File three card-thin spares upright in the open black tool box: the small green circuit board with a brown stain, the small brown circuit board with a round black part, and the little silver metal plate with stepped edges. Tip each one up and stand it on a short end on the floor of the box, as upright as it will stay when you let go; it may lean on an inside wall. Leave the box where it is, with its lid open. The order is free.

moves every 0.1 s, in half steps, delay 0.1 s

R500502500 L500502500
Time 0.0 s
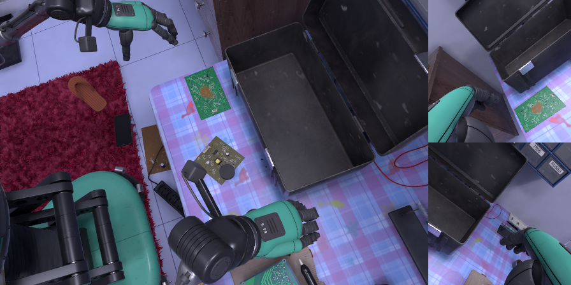C569 R506651267499600500594501534096t515488623i521606624m504606625r487607622l472604602e450648194 L441659368499600500406499466096t515512623i521394624m504394625r487393622l472396602e342646363

Rm500498500
Ri498500500m500481499r500489501l500498501
Ri496500500m500456485r500458494l502476507
Ri495500500m502444462r502436467l506446496
Rm502458456r503448447l507438468
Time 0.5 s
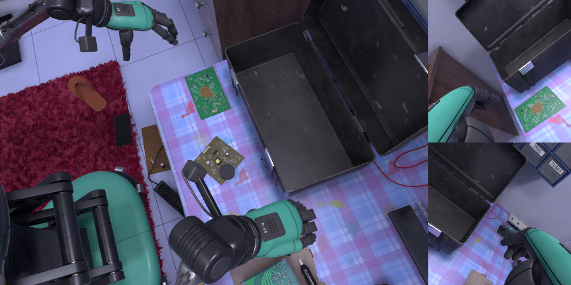C569 R506651267499600500594501534086t515488623i518605624m504573618r487578620l473590608e450648194 L441659368499600500406499466096t515512623i521394624m504394625r487393622l472396602e342646363

Ri498500500m502481468r502475456l504461454
Rl502488462
Rm500499494l500500484
Ri500499500m500500495r500501495l501501494
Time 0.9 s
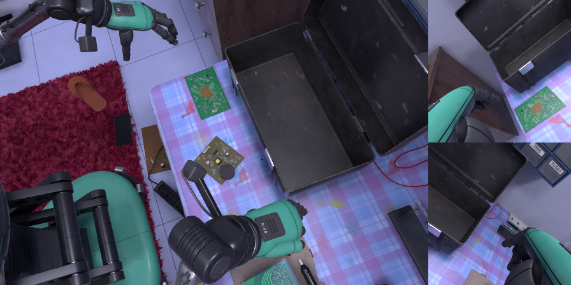C569 R506651267499600500594501534072t515488623i516605624m506543579r490539571l478539563e450648194 L441659368499600500406499466096t515512623i521394624m504394625r487393622l472396602e342646363

R496506505503498500500t500505501i500496501 L506502500
R488514514506494502500i499496501 L516504500
R479526524512490505500t500505501i499496501 L526504501
R471538533518488507500 L530504502
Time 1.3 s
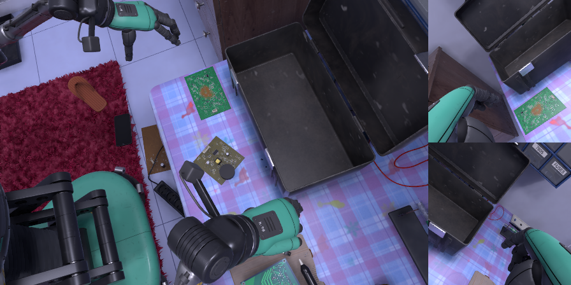C569 R504653269498600503593501537065t515492624i515602625m506543574r490540567l479539559e449649194 L444659368499600500406499466096t515512623i521394624m504394625r487393622l472396602e343646363

R464546543522484511500 L530504502500500497500
R457554550527480512500 L527504502
R453558555528478513500 L520502501
R452560556527478515500 L510502501
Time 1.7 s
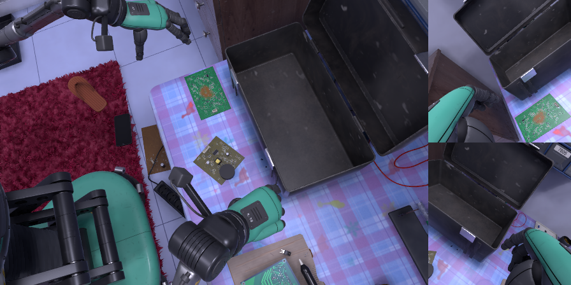C569 R496662279489598518588501548063t515494624i515600625m506543574r490540567l479539559e442654193 L450660368500600500406500466096t515512623i521394624m504394625r487393622l472396602e349646366

R454560558527478518500
R454562558527478518500
R454562558526480519500
R452562559526480519500
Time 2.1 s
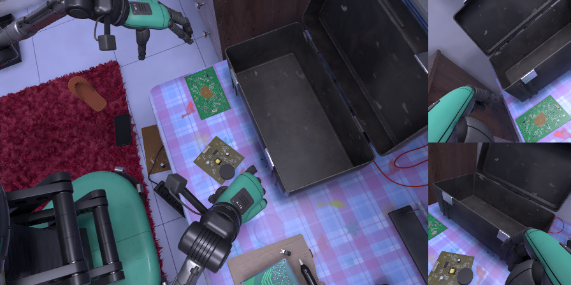C569 R486674292474591533579501561063t515494624i515599625m506543574r490540567l479539559e434659195 L450660368500600500406500466096t515512623i521394624m504394625r487393622l472396602e350646366

R458562559523480519500
R466562555521480518500
R478562550520482517500
R492562543515486513500
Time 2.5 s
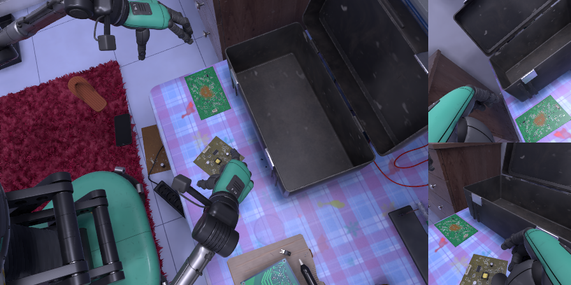C569 R477686304457580541569500572063t515494624i515599625m506543574r490540567l479539559e430662200 L450660368500600500406500466096t515512623i521394624m504394625r487393622l472396602e350646366

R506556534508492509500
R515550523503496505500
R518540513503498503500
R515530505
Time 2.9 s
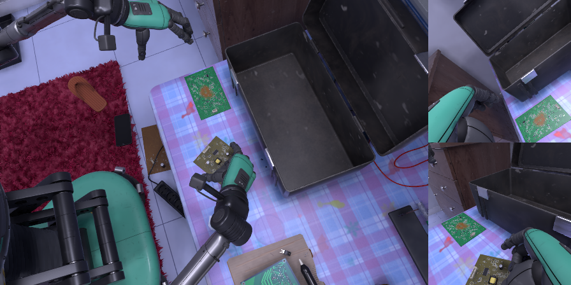C569 R478696310449575543565501576063t515494624i515599625m506543574r490540567l479539559e432662207 L450660368500600500406500466096t515512623i521394624m504394625r487393622l472396602e350646366

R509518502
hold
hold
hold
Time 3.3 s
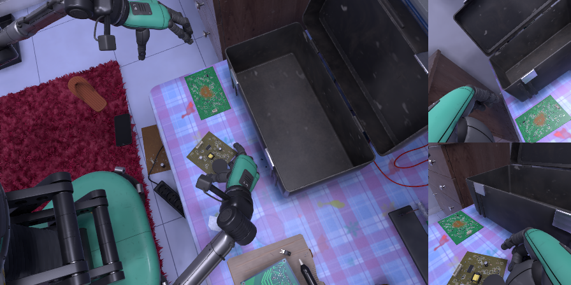C569 R479699311449574543565500576063t515494624i515599625m506543574r490540567l479539559e432662209 L450660368500600500406500466096t515512623i521394624m504394625r487393622l472396602e350646366

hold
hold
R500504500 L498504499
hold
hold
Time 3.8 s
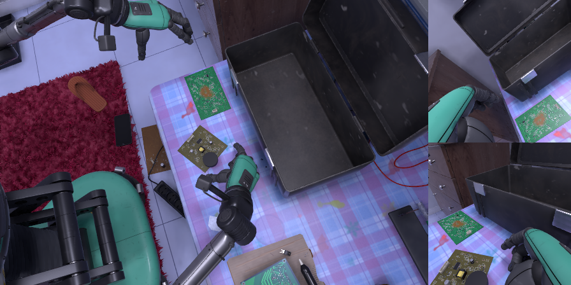C569 R479700311449574543565500576063t515494624i515599625m506543574r490540567l479539559e432662209 L450660368500600500406500466096t515512623i521394624m504394625r487393622l472396602e350646366

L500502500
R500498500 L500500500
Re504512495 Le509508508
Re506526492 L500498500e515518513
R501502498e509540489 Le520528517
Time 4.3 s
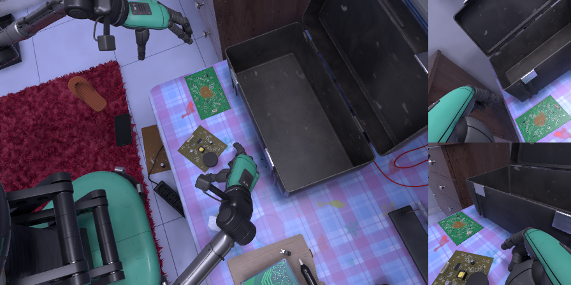C569 R479699311449574543565500576063t515494624i515599625m506543574r490540567l479539559e432663209 L450660368500600500406500466096t515512623i521394624m504394625r487393622l472396602e350647366

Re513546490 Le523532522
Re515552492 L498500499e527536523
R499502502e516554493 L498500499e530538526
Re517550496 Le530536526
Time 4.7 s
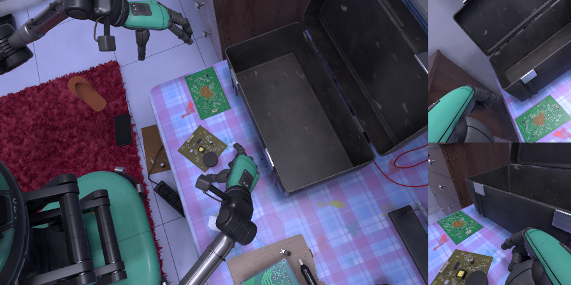C569 R479699311449574543565500576063t515494624i515599625m506543574r490540567l479539559e434672207 L450660368500600500406500466096t515512623i521394624m504394625r487393622l472396602e354654370

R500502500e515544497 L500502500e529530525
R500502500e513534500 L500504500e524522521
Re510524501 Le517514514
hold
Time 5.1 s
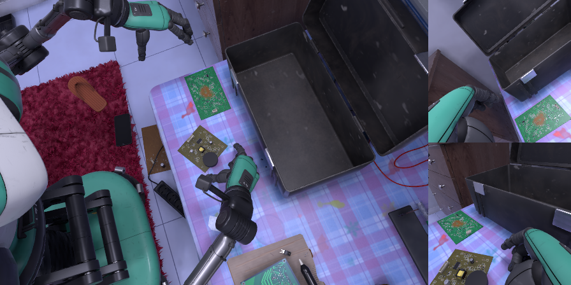C569 R479700311449574543565500576063t515494624i515599625m506543574r490540567l479539559e437682206 L450660368500600500406500466096t515512623i521394624m504394625r487393622l472396602e359661374

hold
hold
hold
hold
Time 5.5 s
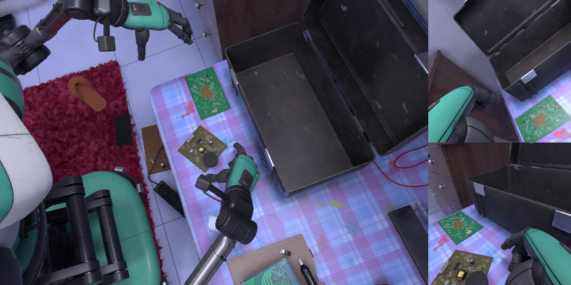C569 R479699311449574543565500576063t515494624i515599625m506543574r490540567l479539559e437683206 L450660368500600500406500466096t515512623i521394624m504394625r487393622l472396602e360661374

R492506506
R484506513
R474506518
R469508521
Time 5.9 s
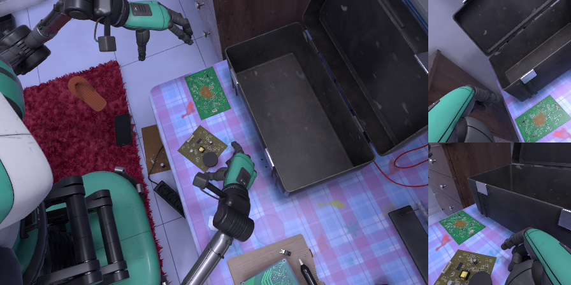C569 R477700312449574543565500576063t515494624i515599625m506543574r490540567l479539559e437683207 L450660368500600500406500466096t515512623i521394624m504394625r487393622l472396602e360662374

R466508524500498500500
R469508524
R473506519
R479506516
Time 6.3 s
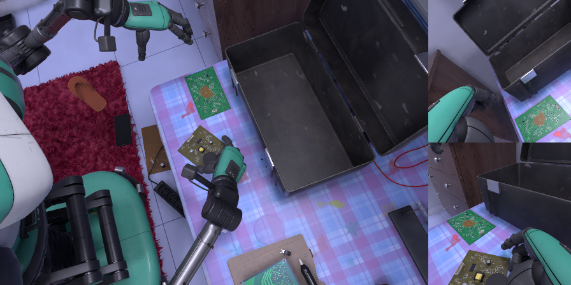C569 R471701317449574543564500577063t515494624i515599625m506543574r490540567l479539559e434684209 L450660368500600500406500466096t515512623i521394624m504394625r487393622l472396602e360662374

R488504508
hold
hold
hold
R500506500
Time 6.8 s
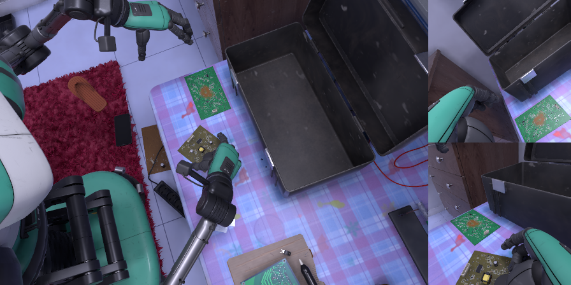C569 R469701319449574543564500577063t515494624i515599625m506543574r490540567l479539559e433685210 L450660368500600500406500466096t515512623i521394624m504394625r487393622l472396602e360662374

R502510501500498500500
R502512501
R502512501500498500500
R500512500
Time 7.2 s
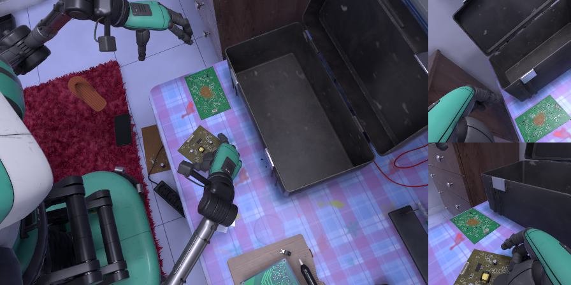C569 R469703319448574542564500577063t515494624i515599625m506543574r490540567l479539559e433685210 L450660368500600500406500466096t515512623i521394624m504394625r487393622l472396602e360662374

R500514500
R500514500
R500514500
R500512500
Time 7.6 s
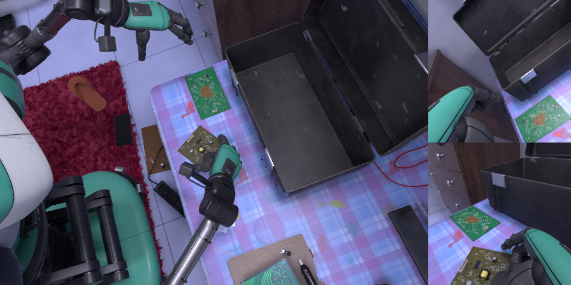C569 R469705319448574542563500577063t515494624i515599625m506543574r490540567l479539559e433685210 L450660368500600500406500466096t515512623i521394624m504394625r487393622l472396602e360662374

R500514500
R500514500
R500514500
R500512500
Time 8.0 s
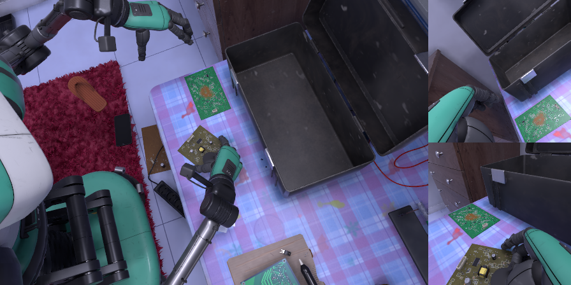C569 R469707319448574542563500577063t515494624i515599625m506543574r490540567l479539559e433685210 L450660368500600500406500466096t515512623i521394624m504394625r487393622l472396602e360662374

R500502500
hold
Rt498501500
hold
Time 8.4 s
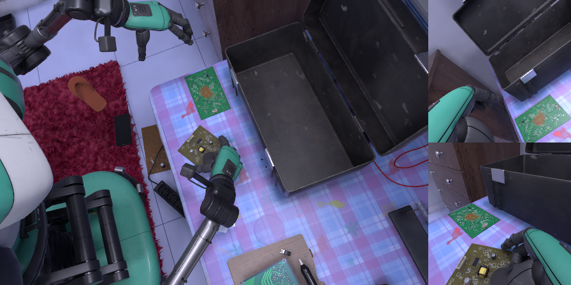C569 R469707319448574542563500577063t516493624i515600625m506543574r490540567l479539559e433685210 L450660368500600500406500466096t515512623i521394624m504394625r487393622l472396602e360662374

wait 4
R500504500
hold
hold
R500502500i500501500
hold
hold
Ri500499500
Rt498501501
hold
Rt499504500i500497500
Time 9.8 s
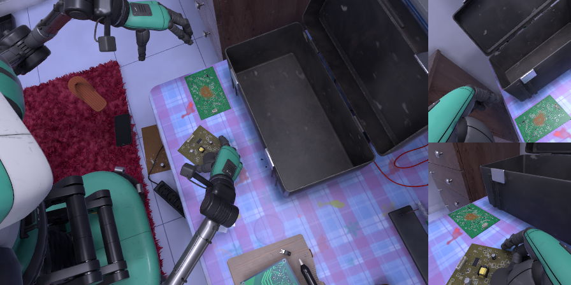C569 R469707319448574542563500577063t515494625i515600625m506543574r490540567l479539559e433685210 L450660368500600500406500466096t515512623i521394624m504394625r487393622l472396602e360662374

Ri500495500
Ri500495500
Rt500504500i500495500
Rt500505500i500494500
R498504499t500505500i500494500
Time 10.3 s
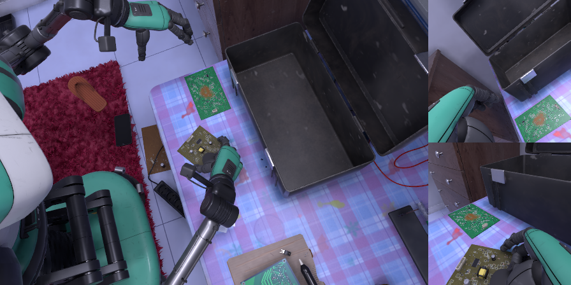C569 R469707319448574542563500577056t516498624i515594625m506543574r490540567l479539559e433685210 L450660368500600500406500466096t515512623i521394624m504394625r487393622l472396602e360662374

R498504499499500502500t499505500i500494500
Rt499505500i500494500
R500506500t499505500i499494500
Rt499502500i499497500
R500504500t500507501i500492501m500500499r500500498l500500499
Rt500510501i500489501m500500497r500500497l500500497
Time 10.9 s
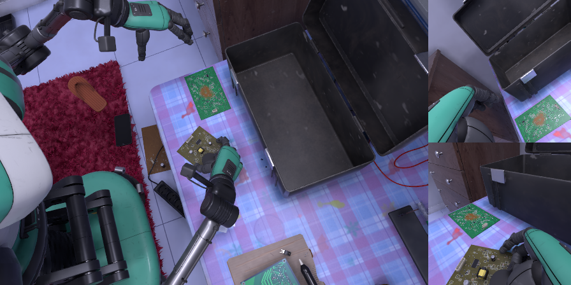C569 R469707319448574542563501577050t516502624i516590625m506543574r490540566l479539559e433685210 L450660368500600500406500466096t515512623i521394624m504394625r487393622l472396602e360662374

hold
Rm500500497r500500497l501500497
Rm500500497r500500497
Rm500500497l501501498
Rm500500497r500500497l500500498
hold
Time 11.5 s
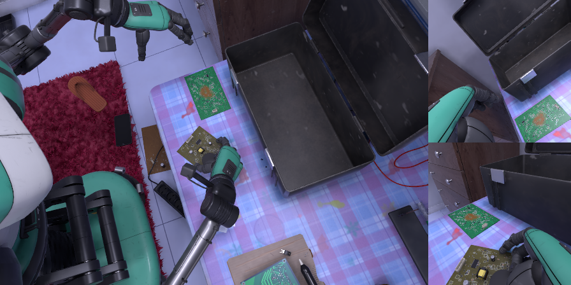C569 R469707319448574542563501577050t516502625i516589626m506544569r490540561l479540555e433685210 L450660368500600500406500466096t515512623i521394624m504394625r487393622l472396602e360662374

Rm500500497r500501497l500500498
R500502500500500500500
R500498500m501500497r500501498l500501498
R500490500
R503478500497500497500m500501498r500501498l500501499
R507464498495502496500
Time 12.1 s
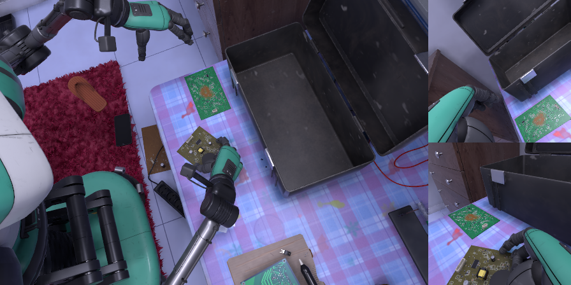C569 R469706319448574542563501577050t516502625i515589626m507544564r490540558l478541552e433685210 L450660368500600500406500466096t515512623i521394624m504394625r487393622l472396602e360662374

R514448496494504492500
R525434492489506488500m500501499r500502499l500501499
R535420490485510484500
R542410488483512480500
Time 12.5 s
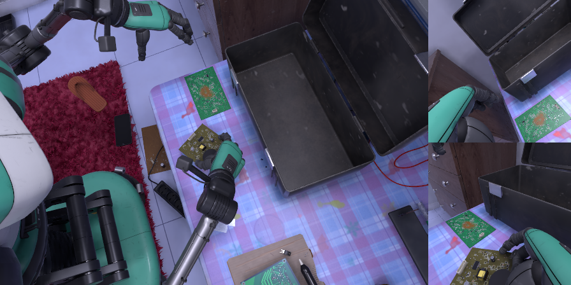C569 R473696318453579540566501576050t516502625i515589626m506545563r490542556l478541551e437683211 L450660368500600500406500466096t515512623i521394624m504394625r487393622l472396602e360662374

R546404486480514478500
R549404486477514478500
R550406487474514478500
R550408490474514478500e591432535
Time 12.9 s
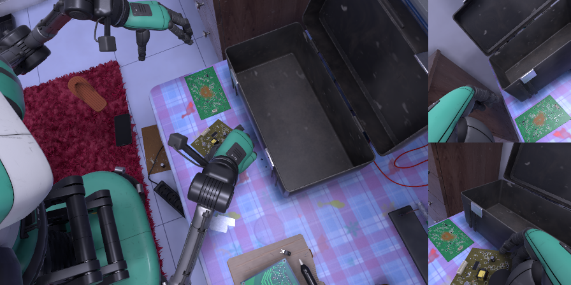C569 R481680315467588533572501570051t516502625i515589626m506545562r490543556l478542550e449678216 L450660368500600500406500466096t515512623i521394624m504394625r487393622l472396602e360662374

R553418493474514478500e588424533
R556432495474514478500e574424534
R560448501474512478500e566420530
R564462505473512479500e559418526
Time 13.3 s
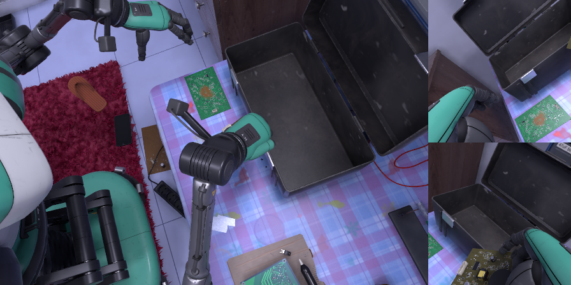C569 R494661312486598516580502561051t516502625i515589626m506545562r490543556l478542550e465664222 L450660368500600500406500466096t515512623i521394624m504394625r487393622l472396602e360661374

R574476505473512479500e550422527
R579484506471514478500e543420526
R586494507471514478500e537416524
R590502506470512480500e528420526
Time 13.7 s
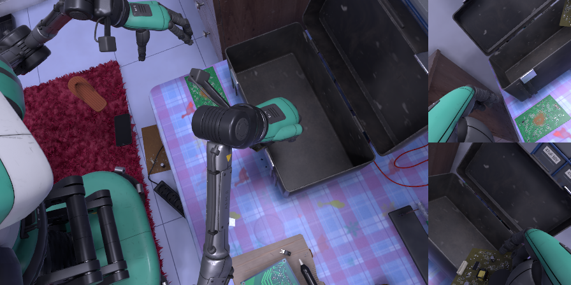C569 R510655312501600496585502553051t516502625i515589626m506545562r490543556l478542550e476649227 L450660368500600500406500466096t515512623i521394624m504394625r487393622l472396602e360662374

R585518502472512481500e514442533
R577536500473512482500e503464537
R565556495472512484500
R554572489472512484500
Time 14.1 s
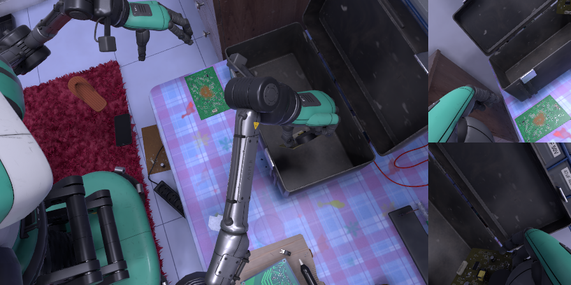C569 R528658311512596474590501545051t516502625i515589626m506545562r490543556l478542550e479636234 L450660368500600500406500466096t515512623i521394624m504394625r487393622l472396602e360662374

R541584485473512485500
R533588486476510488500
R526584485482508490500
R520574486487506494500
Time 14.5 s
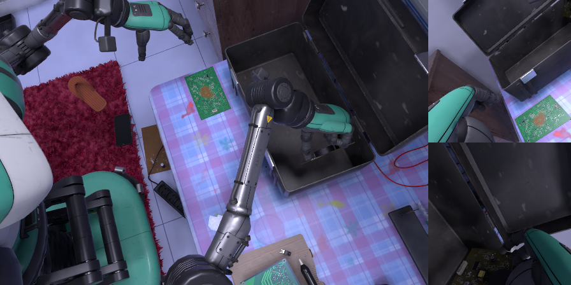C569 R538673308517587454593501536051t516502625i515589626m506545562r490543556l478542550e477637241 L450660368500600500406500466096t515512623i521394624m504394625r487393622l472396602e360661374

R512560486491504495500
R508544491
R502532494498500499500
R501522496
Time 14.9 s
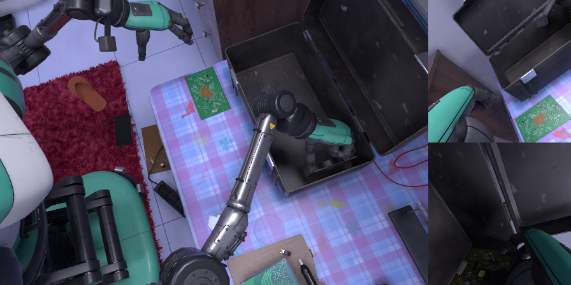C569 R541684305519583448594500533051t516502625i515589626m506545562r490543556l478542550e474640243 L450660368500600500406500466096t515512623i521394624m504394625r487393622l472396602e360661374

hold
hold
hold
R498502499
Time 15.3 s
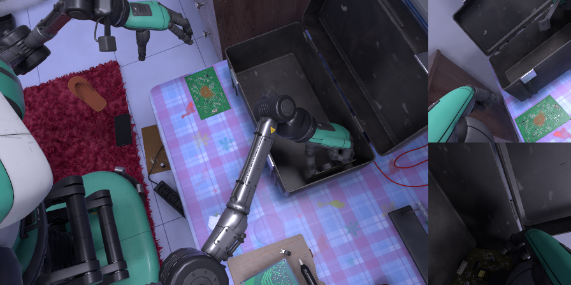C569 R541687304518583447594500533051t516502625i515589626m506545562r490543556l478542550e474641243 L450660368500600500406500466096t515512623i521394624m504394625r487393622l472396602e360661374

R501506496
R502508494503500500500
R502510491
R502510491503500503500
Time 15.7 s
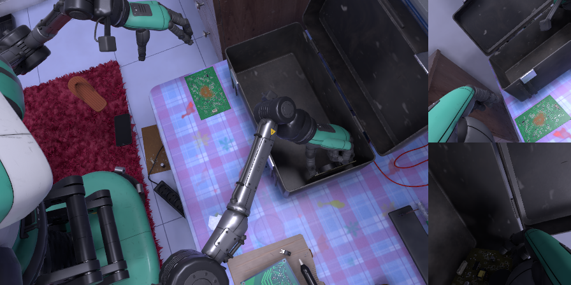C569 R542688303518583448594500533051t516502625i515589626m506545562r490543556l478542550e474642242 L450660368500600500406500466096t515512623i521394624m504394625r487393622l472396602e360661374

R502510491503500503500
R502508491
R501508496
R501508498
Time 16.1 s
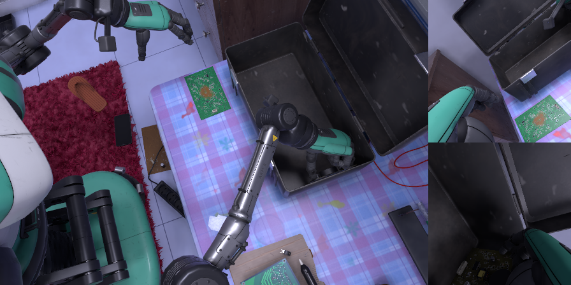C569 R542690302518585450594500533051t516502625i515589626m506545562r490543556l478542550e474643240 L450660368500600500406500466096t515512623i521394624m504394625r487393622l472396602e360662374

R500510500
R500510500
R500500500
hold
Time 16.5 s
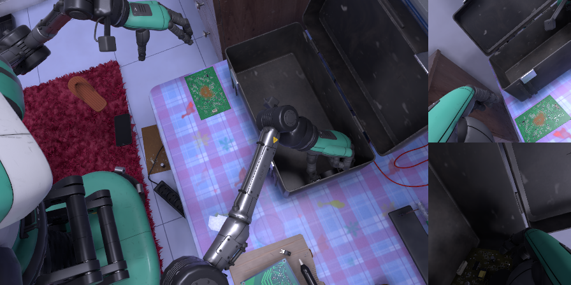C569 R542691301518585450594500533051t514502625i515589626m506545562r490543556l478542550e474644240 L450660368500600500406500466096t515512623i521394624m504394625r487393622l472396602e360661374

hold
hold
hold
hold
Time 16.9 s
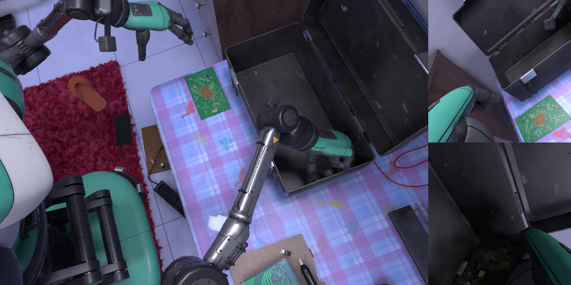C569 R542690301517585450594500533051t515502625i515589626m506545562r490543556l478542550e474644240 L450660368500600500406500466096t515512623i521394624m504394625r487393622l472396602e360662374

Rt500510500i500490500r499500500
R498502499t500506500i500495500m500499503r499499502l501499502
Rt500499500i500503500m500498507r500499504l501499503
Rt500494500i500508500m500500508r500498508l501497506
Rt500493500i500509500m500500506r500499505l501498507
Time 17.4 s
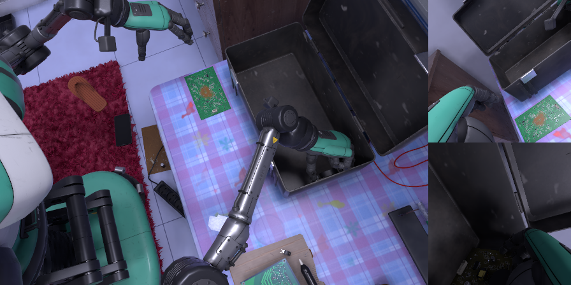C569 R542690301518585450594500533050t515502625i515590626m506544567r490542559l479541553e474644240 L450660368500600500406500466096t515512623i521394624m504394625r487393622l472396602e360661374

Rt500495500m500500506
Rr500500502l500500503
Rr500500502
Ri500499500r500500502
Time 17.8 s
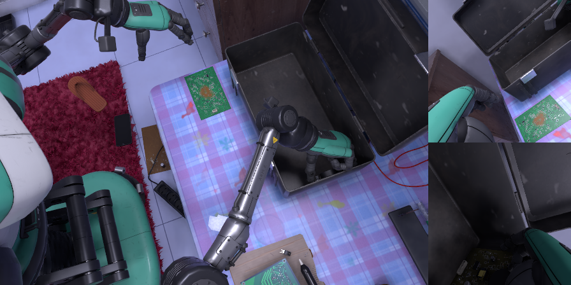C569 R542690301518585450594500533061t515495625i515599626m506544574r490541564l479539559e474644240 L450660368500600500406500466096t515512623i521394624m504394625r487393622l472396602e360661374

R501502498r500500502
R500500500
R499496504r500499501
R495490512
R490476518
R485460521
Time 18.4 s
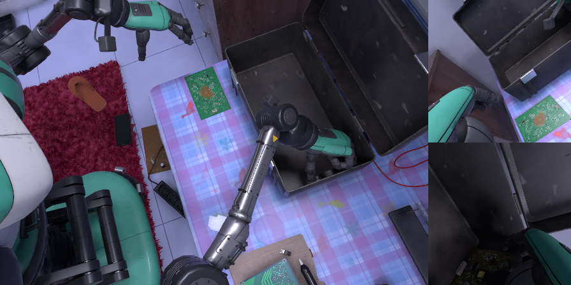C569 R542689302517585450594500533060t515495625i515597626m506544574r490540566l479539559e474643241 L450660368500600500406500466096t515512623i521394624m504394625r487393622l472396602e360661374

R479440522
R471428515503500500500
R466420500506500502500
R464424477509500505500
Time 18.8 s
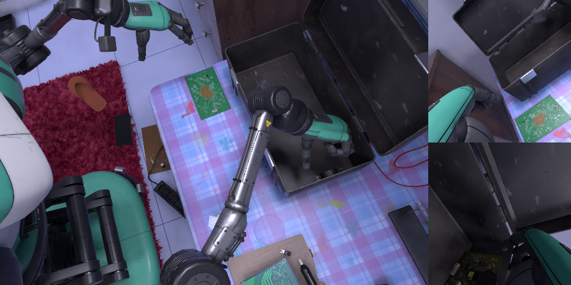C569 R538678306518585450594500533060t515495625i515597626m506544574r490540566l479539559e475640242 L450660368500600500406500466096t515512623i521394624m504394625r487393622l472396602e360661374

R465436452515500507500e526496430
R467450430522500508500
R474462407529500512500
R479470395532500514500
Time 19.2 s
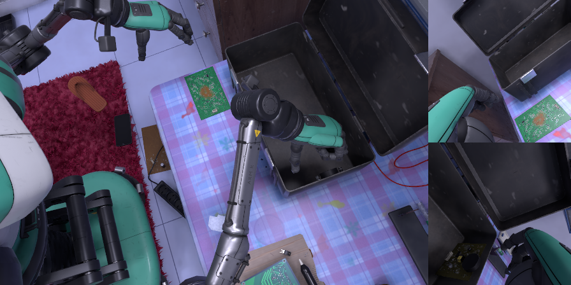C569 R530664299515590460594499534060t515495625i515598626m506544574r490540566l479539559e479640229 L450660368500600500406500466096t515512623i521394624m504394625r487393622l472396602e360662374

R481476387534500516500
R481478389534500516500
R483480399532500514500e472510384
R486484415527500512500
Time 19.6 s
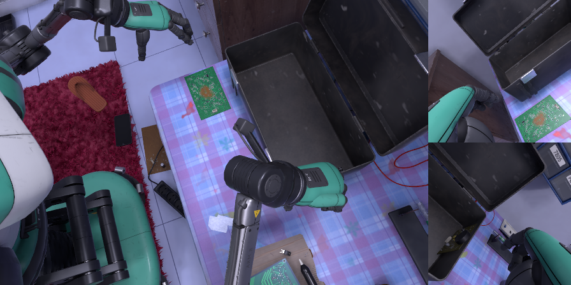C569 R525658278507598483594499534060t515495625i515598626m506544574r490540566l479539559e476646203 L450660368500600500406500466096t515512623i521394624m504394625r487393622l472396602e360662374

R490488434521500510500
R492494454515500507500
R497498476
R499500492
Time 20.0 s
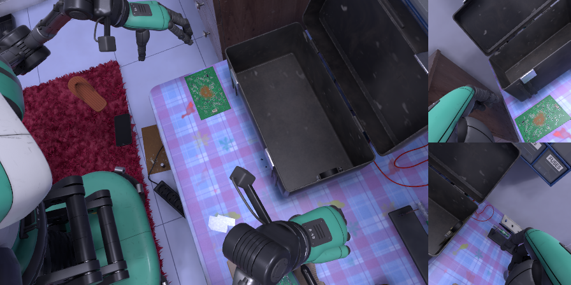C569 R523655264501600499594499534060t515495625i515598626m506544574r490540566l479539559e470647186 L450660368500600500406500466096t515512623i521394624m504394625r487393622l472396602e359662374

hold
hold
hold
Li499500500m500508500r500502501
Li497500500m500530494r500525500l501510505
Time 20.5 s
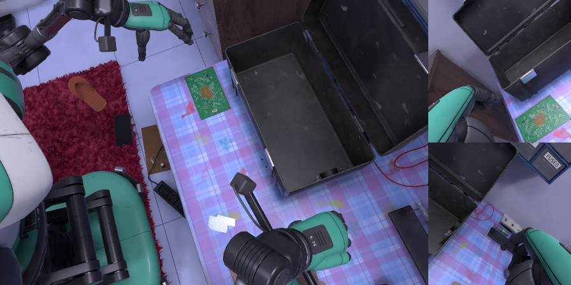C569 R522655263500600500594500534060t515495625i515598626m506544574r490540566l479539559e470647185 L450660368500600500406500466096t515512623i521394624m504394625r487393622l472396602e360661374

Li495500500m501553474r501555484l504540505
Li495500500m502552453r502560458l507562484
Lm502531457r502539446l506553457
Lm501510474l503526456
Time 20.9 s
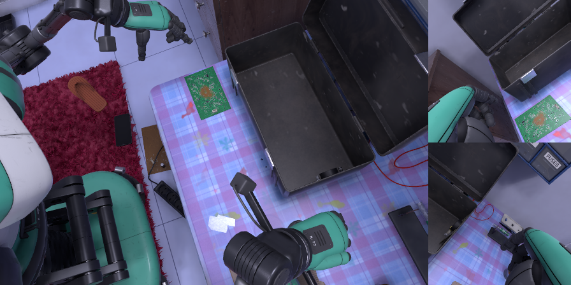C569 R522655263500600500594500534060t515495625i515598626m506544574r490540566l479539559e470647185 L450660368500600500406500466076t515512623i517395624m505447600r488447606l476436607e360661374

Ll500503472
Lr501500496l500499493
Ll501500498
Lr500500499l501500498
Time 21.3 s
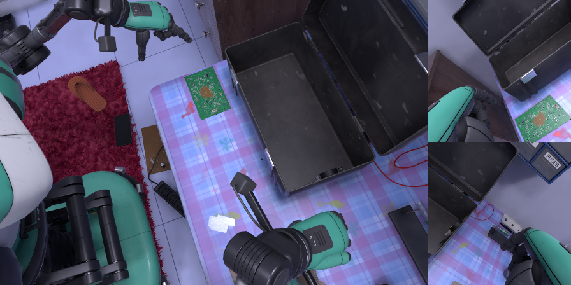C569 R522655263500600500594500534060t515495625i515598626m506544574r490540566l479539559e470647185 L450660368500600500406500466072t515512623i515395624m506456575r490460567l478462562e360661374

Ll501500498
hold
Ll500500499
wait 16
L506506487496496499500t500495502i500510502
L515510470493490496500t500490502i500516502
L525514453488484495500t500489501i500516501
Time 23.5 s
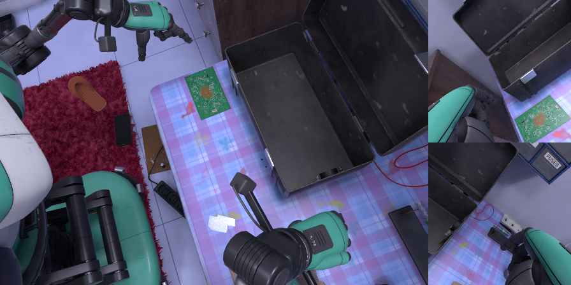C569 R522655263500600500594500534060t515495625i515598626m506544574r490540566l479539559e470647185 L451660367500600499406500465070t515512623i515397624m506456575r490460566l479461560e360662374

L532516438487478494500t500488500i500512500
L542520423484474491500t500490500i500511500
L547524411481472489500t500489500i500512500
L548526407479470487500t500488500i500511500
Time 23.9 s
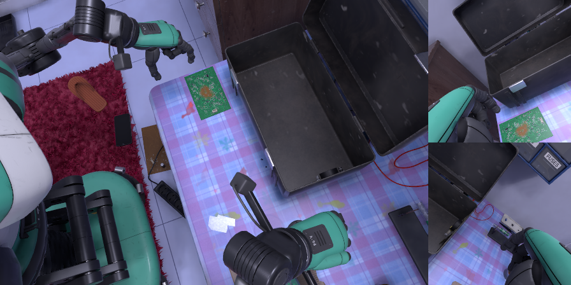C569 R522655263500600500594500534060t515495625i515598626m506544574r490540566l479539559e470647185 L457663354505599490412500452046t515497625i515416626m506456575r490460566l479461560e367664374

L546526405480468486500t500490500i500505500
R498502499 L546526405482468484500t500490500i500504500
L543528403482468484500t500499499i500505499
L535532401483470483500t500489498i501516497m500500497r500500498l500499498
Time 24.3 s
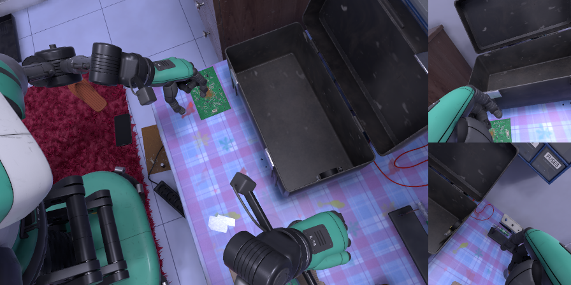C569 R522655263500600500594500534060t515495625i515598626m506544574r490540566l479539559e470647185 L467668334518596479425499434028t515484625i515425626m506457574r490460566l479461560e380672365

L525538400484470481500t500498500i499500500m501500500r501500500l500499500
L516544401486468483500t500493500i500504500m501500500r501500500l501500500
L507548399487468481500t500502501i499492501m500500502r500500501
L503552398488470480500e507528427
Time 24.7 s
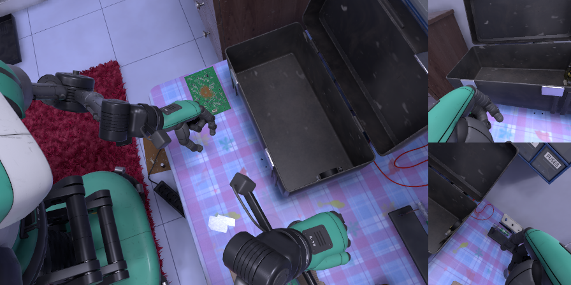C569 R522655263500600500594500534060t515495625i515598626m506544574r490540566l479539559e470647185 L473675313534590474442499419020t515478624i515431625m507457574r491460565l479461559e387680351

L502552396491470479500e505524426
L500552398491470479500e506520421
L499552399491470479500e506514419
L500556411494474482500e503510429
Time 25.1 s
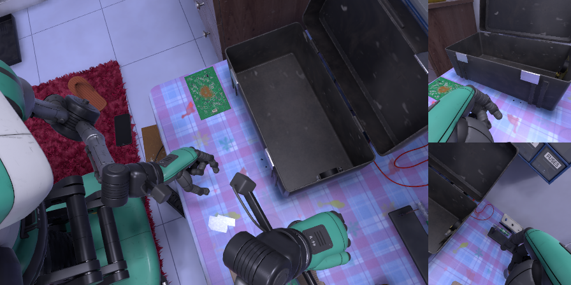C569 R522655263500600500594500534060t515495625i515598626m506544574r490540566l479539559e470647185 L474685292552583478460500408023t515480625i515427625m506457575r490460566l479461560e387685335

L500558426495478485500e502506439
L500556448496484489500e499504457
L499550465498490493500e506500481
L500540484e505498497
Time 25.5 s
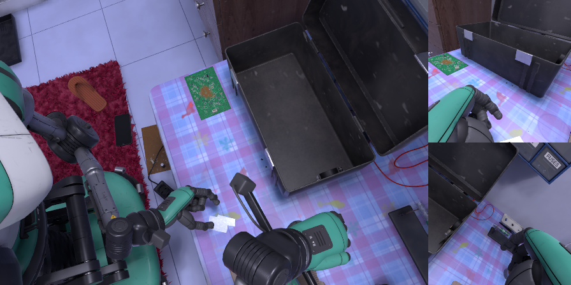C569 R522655263500600500594500534060t515495625i515598626m506544574r490540566l479539559e470647185 L474695276564575484476500403023t515480625i515427625m506457575r490460566l479461560e387687322

L500528494e503500503
L498518499
hold
hold
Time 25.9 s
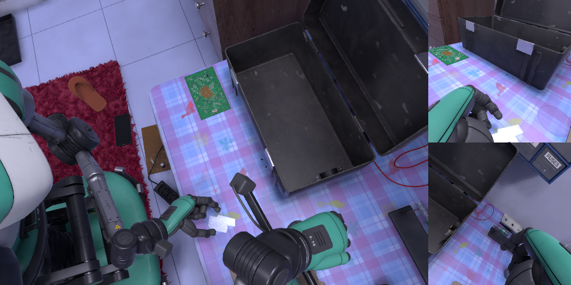C569 R522655263500600500594500534060t515495625i515598626m506544574r490540566l479539559e470647185 L474701274565574485478500402023t515480625i515427625m506457575r490460566l479461560e387687322

hold
hold
L502504501
L503508503
L505510504500498500500
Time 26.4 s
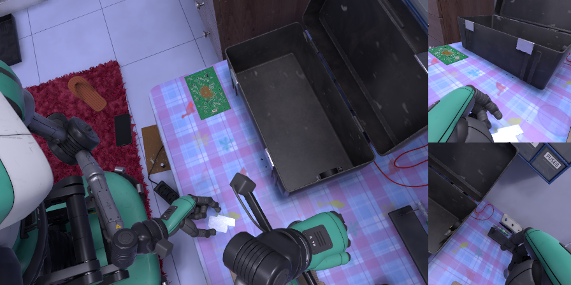C569 R522655263500600500594500534060t515495625i515598626m506544574r490540566l479539559e470647185 L474702274565574485478500403023t515480625i515427625m506457575r490460566l479461560e387687322

L504510501
L504508501
L504508501
L502510501
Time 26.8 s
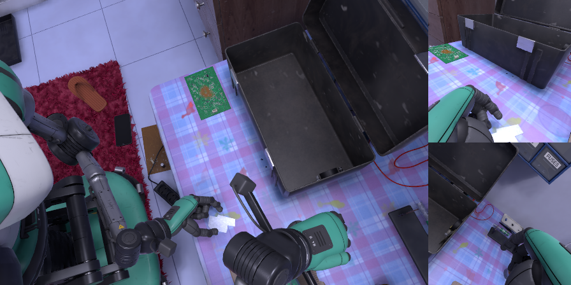C569 R522655263500600500594500534060t515495625i515598626m506544574r490540566l479539559e470647185 L475703275565574486478500402023t515480625i515427625m506457575r490460566l479461560e387687322

L500512500
L500514500
L500514500498500499500
L500514500
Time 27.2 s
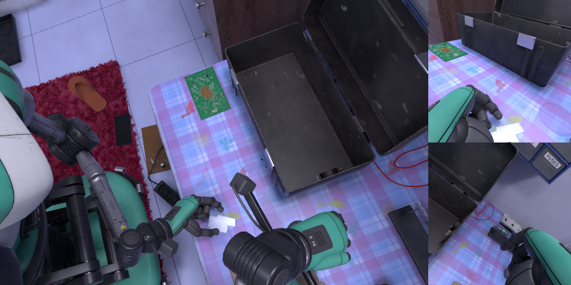C569 R522655263500600500594500534060t515495625i515598626m506544574r490540566l479539559e470647185 L475706275565574486478500402023t515480625i515427625m506457575r490460566l479461560e387687322

L499514502
L499512502
L500512500
L500502500
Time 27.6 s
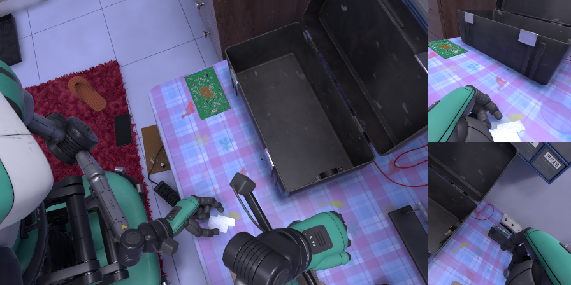C569 R522655263500600500594500534060t515495625i515598626m506544574r490540566l479539559e470647185 L475707275566574485479500402023t516480625i515427625m506457575r490460566l479461560e386687322

Lt499500500
hold
hold
hold
Li500500501
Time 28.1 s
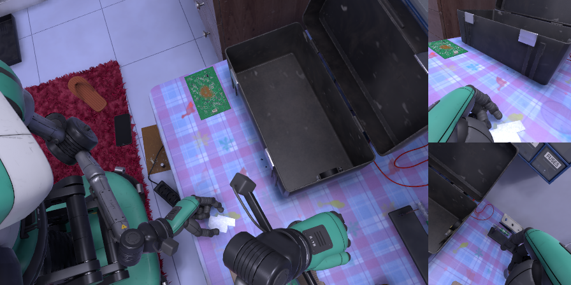C569 R522655263500600500594500534060t515495625i515598626m506544574r490540566l479539559e470647185 L475707275566574485478500402023t515480625i515427625m506457575r490460566l479461560e386687322

Lt499497500i500502501
Lt500494500i500504500
Li500507500
Lt500495500i500507500
Lt500495500i500506500
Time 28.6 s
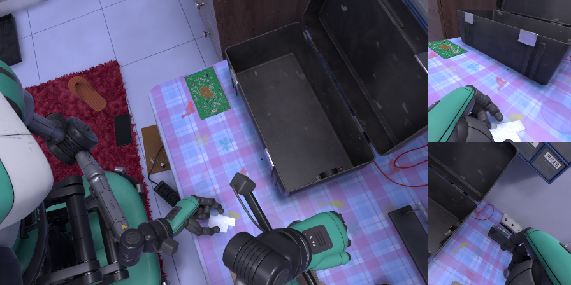C569 R522655263500600500594500534060t515495625i515598626m506544574r490540566l479539559e470647185 L475707275566574485478500402016t515475625i515431626m506457575r490460566l479461560e386687322

Lt500495500i500507500
Lt500495500i501507500
Lt500499499i500503499
Lt500495498i501507497m500500499r500500499l500500499
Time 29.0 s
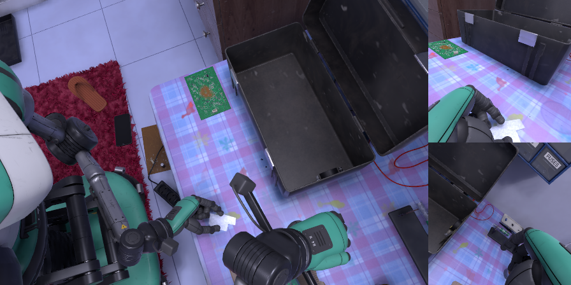C569 R522655263500600500594500534060t515495625i515598626m506544574r490540566l479539559e470647185 L475707275566574485479500402010t515472625i516436627m506457575r490460566l479461560e386687322

Lt500494498i500508497m500500497r500500497l500500497
Lt500495499i500506499
Lm500500497r500500497
Lm500500497r500499498l500499498
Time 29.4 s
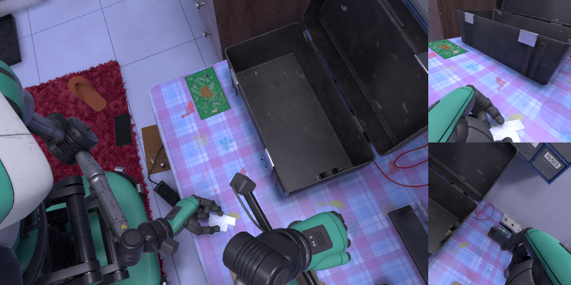C569 R522655263500600500594500534060t515495625i515598626m506544574r490540566l479539559e470647185 L475707275566574485478500402011t515473625i515436626m506457572r490460563l479461557e386687322

Li501505498m500500497
L501502498
Lt500493499i501506498m500500498r500499499l500499499
Lt500494499i501505499
hold
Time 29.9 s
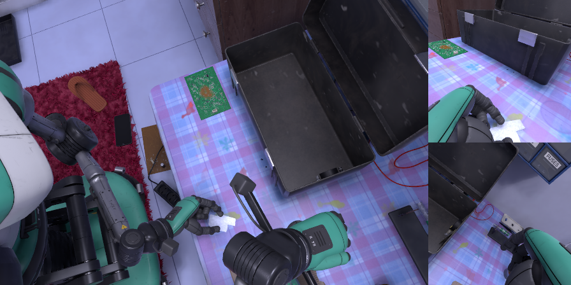C569 R522655263500600500594500534060t515495625i515598626m506544574r490540566l479539559e470647185 L475707275566574485478500402012t515473625i515436625m506456569r490459561l479460555e386687322

hold
L500496500
L499488502
L500480506500500503500
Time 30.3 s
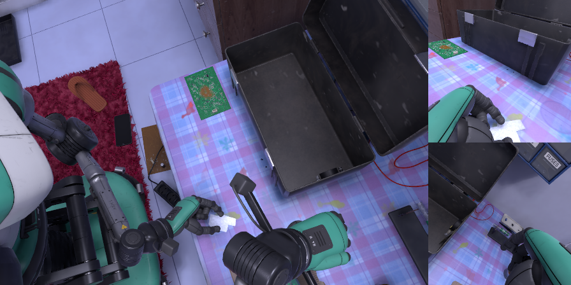C569 R522655263500600500594500534060t515495625i515598626m506544574r490540566l479539559e470647185 L475707275566574485478500402011t515473625i516436626m507456568r490458561l478459555e386687322

L502474513500502506500
L506464526501508508500
L509456542501512511500
L515450560501516517500e519492542
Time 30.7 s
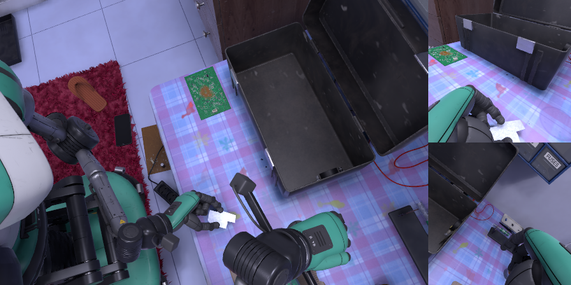C569 R522655263500600500594500534060t515495625i515598626m506544574r490540566l479539559e470647185 L476701277563576484476499403011t515473625i516436626m507456568r490458561l478459555e387687323

L518450571503520524500e527488549
L522448582505522525500e531484550
L521448586506524526500e534482547
L521446586506524526500e540480545
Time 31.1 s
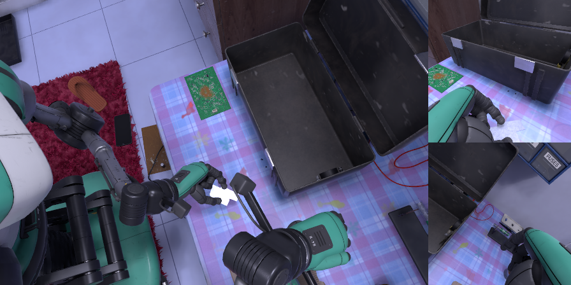C569 R522655263500600500594500534060t515495625i515598626m506544574r490540566l479539559e470647185 L479691291548585478464497407011t515473625i516436626m507456568r490458561l478459555e391685333

L522446585509524526500e547474543
L522446585510524525500e550470543
L522448585510526525500e550464543
L521450586512526526500e552460544
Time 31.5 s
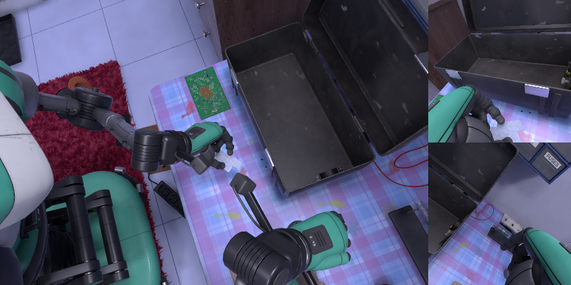C569 R522655263500600500594500534060t515495625i515598626m506544574r490540566l479539559e470647185 L484680309527593477449494414011t515473625i516436626m507456568r490458561l478459555e399680342

L522448585512526526500e555438568
L522450582513524524500e551416591
L522450585515524523500e540410589
L524462583516524521500e531424563
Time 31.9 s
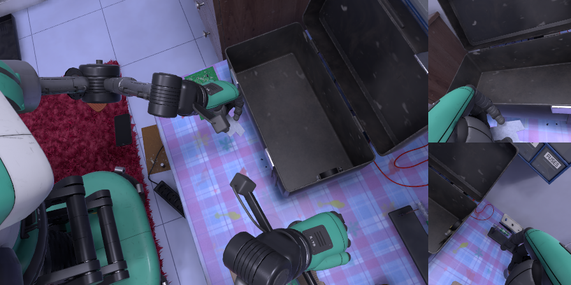C569 R522655263500600500594500534060t515495625i515598626m506544574r490540566l479539559e470647185 L488670326506598483435491424011t515473625i516436626m507456568r490458561l478459555e410668356

L526476580517524523500
L530494578520522522500
L532506577522522521500
L536520575524520518500i500506498
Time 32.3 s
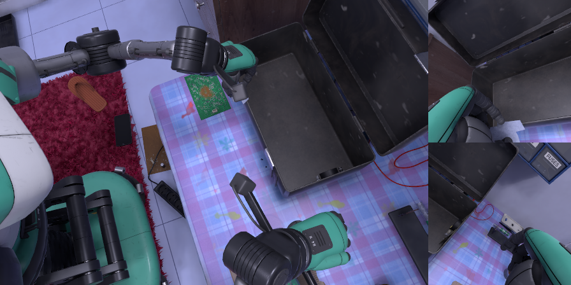C569 R522655263500600500594500534060t515495625i515598626m506544574r490540566l479539559e470647185 L493664344487599496425488435011t515473625i516436626m507456568r490458561l478459555e415655365

L537528574524520518500t500493498i500507498r500500499
L537534574525520516500t501492498m500500499l500500499
L536536572527520515500i501508498m500499498r499500498l500500498
L535540564527520515500r499499498
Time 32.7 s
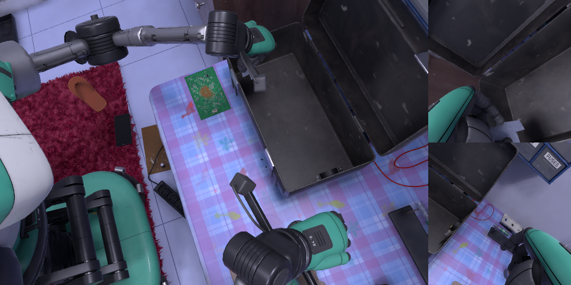C569 R522655263500600500594500534060t515495625i515598626m506544574r490540566l479539559e470647185 L500668360475595515418487444011t515473625i515436626m507456568r490458560l478459554e418649368

L533544554527520515500m500499498
L532550543527522515500r500499499
L528554535528522513500
L525556524525522511500
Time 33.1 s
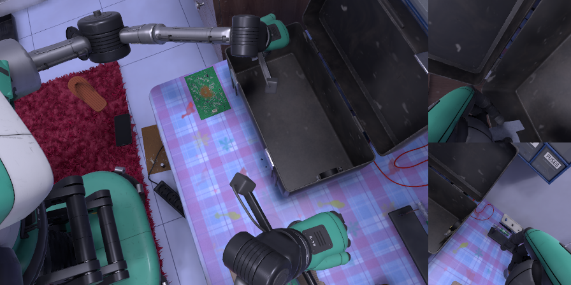C569 R522655263500600500594500534060t515495625i515598626m506544574r490540566l479539559e470647185 L507676373467587536412486454012t515473625i515436626m507455565r490458558l478459553e421646367

L520558517522522508500
L514558512518518507500
L509554511513514506500e501504496
L505544510509508502500
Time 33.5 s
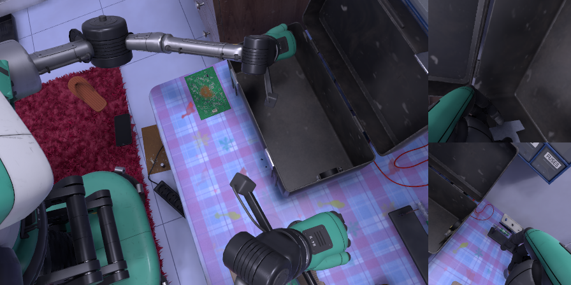C569 R522655263500600500594500534060t515495625i515598626m506544574r490540566l479539559e470647185 L511687378467578554407486465012t515473625i515436626m507455565r490457558l478459553e422648365

L501534508506504500500
L499528504t500494499i501505499m500501501r500501500
L499520504500502500500r500501501l501500501
Lm500501502r500501502
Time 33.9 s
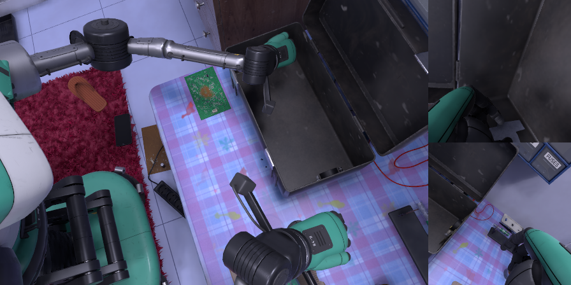C569 R522655263500600500594500534060t515495625i515598626m506544574r490540566l479539559e470647185 L512694380469575559406486468012t515473625i515436626m507455565r490458558l478459553e422649364

Ll501500502
hold
hold
L500504500
L499506504498500499500
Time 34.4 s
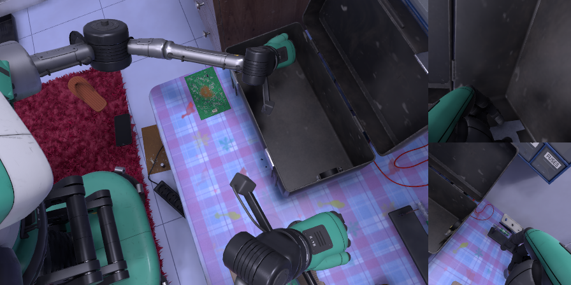C569 R522655263500600500594500534060t515495625i515598626m506544574r490540566l479539559e470647185 L512695381469575559406486469011t515472625i516436626m507456567r490459560l479459555e421649364

L498508506496500499500
L499506507496500499500
L499506507497500497500
L499508507497500497500
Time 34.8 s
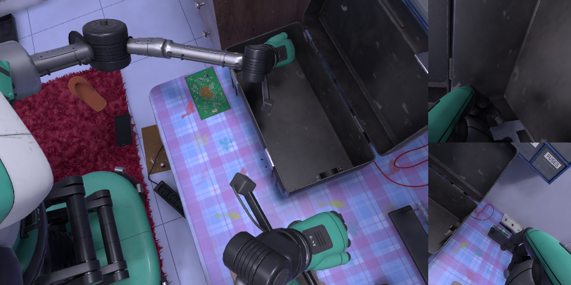C569 R522655263500600500594500534060t515495625i515598626m506544574r490540566l479539559e470647185 L512696382469576557406485469011t515472625i516436626m507456567r490459560l479459555e421649364

L498508506496500499500
L498508506496500499500
L498508506
L499508504498500499500
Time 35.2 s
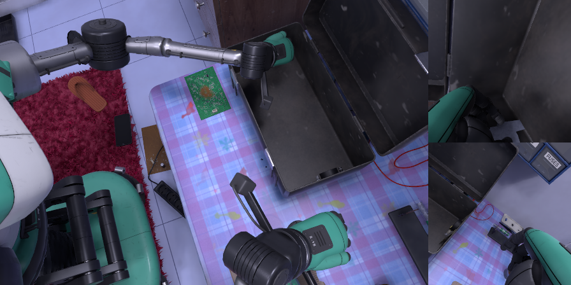C569 R522655263500600500594500534060t515495625i515598626m506544574r490540566l479539559e470647185 L511698383470578555406486469011t515472625i516436626m507456567r490459560l479459555e420650365

L500508500
L500508500
L498510499
L500510500
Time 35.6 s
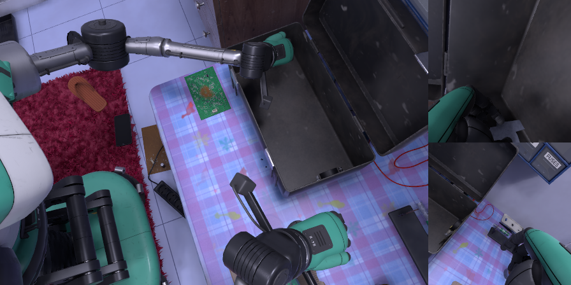C569 R522655263500600500594500534060t515495625i515598626m506544574r490540566l479539559e470647185 L511699383470578555406486469011t515472625i516436626m507456567r490459560l479459555e419650365

L500498500
hold
hold
hold
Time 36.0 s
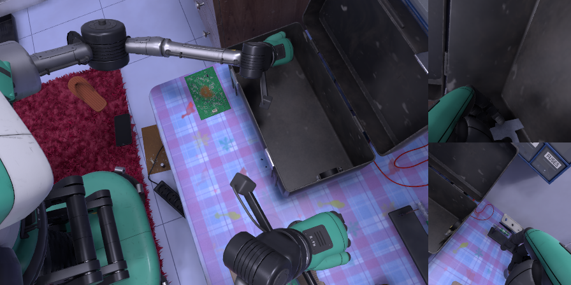C569 R522655263500600500594500534060t515495625i515598626m506544574r490540566l479539559e470647185 L511699383470578555406486469011t515472625i516437626m507456567r490459560l479459555e419650365

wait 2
Lt501498499i500502499m500500502r500500501
Lt500511501i499488501r500500502l500500502
Lt500526501i499472501m500499504r500502504l500500503
Lt500531500i499468500m499499504l500500502
L500502500i500478498m499500505r500501503l500500502
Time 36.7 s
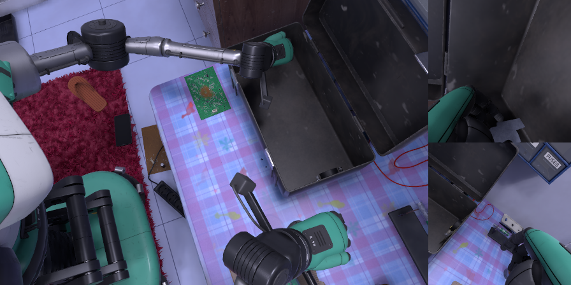C569 R522655263500600500594500534060t515495625i515598626m506544574r490540566l479539559e470647185 L511699383470578555406486470026t515482626i515425627m507456569r490459562l479459556e419650365

Lr500500502
Lt500503499m500501502l500501501
Ll500501501
hold
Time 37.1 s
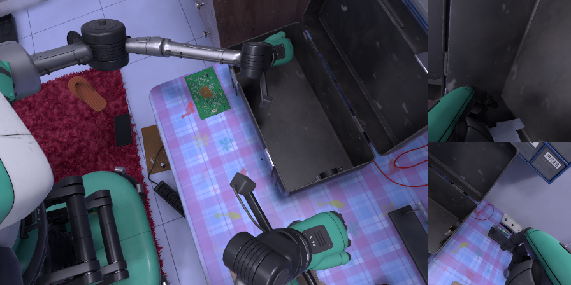C569 R522655263500600500594500534060t515495625i515598626m506544574r490540566l479539559e470647185 L511699383470578555406486470059t515504625i515403625m506456574r490460566l478460558e419650365

hold
L500500497l501501501
L501496493
L505486485
L507474480498500499500
L506460474496498499500
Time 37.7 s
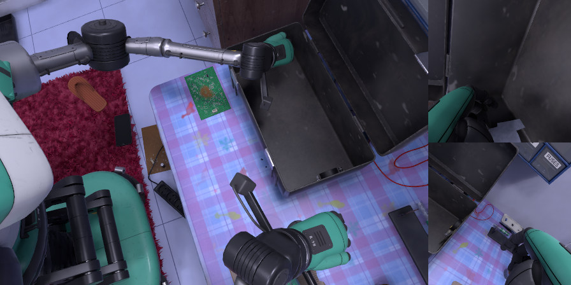C569 R522655263500600500594500534060t515495625i515598626m506544574r490540566l479539559e470647185 L512698382471578555406486470059t515504624i515403625m506457574r490460566l479461560e420650365

L502448470491498495500
L499438465485498493500
L491436464479496490500
L483438464475494489500
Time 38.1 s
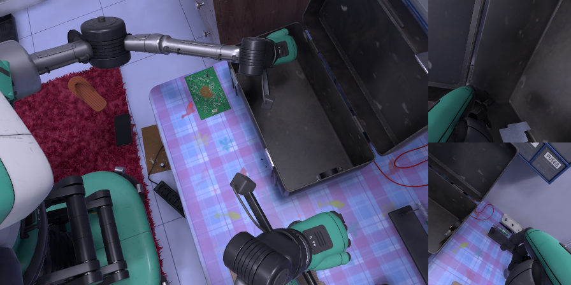C569 R522655263500600500594500534060t515495625i515598626m506544574r490540566l479539559e470647185 L512687375473583549406487469059t515504624i515403625m506457574r490460566l479461560e420648366

L470446467471494488500
L454456474468494486500
L437464481468496486500e439506540
L420474489468496486500e420508548
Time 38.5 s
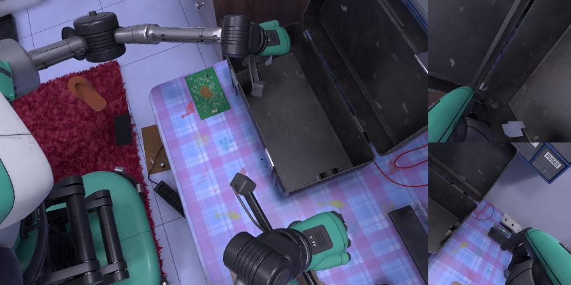C569 R522655263500600500594500534060t515495625i515598626m506544574r490540566l479539559e470647185 L507676368479593531406489468059t515504624i515403625m506457574r490460566l479461560e415649370

L405482498466496487500e400508546
L394490501465496486500e383506545
L390490503465496486500
L391496504466496487500
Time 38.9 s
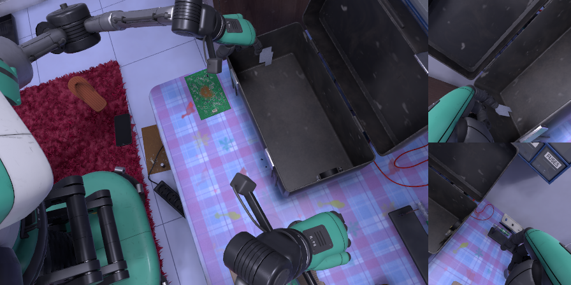C569 R522655263500600500594500534060t515495625i515598626m506544574r490540566l479539559e470647185 L489671366489599508406492468059t515504624i515403625m506457574r490460566l479461560e395651380

L398500505466496487500
L415508504469496487500e367438521
L441516502471498488500e392432513
L457520501472498489500e419456499
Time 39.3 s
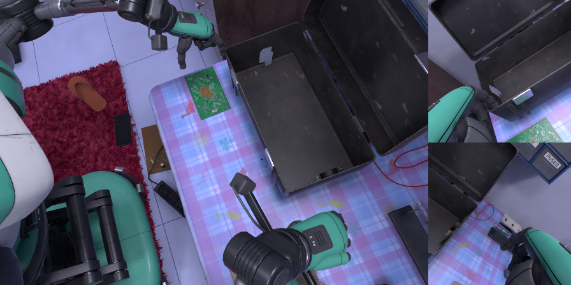C569 R522655263500600500594500534060t515495625i515598626m506544574r490540566l479539559e470647185 L469671367499599485406494467059t515504624i515403625m506457574r490460566l479461560e366644387

L466530503471498488500e433504480
L472542508470498485500e442546461
L478552510467498483500e451562450
L482556511467498483500
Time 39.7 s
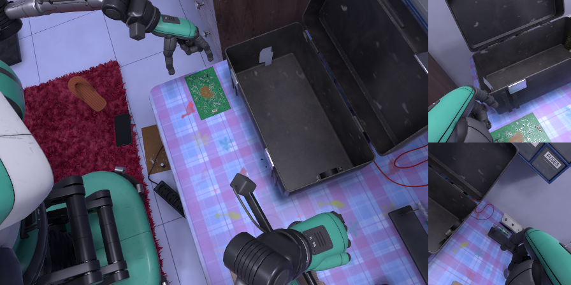C569 R522655263500600500594500534060t515495625i515598626m506544574r490540566l479539559e470647185 L462676367508593465406496466059t515504624i515403625m506457574r490460566l479461560e351643383

L487558512469498484500
L492560512472498484500
L502560510476498488500
L511560512481498492500
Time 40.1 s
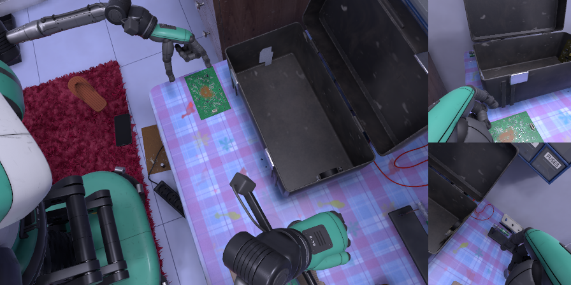C569 R522655263500600500594500534060t515495625i515598626m506544574r490540566l479539559e470647185 L460687368519582445406499466059t515504624i515403625m506457574r490460566l479461560e344655373

L520554514487498494500
L522548511
L519536508498500499500
L513526506
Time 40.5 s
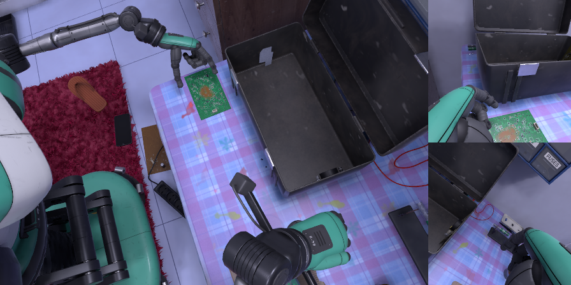C569 R522655263500600500594500534060t515495625i515598626m506544574r490540566l479539559e470647185 L463698370523574437406499465059t515504624i515403625m506457574r490460566l479461560e348661370

L506516502
hold
hold
hold
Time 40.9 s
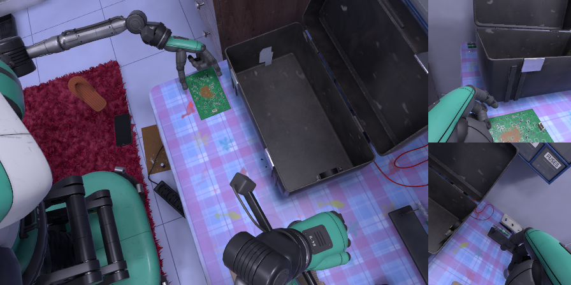C569 R522655263500600500594500534060t515495625i515598626m506544574r490540566l479539559e470647185 L465702370523574437406500465059t515504624i515403625m506457574r490460566l479461560e350663370

L500502503
L500506503
L500510506
L500514506
L500514506
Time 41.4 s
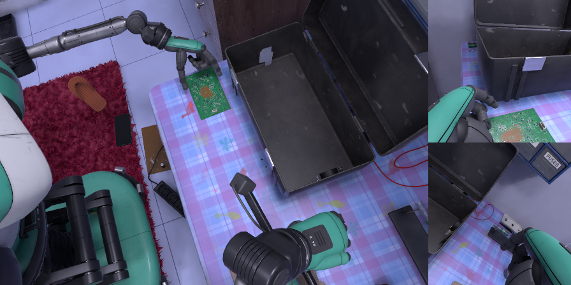C569 R522655263500600500594500534060t515495625i515598626m506544574r490540566l479539559e470647185 L465702371523574437406500465059t515504624i515403625m506457574r490460566l479461560e350663370

L499512502
L500512500
L500514500
L500514500
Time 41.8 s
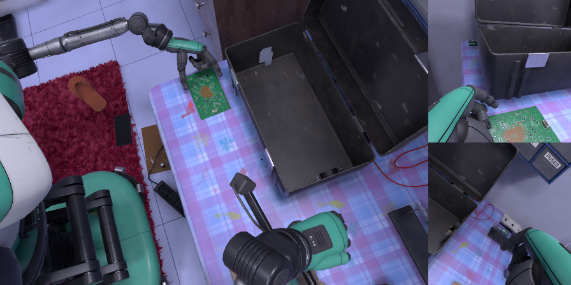C569 R522655263500600500594500534060t515495625i515598626m506544574r490540566l479539559e470647185 L465705372523574437406500465059t515504624i515403625m506457574r490460566l479461560e351664369

L500512500
L500512500
L500514500
L500514500
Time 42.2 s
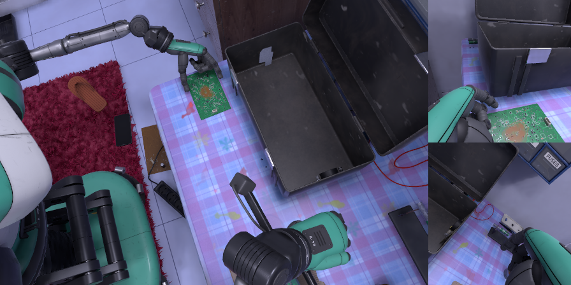C569 R522655263500600500594500534060t515495625i515598626m506544574r490540566l479539559e470647185 L465707372523574437406500465059t515504624i515403625m506457574r490460566l479461560e351665368

L500514500
L500512500
L500502500
hold
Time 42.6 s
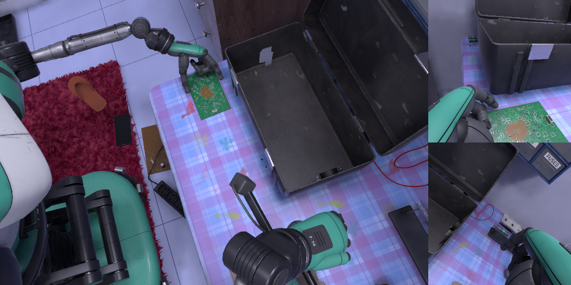C569 R522655263500600500594500534060t515495625i515598626m506544574r490540566l479539559e470647185 L465709372523574437406500465060t516504624i515403625m506457574r490460566l479461560e352665368

hold
hold
hold
hold
Lt499499500
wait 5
Lt498499500
hold
hold
Lt498499501
L500504500
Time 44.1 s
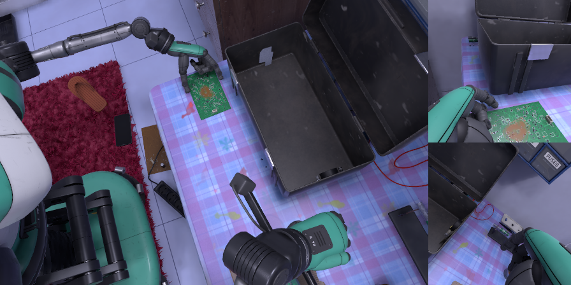C569 R522655263500600500594500534060t515495625i515598626m506544574r490540566l479539559e470647185 L465709372523574437406499465059t515504624i515403625m506457574r490460566l479461560e352665368

L500504500499500502500
hold
hold
hold
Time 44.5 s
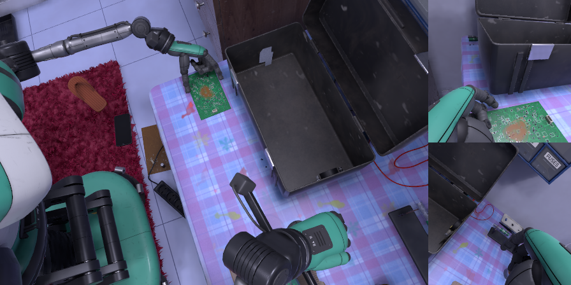C569 R522655263500600500594500534060t515495625i515598626m506544574r490540566l479539559e470647185 L465709372522574437406498465058t515503625i515403625m506457574r490460566l479461560e352665368

Lt498500499
L500504500499500502500
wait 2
Li500500501
Lt500500499
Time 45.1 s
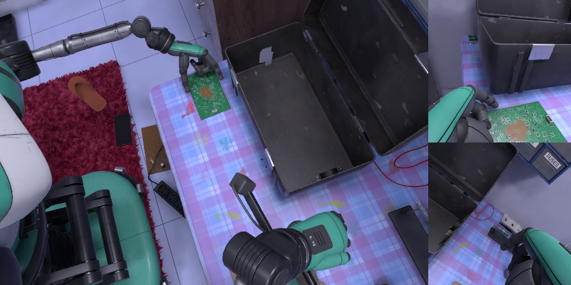C569 R522655263500600500594500534060t515495625i515598626m506544574r490540566l479539559e470647185 L465709372522574436406498465059t514503624i515403625m506457574r490460566l479461560e352665368

L500502500
hold
Lt501500501
L500500500i500500499
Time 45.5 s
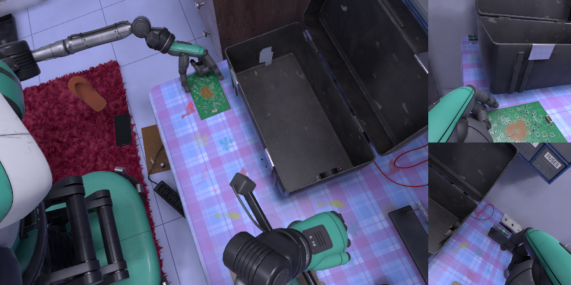C569 R522655263500600500594500534060t515495625i515598626m506544574r490540566l479539559e470647185 L465709372522574436406498465059t514503623i515402626m506457574r490460566l479461560e352665368

Lt501500501
hold
hold
Lt500498500i500504500
Lt500496500i500506500
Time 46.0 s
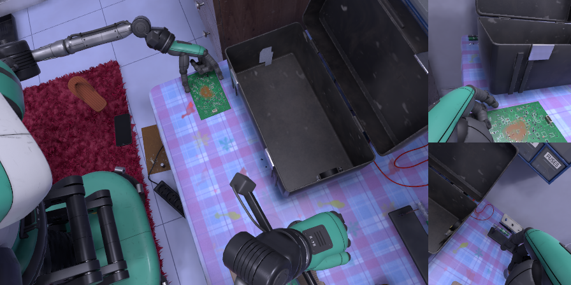C569 R522655263500600500594500534060t515495625i515598626m506544574r490540566l479539559e470647185 L465708372522574436406497465059t515503625i515403625m506457574r490460566l479461560e352665368

Lt500496500i500506500
Lt500496500i500506500
Lt500496500i500506500
Lt500496500i500506500
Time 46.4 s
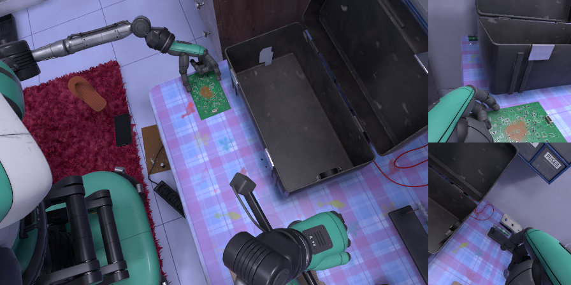C569 R522655263500600500594500534060t515495625i515598626m506544574r490540566l479539559e470647185 L465708372522574436406497465050t515498625i515411625m506457574r490460566l479461560e352665368

Lt500496500i500506500
Lt500501500i500501500
Lt500496500i500506500m500500499l500500499
L500504500t500493500i500509500m500500497r500500497l500500497
Li500508500
Lm500500497r500500497
Lm500500497r500500497l501499497
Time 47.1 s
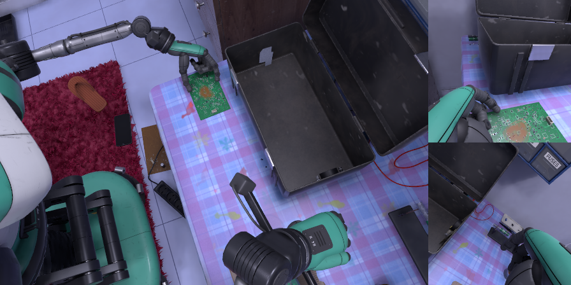C569 R522655263500600500594500534060t515495625i515598626m506544574r490540566l479539559e470647185 L465708372522574436406498465047t515498624i515414625m506457572r490460564l479461557e352665368

Lm500500497
L500502500m500500497r500500497
Lm500500497r500499498l500499498
hold
Lm500500497r500499498l500499498
hold
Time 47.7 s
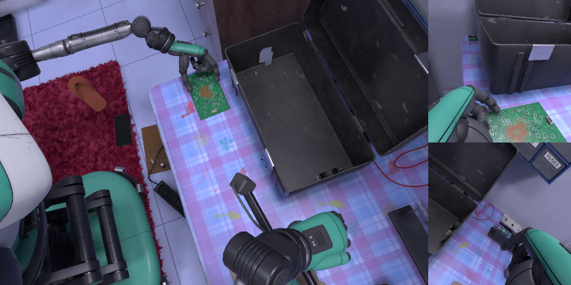C569 R522655263500600500594500534060t515495625i515598626m506544574r490540566l479539559e470647185 L465708372522574436406498465047t515498624i515414625m506457566r490460559l479459553e352665368

hold
L500496500m500499499r499499499
L500490500
L498478499502502501500
L500468497504504501500
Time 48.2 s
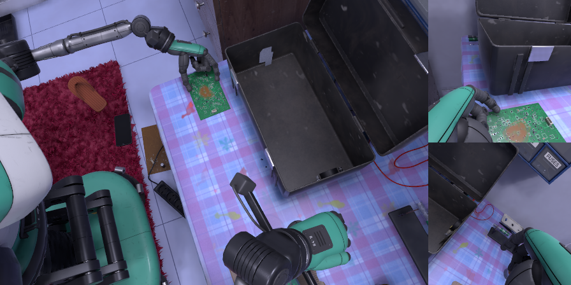C569 R522655263500600500594500534060t515495625i515598626m506544574r490540566l479539559e470647185 L465707372522574436406498465048t515498624i515414625m506456564r490459558l479459552e352665369

L501454493507510504500
L500442487510516503500
L501432483516522503500
L500426479519526503500
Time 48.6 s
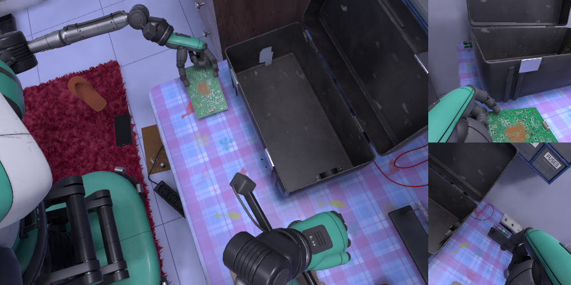C569 R522655263500600500594500534060t515495625i515598626m506544574r490540566l479539559e470647185 L465698370516578439404497471048t515498624i515414625m506456564r490459558l479459552e352660373

L500422479520530504500
L498422477521532503500
L499422476521532503500
L498422475521532500500
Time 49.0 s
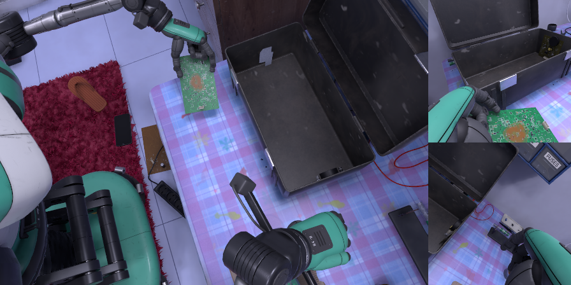C569 R522655263500600500594500534060t515495625i515598626m506544574r490540566l479539559e470647185 L464685367505585448401498488048t515498624i515414625m506456564r490459558l479459552e356652380

L499422476523532498500
L504426477521530497500
L515434479521530497500
L527446481522530495500
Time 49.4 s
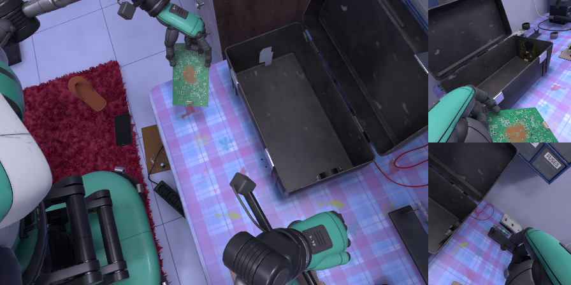C569 R522655263500600500594500534060t515495625i515598626m506544574r490540566l479539559e470647185 L464667362495593464401499513048t515498624i515414625m506456564r490459558l479459552e362644386

L544458488522530493500
L559470490522530493500
L572478493522530493500
L579484494522528490500
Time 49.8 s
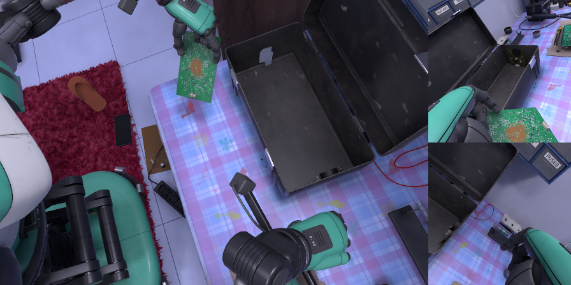C569 R522655263500600500594500534060t515495625i515598626m506544574r490540566l479539559e470647185 L473658360492598481406499534048t515498624i515414625m506456564r490459558l479459552e378644387

L582486493522528487500
L582486493523528485500
L580486495523528485500
L579488496521528484500
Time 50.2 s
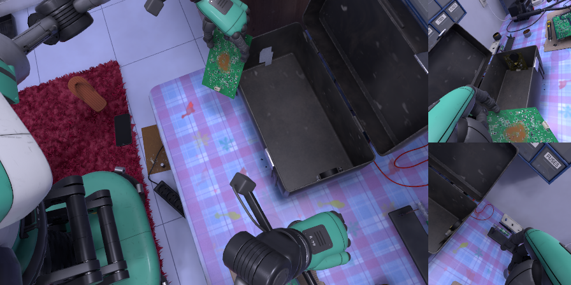C569 R522655263500600500594500534060t515495625i515598626m506544574r490540566l479539559e470647185 L490654359497600497415499553048t515498624i515414625m506456564r490459558l479459552e397644383

L579490496520528483500
L581490498518528482500
L579490496518528482500
L578494498517530480500
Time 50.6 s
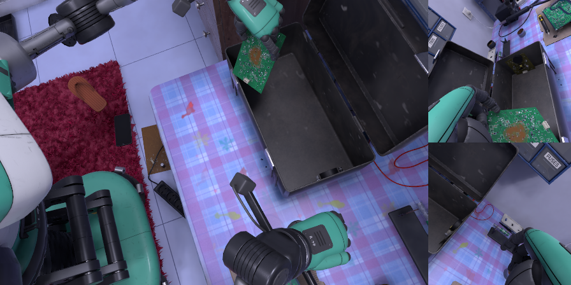C569 R522655263500600500594500534060t515495625i515598626m506544574r490540566l479539559e470647185 L507652358509599511428499569048t515498624i515414625m506456564r490459558l479459552e412640377

L571508500515528479500
L563526503514528478500
L553546506514526478500
L545564509511526478500
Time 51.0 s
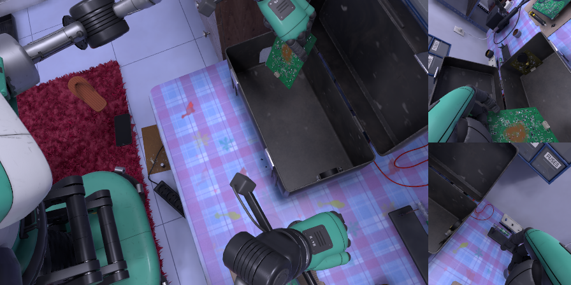C569 R522655263500600500594500534060t515495625i515598626m506544574r490540566l479539559e470647185 L522653358525595518444499583048t515498624i515414625m506456564r490459558l479459552e422637370

L536582513510524479500
L531588513508522481500
L524582512506518484500
L519570508505514488500
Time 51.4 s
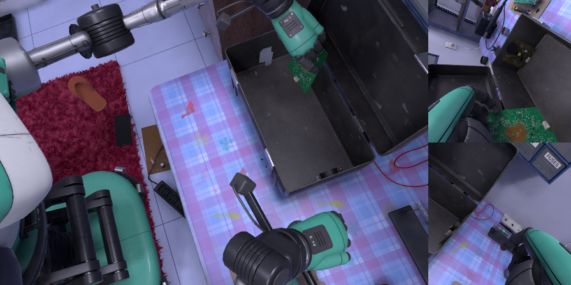C569 R522655263500600500594500534060t515495625i515598626m506544574r490540566l479539559e470647185 L531667360541589519460499592048t515498624i515414625m506456564r490459558l479459552e424642366

L515556507504508493500
L512542505501504496500
L507528504
L506518502
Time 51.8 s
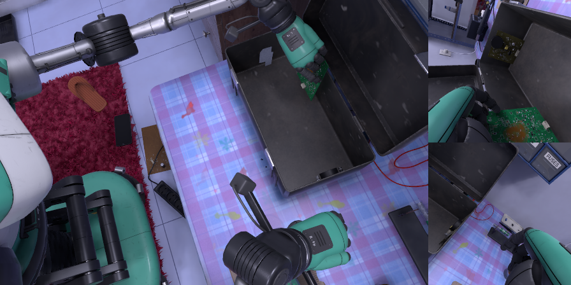C569 R522655263500600500594500534060t515495625i515598626m506544574r490540566l479539559e470647185 L534679361547586517467500594048t515498624i515414625m506456564r490459558l479459552e425644363

L502508501
hold
L499502502
L500502500
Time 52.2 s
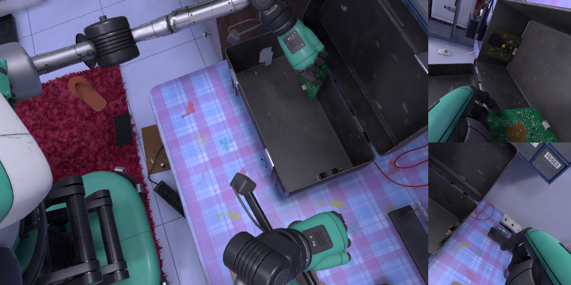C569 R522655263500600500594500534060t515495625i515598626m506544574r490540566l479539559e470647185 L535681361548586517467500594048t515498624i515414625m506456564r490459558l479459552e426645362

hold
L504502501501500498500
L507506504
L509506502503502497500
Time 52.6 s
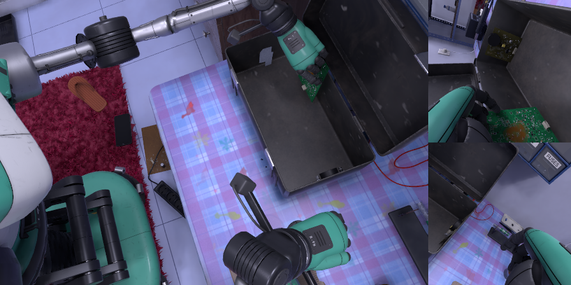C569 R522655263500600500594500534060t515495625i515598626m506544574r490540566l479539559e470647185 L535682362548586517467500594048t515498624i515414625m506456564r490459558l479459552e426644362

L509506502
L506506500
L503508500
L500510500
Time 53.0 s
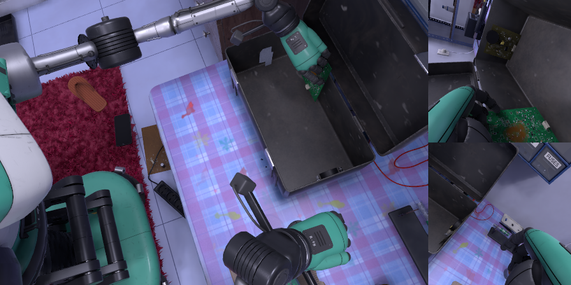C569 R522655263500600500594500534060t515495625i515598626m506544574r490540566l479539559e470647185 L537683362549585517468499595048t515498624i515414625m506456564r490459558l479459552e428643360

L499510502
L499508502
L500508500
L500510500
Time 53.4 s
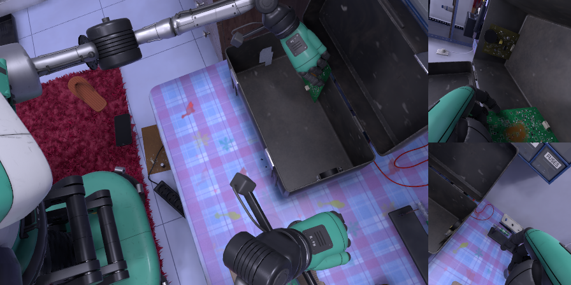C569 R522655263500600500594500534060t515495625i515598626m506544574r490540566l479539559e470647185 L537684362549585517468499595048t515498624i515414625m506456564r490459558l479459552e428644360

L499500502
L499498502
hold
hold
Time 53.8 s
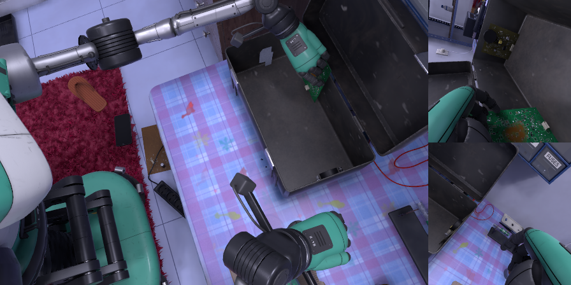C569 R522655263500600500594500534060t515495625i515598626m506544574r490540566l479539559e470647185 L537685362549585517468499595048t515498624i515414625m506456564r490459558l479459552e428644360

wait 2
Lr500499500
Lt500496501i500502501m500500503r500500502l500500502
Lt500502501i500495501m500500506r500501503l501501505
Lt500505500i500491500m500499507r500501507l500501504
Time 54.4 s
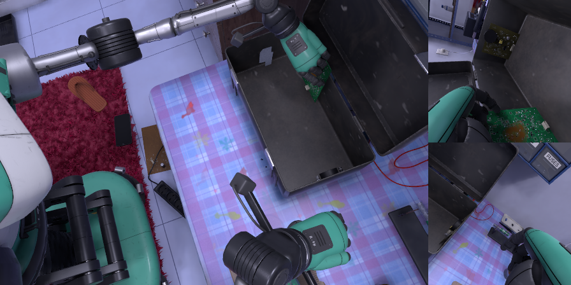C569 R522655263500600500594500534060t515495625i515598626m506544574r490540566l479539559e470647185 L537684362549585517468499595047t515497625i515414626m506456566r490459559l478459553e428644360

Li500490499m500500506r500501506
L500502500i500494499m500501505l500500502
Li500498500r500500502
Ll500500502
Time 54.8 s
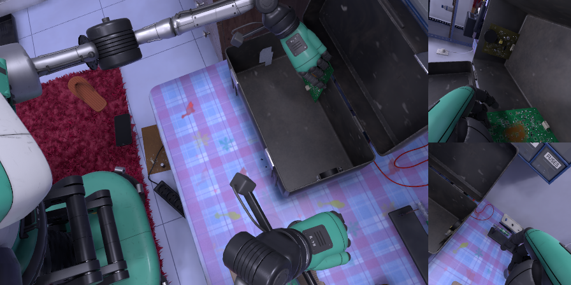C569 R522655263500600500594500534060t515495625i515598626m506544574r490540566l479539559e470647185 L537684362549585517468499595057t515502624i515404625m506456573r490460565l478460557e428644360

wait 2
Ll501501501
L494496498
L487488497
L478476495500498500500
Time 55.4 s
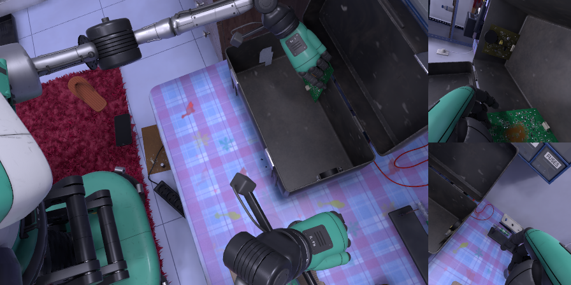C569 R522655263500600500594500534060t515495625i515598626m506544574r490540566l479539559e470647185 L537684362549585517468499595057t515502624i515404626m506457574r490460566l479461559e428644360

L471460494499496502500
L461442496497494503500
L453428502496490507500
L444422505495484512500
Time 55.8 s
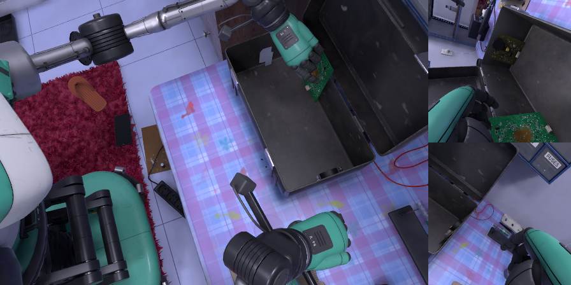C569 R522655263500600500594500534060t515495625i515598626m506544574r490540566l479539559e470647185 L530674361547586519464500593057t515502624i515404626m506457574r490460566l479461559e421646366

L437420506493480515500
L429422503490476515500
L426430497490476515500
L428442492491478513500
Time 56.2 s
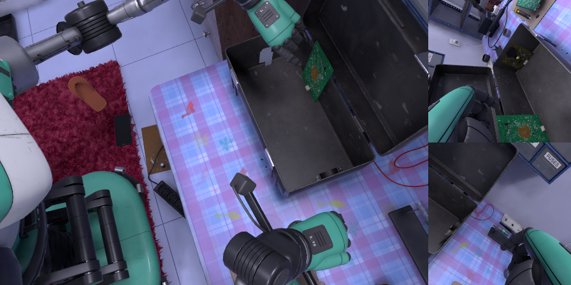C569 R522655263500600500594500534060t515495625i515598626m506544574r490540566l479539559e470647185 L516658362536591521450500587057t515502624i515404626m506457574r490460566l479461559e414645373

L438454489492482512500
L454464490494486510500
L468476491495492509500
L483488496496496505500
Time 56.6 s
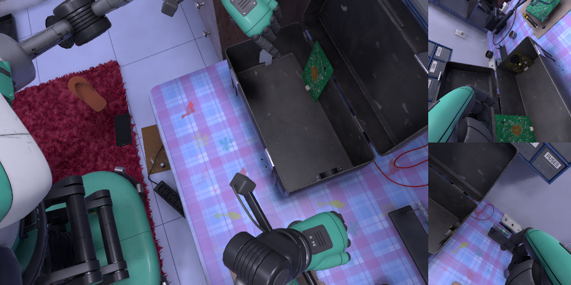C569 R522655263500600500594500534060t515495625i515598626m506544574r490540566l479539559e470647185 L505649361527594520440500580057t515502624i515404626m506457574r490460566l479461559e408643378

hold
hold
hold
hold
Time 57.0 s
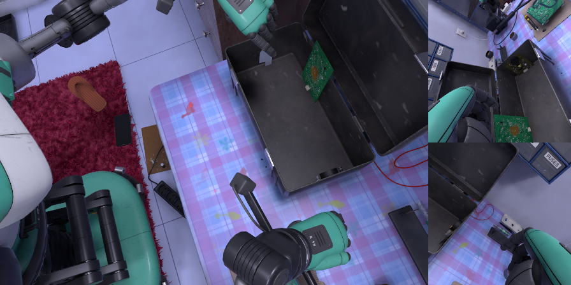C569 R522655263500600500594500534060t515495625i515598626m506544574r490540566l479539559e470647185 L503648360526595520440500580057t515502624i515404626m506457574r490460566l479461559e407643379

hold
hold
hold
hold
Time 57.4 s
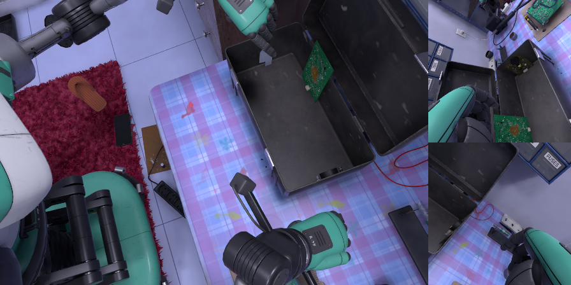C569 R522655263500600500594500534060t515495625i515598626m506544574r490540566l479539559e470647185 L503648360526595520440500580057t515502624i515404626m506457574r490460566l479461559e407643379

hold
hold
hold
hold
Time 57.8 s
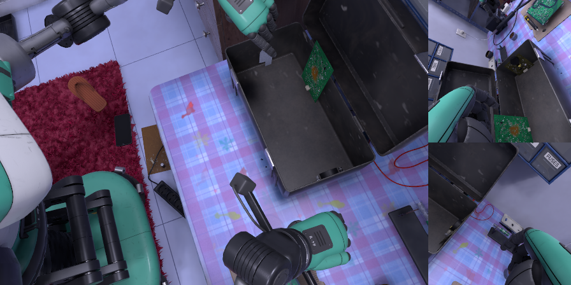C569 R522655263500600500594500534060t515495625i515598626m506544574r490540566l479539559e470647185 L503648360526595520440500580057t515502624i515404626m506457574r490460566l479461559e407643379

done
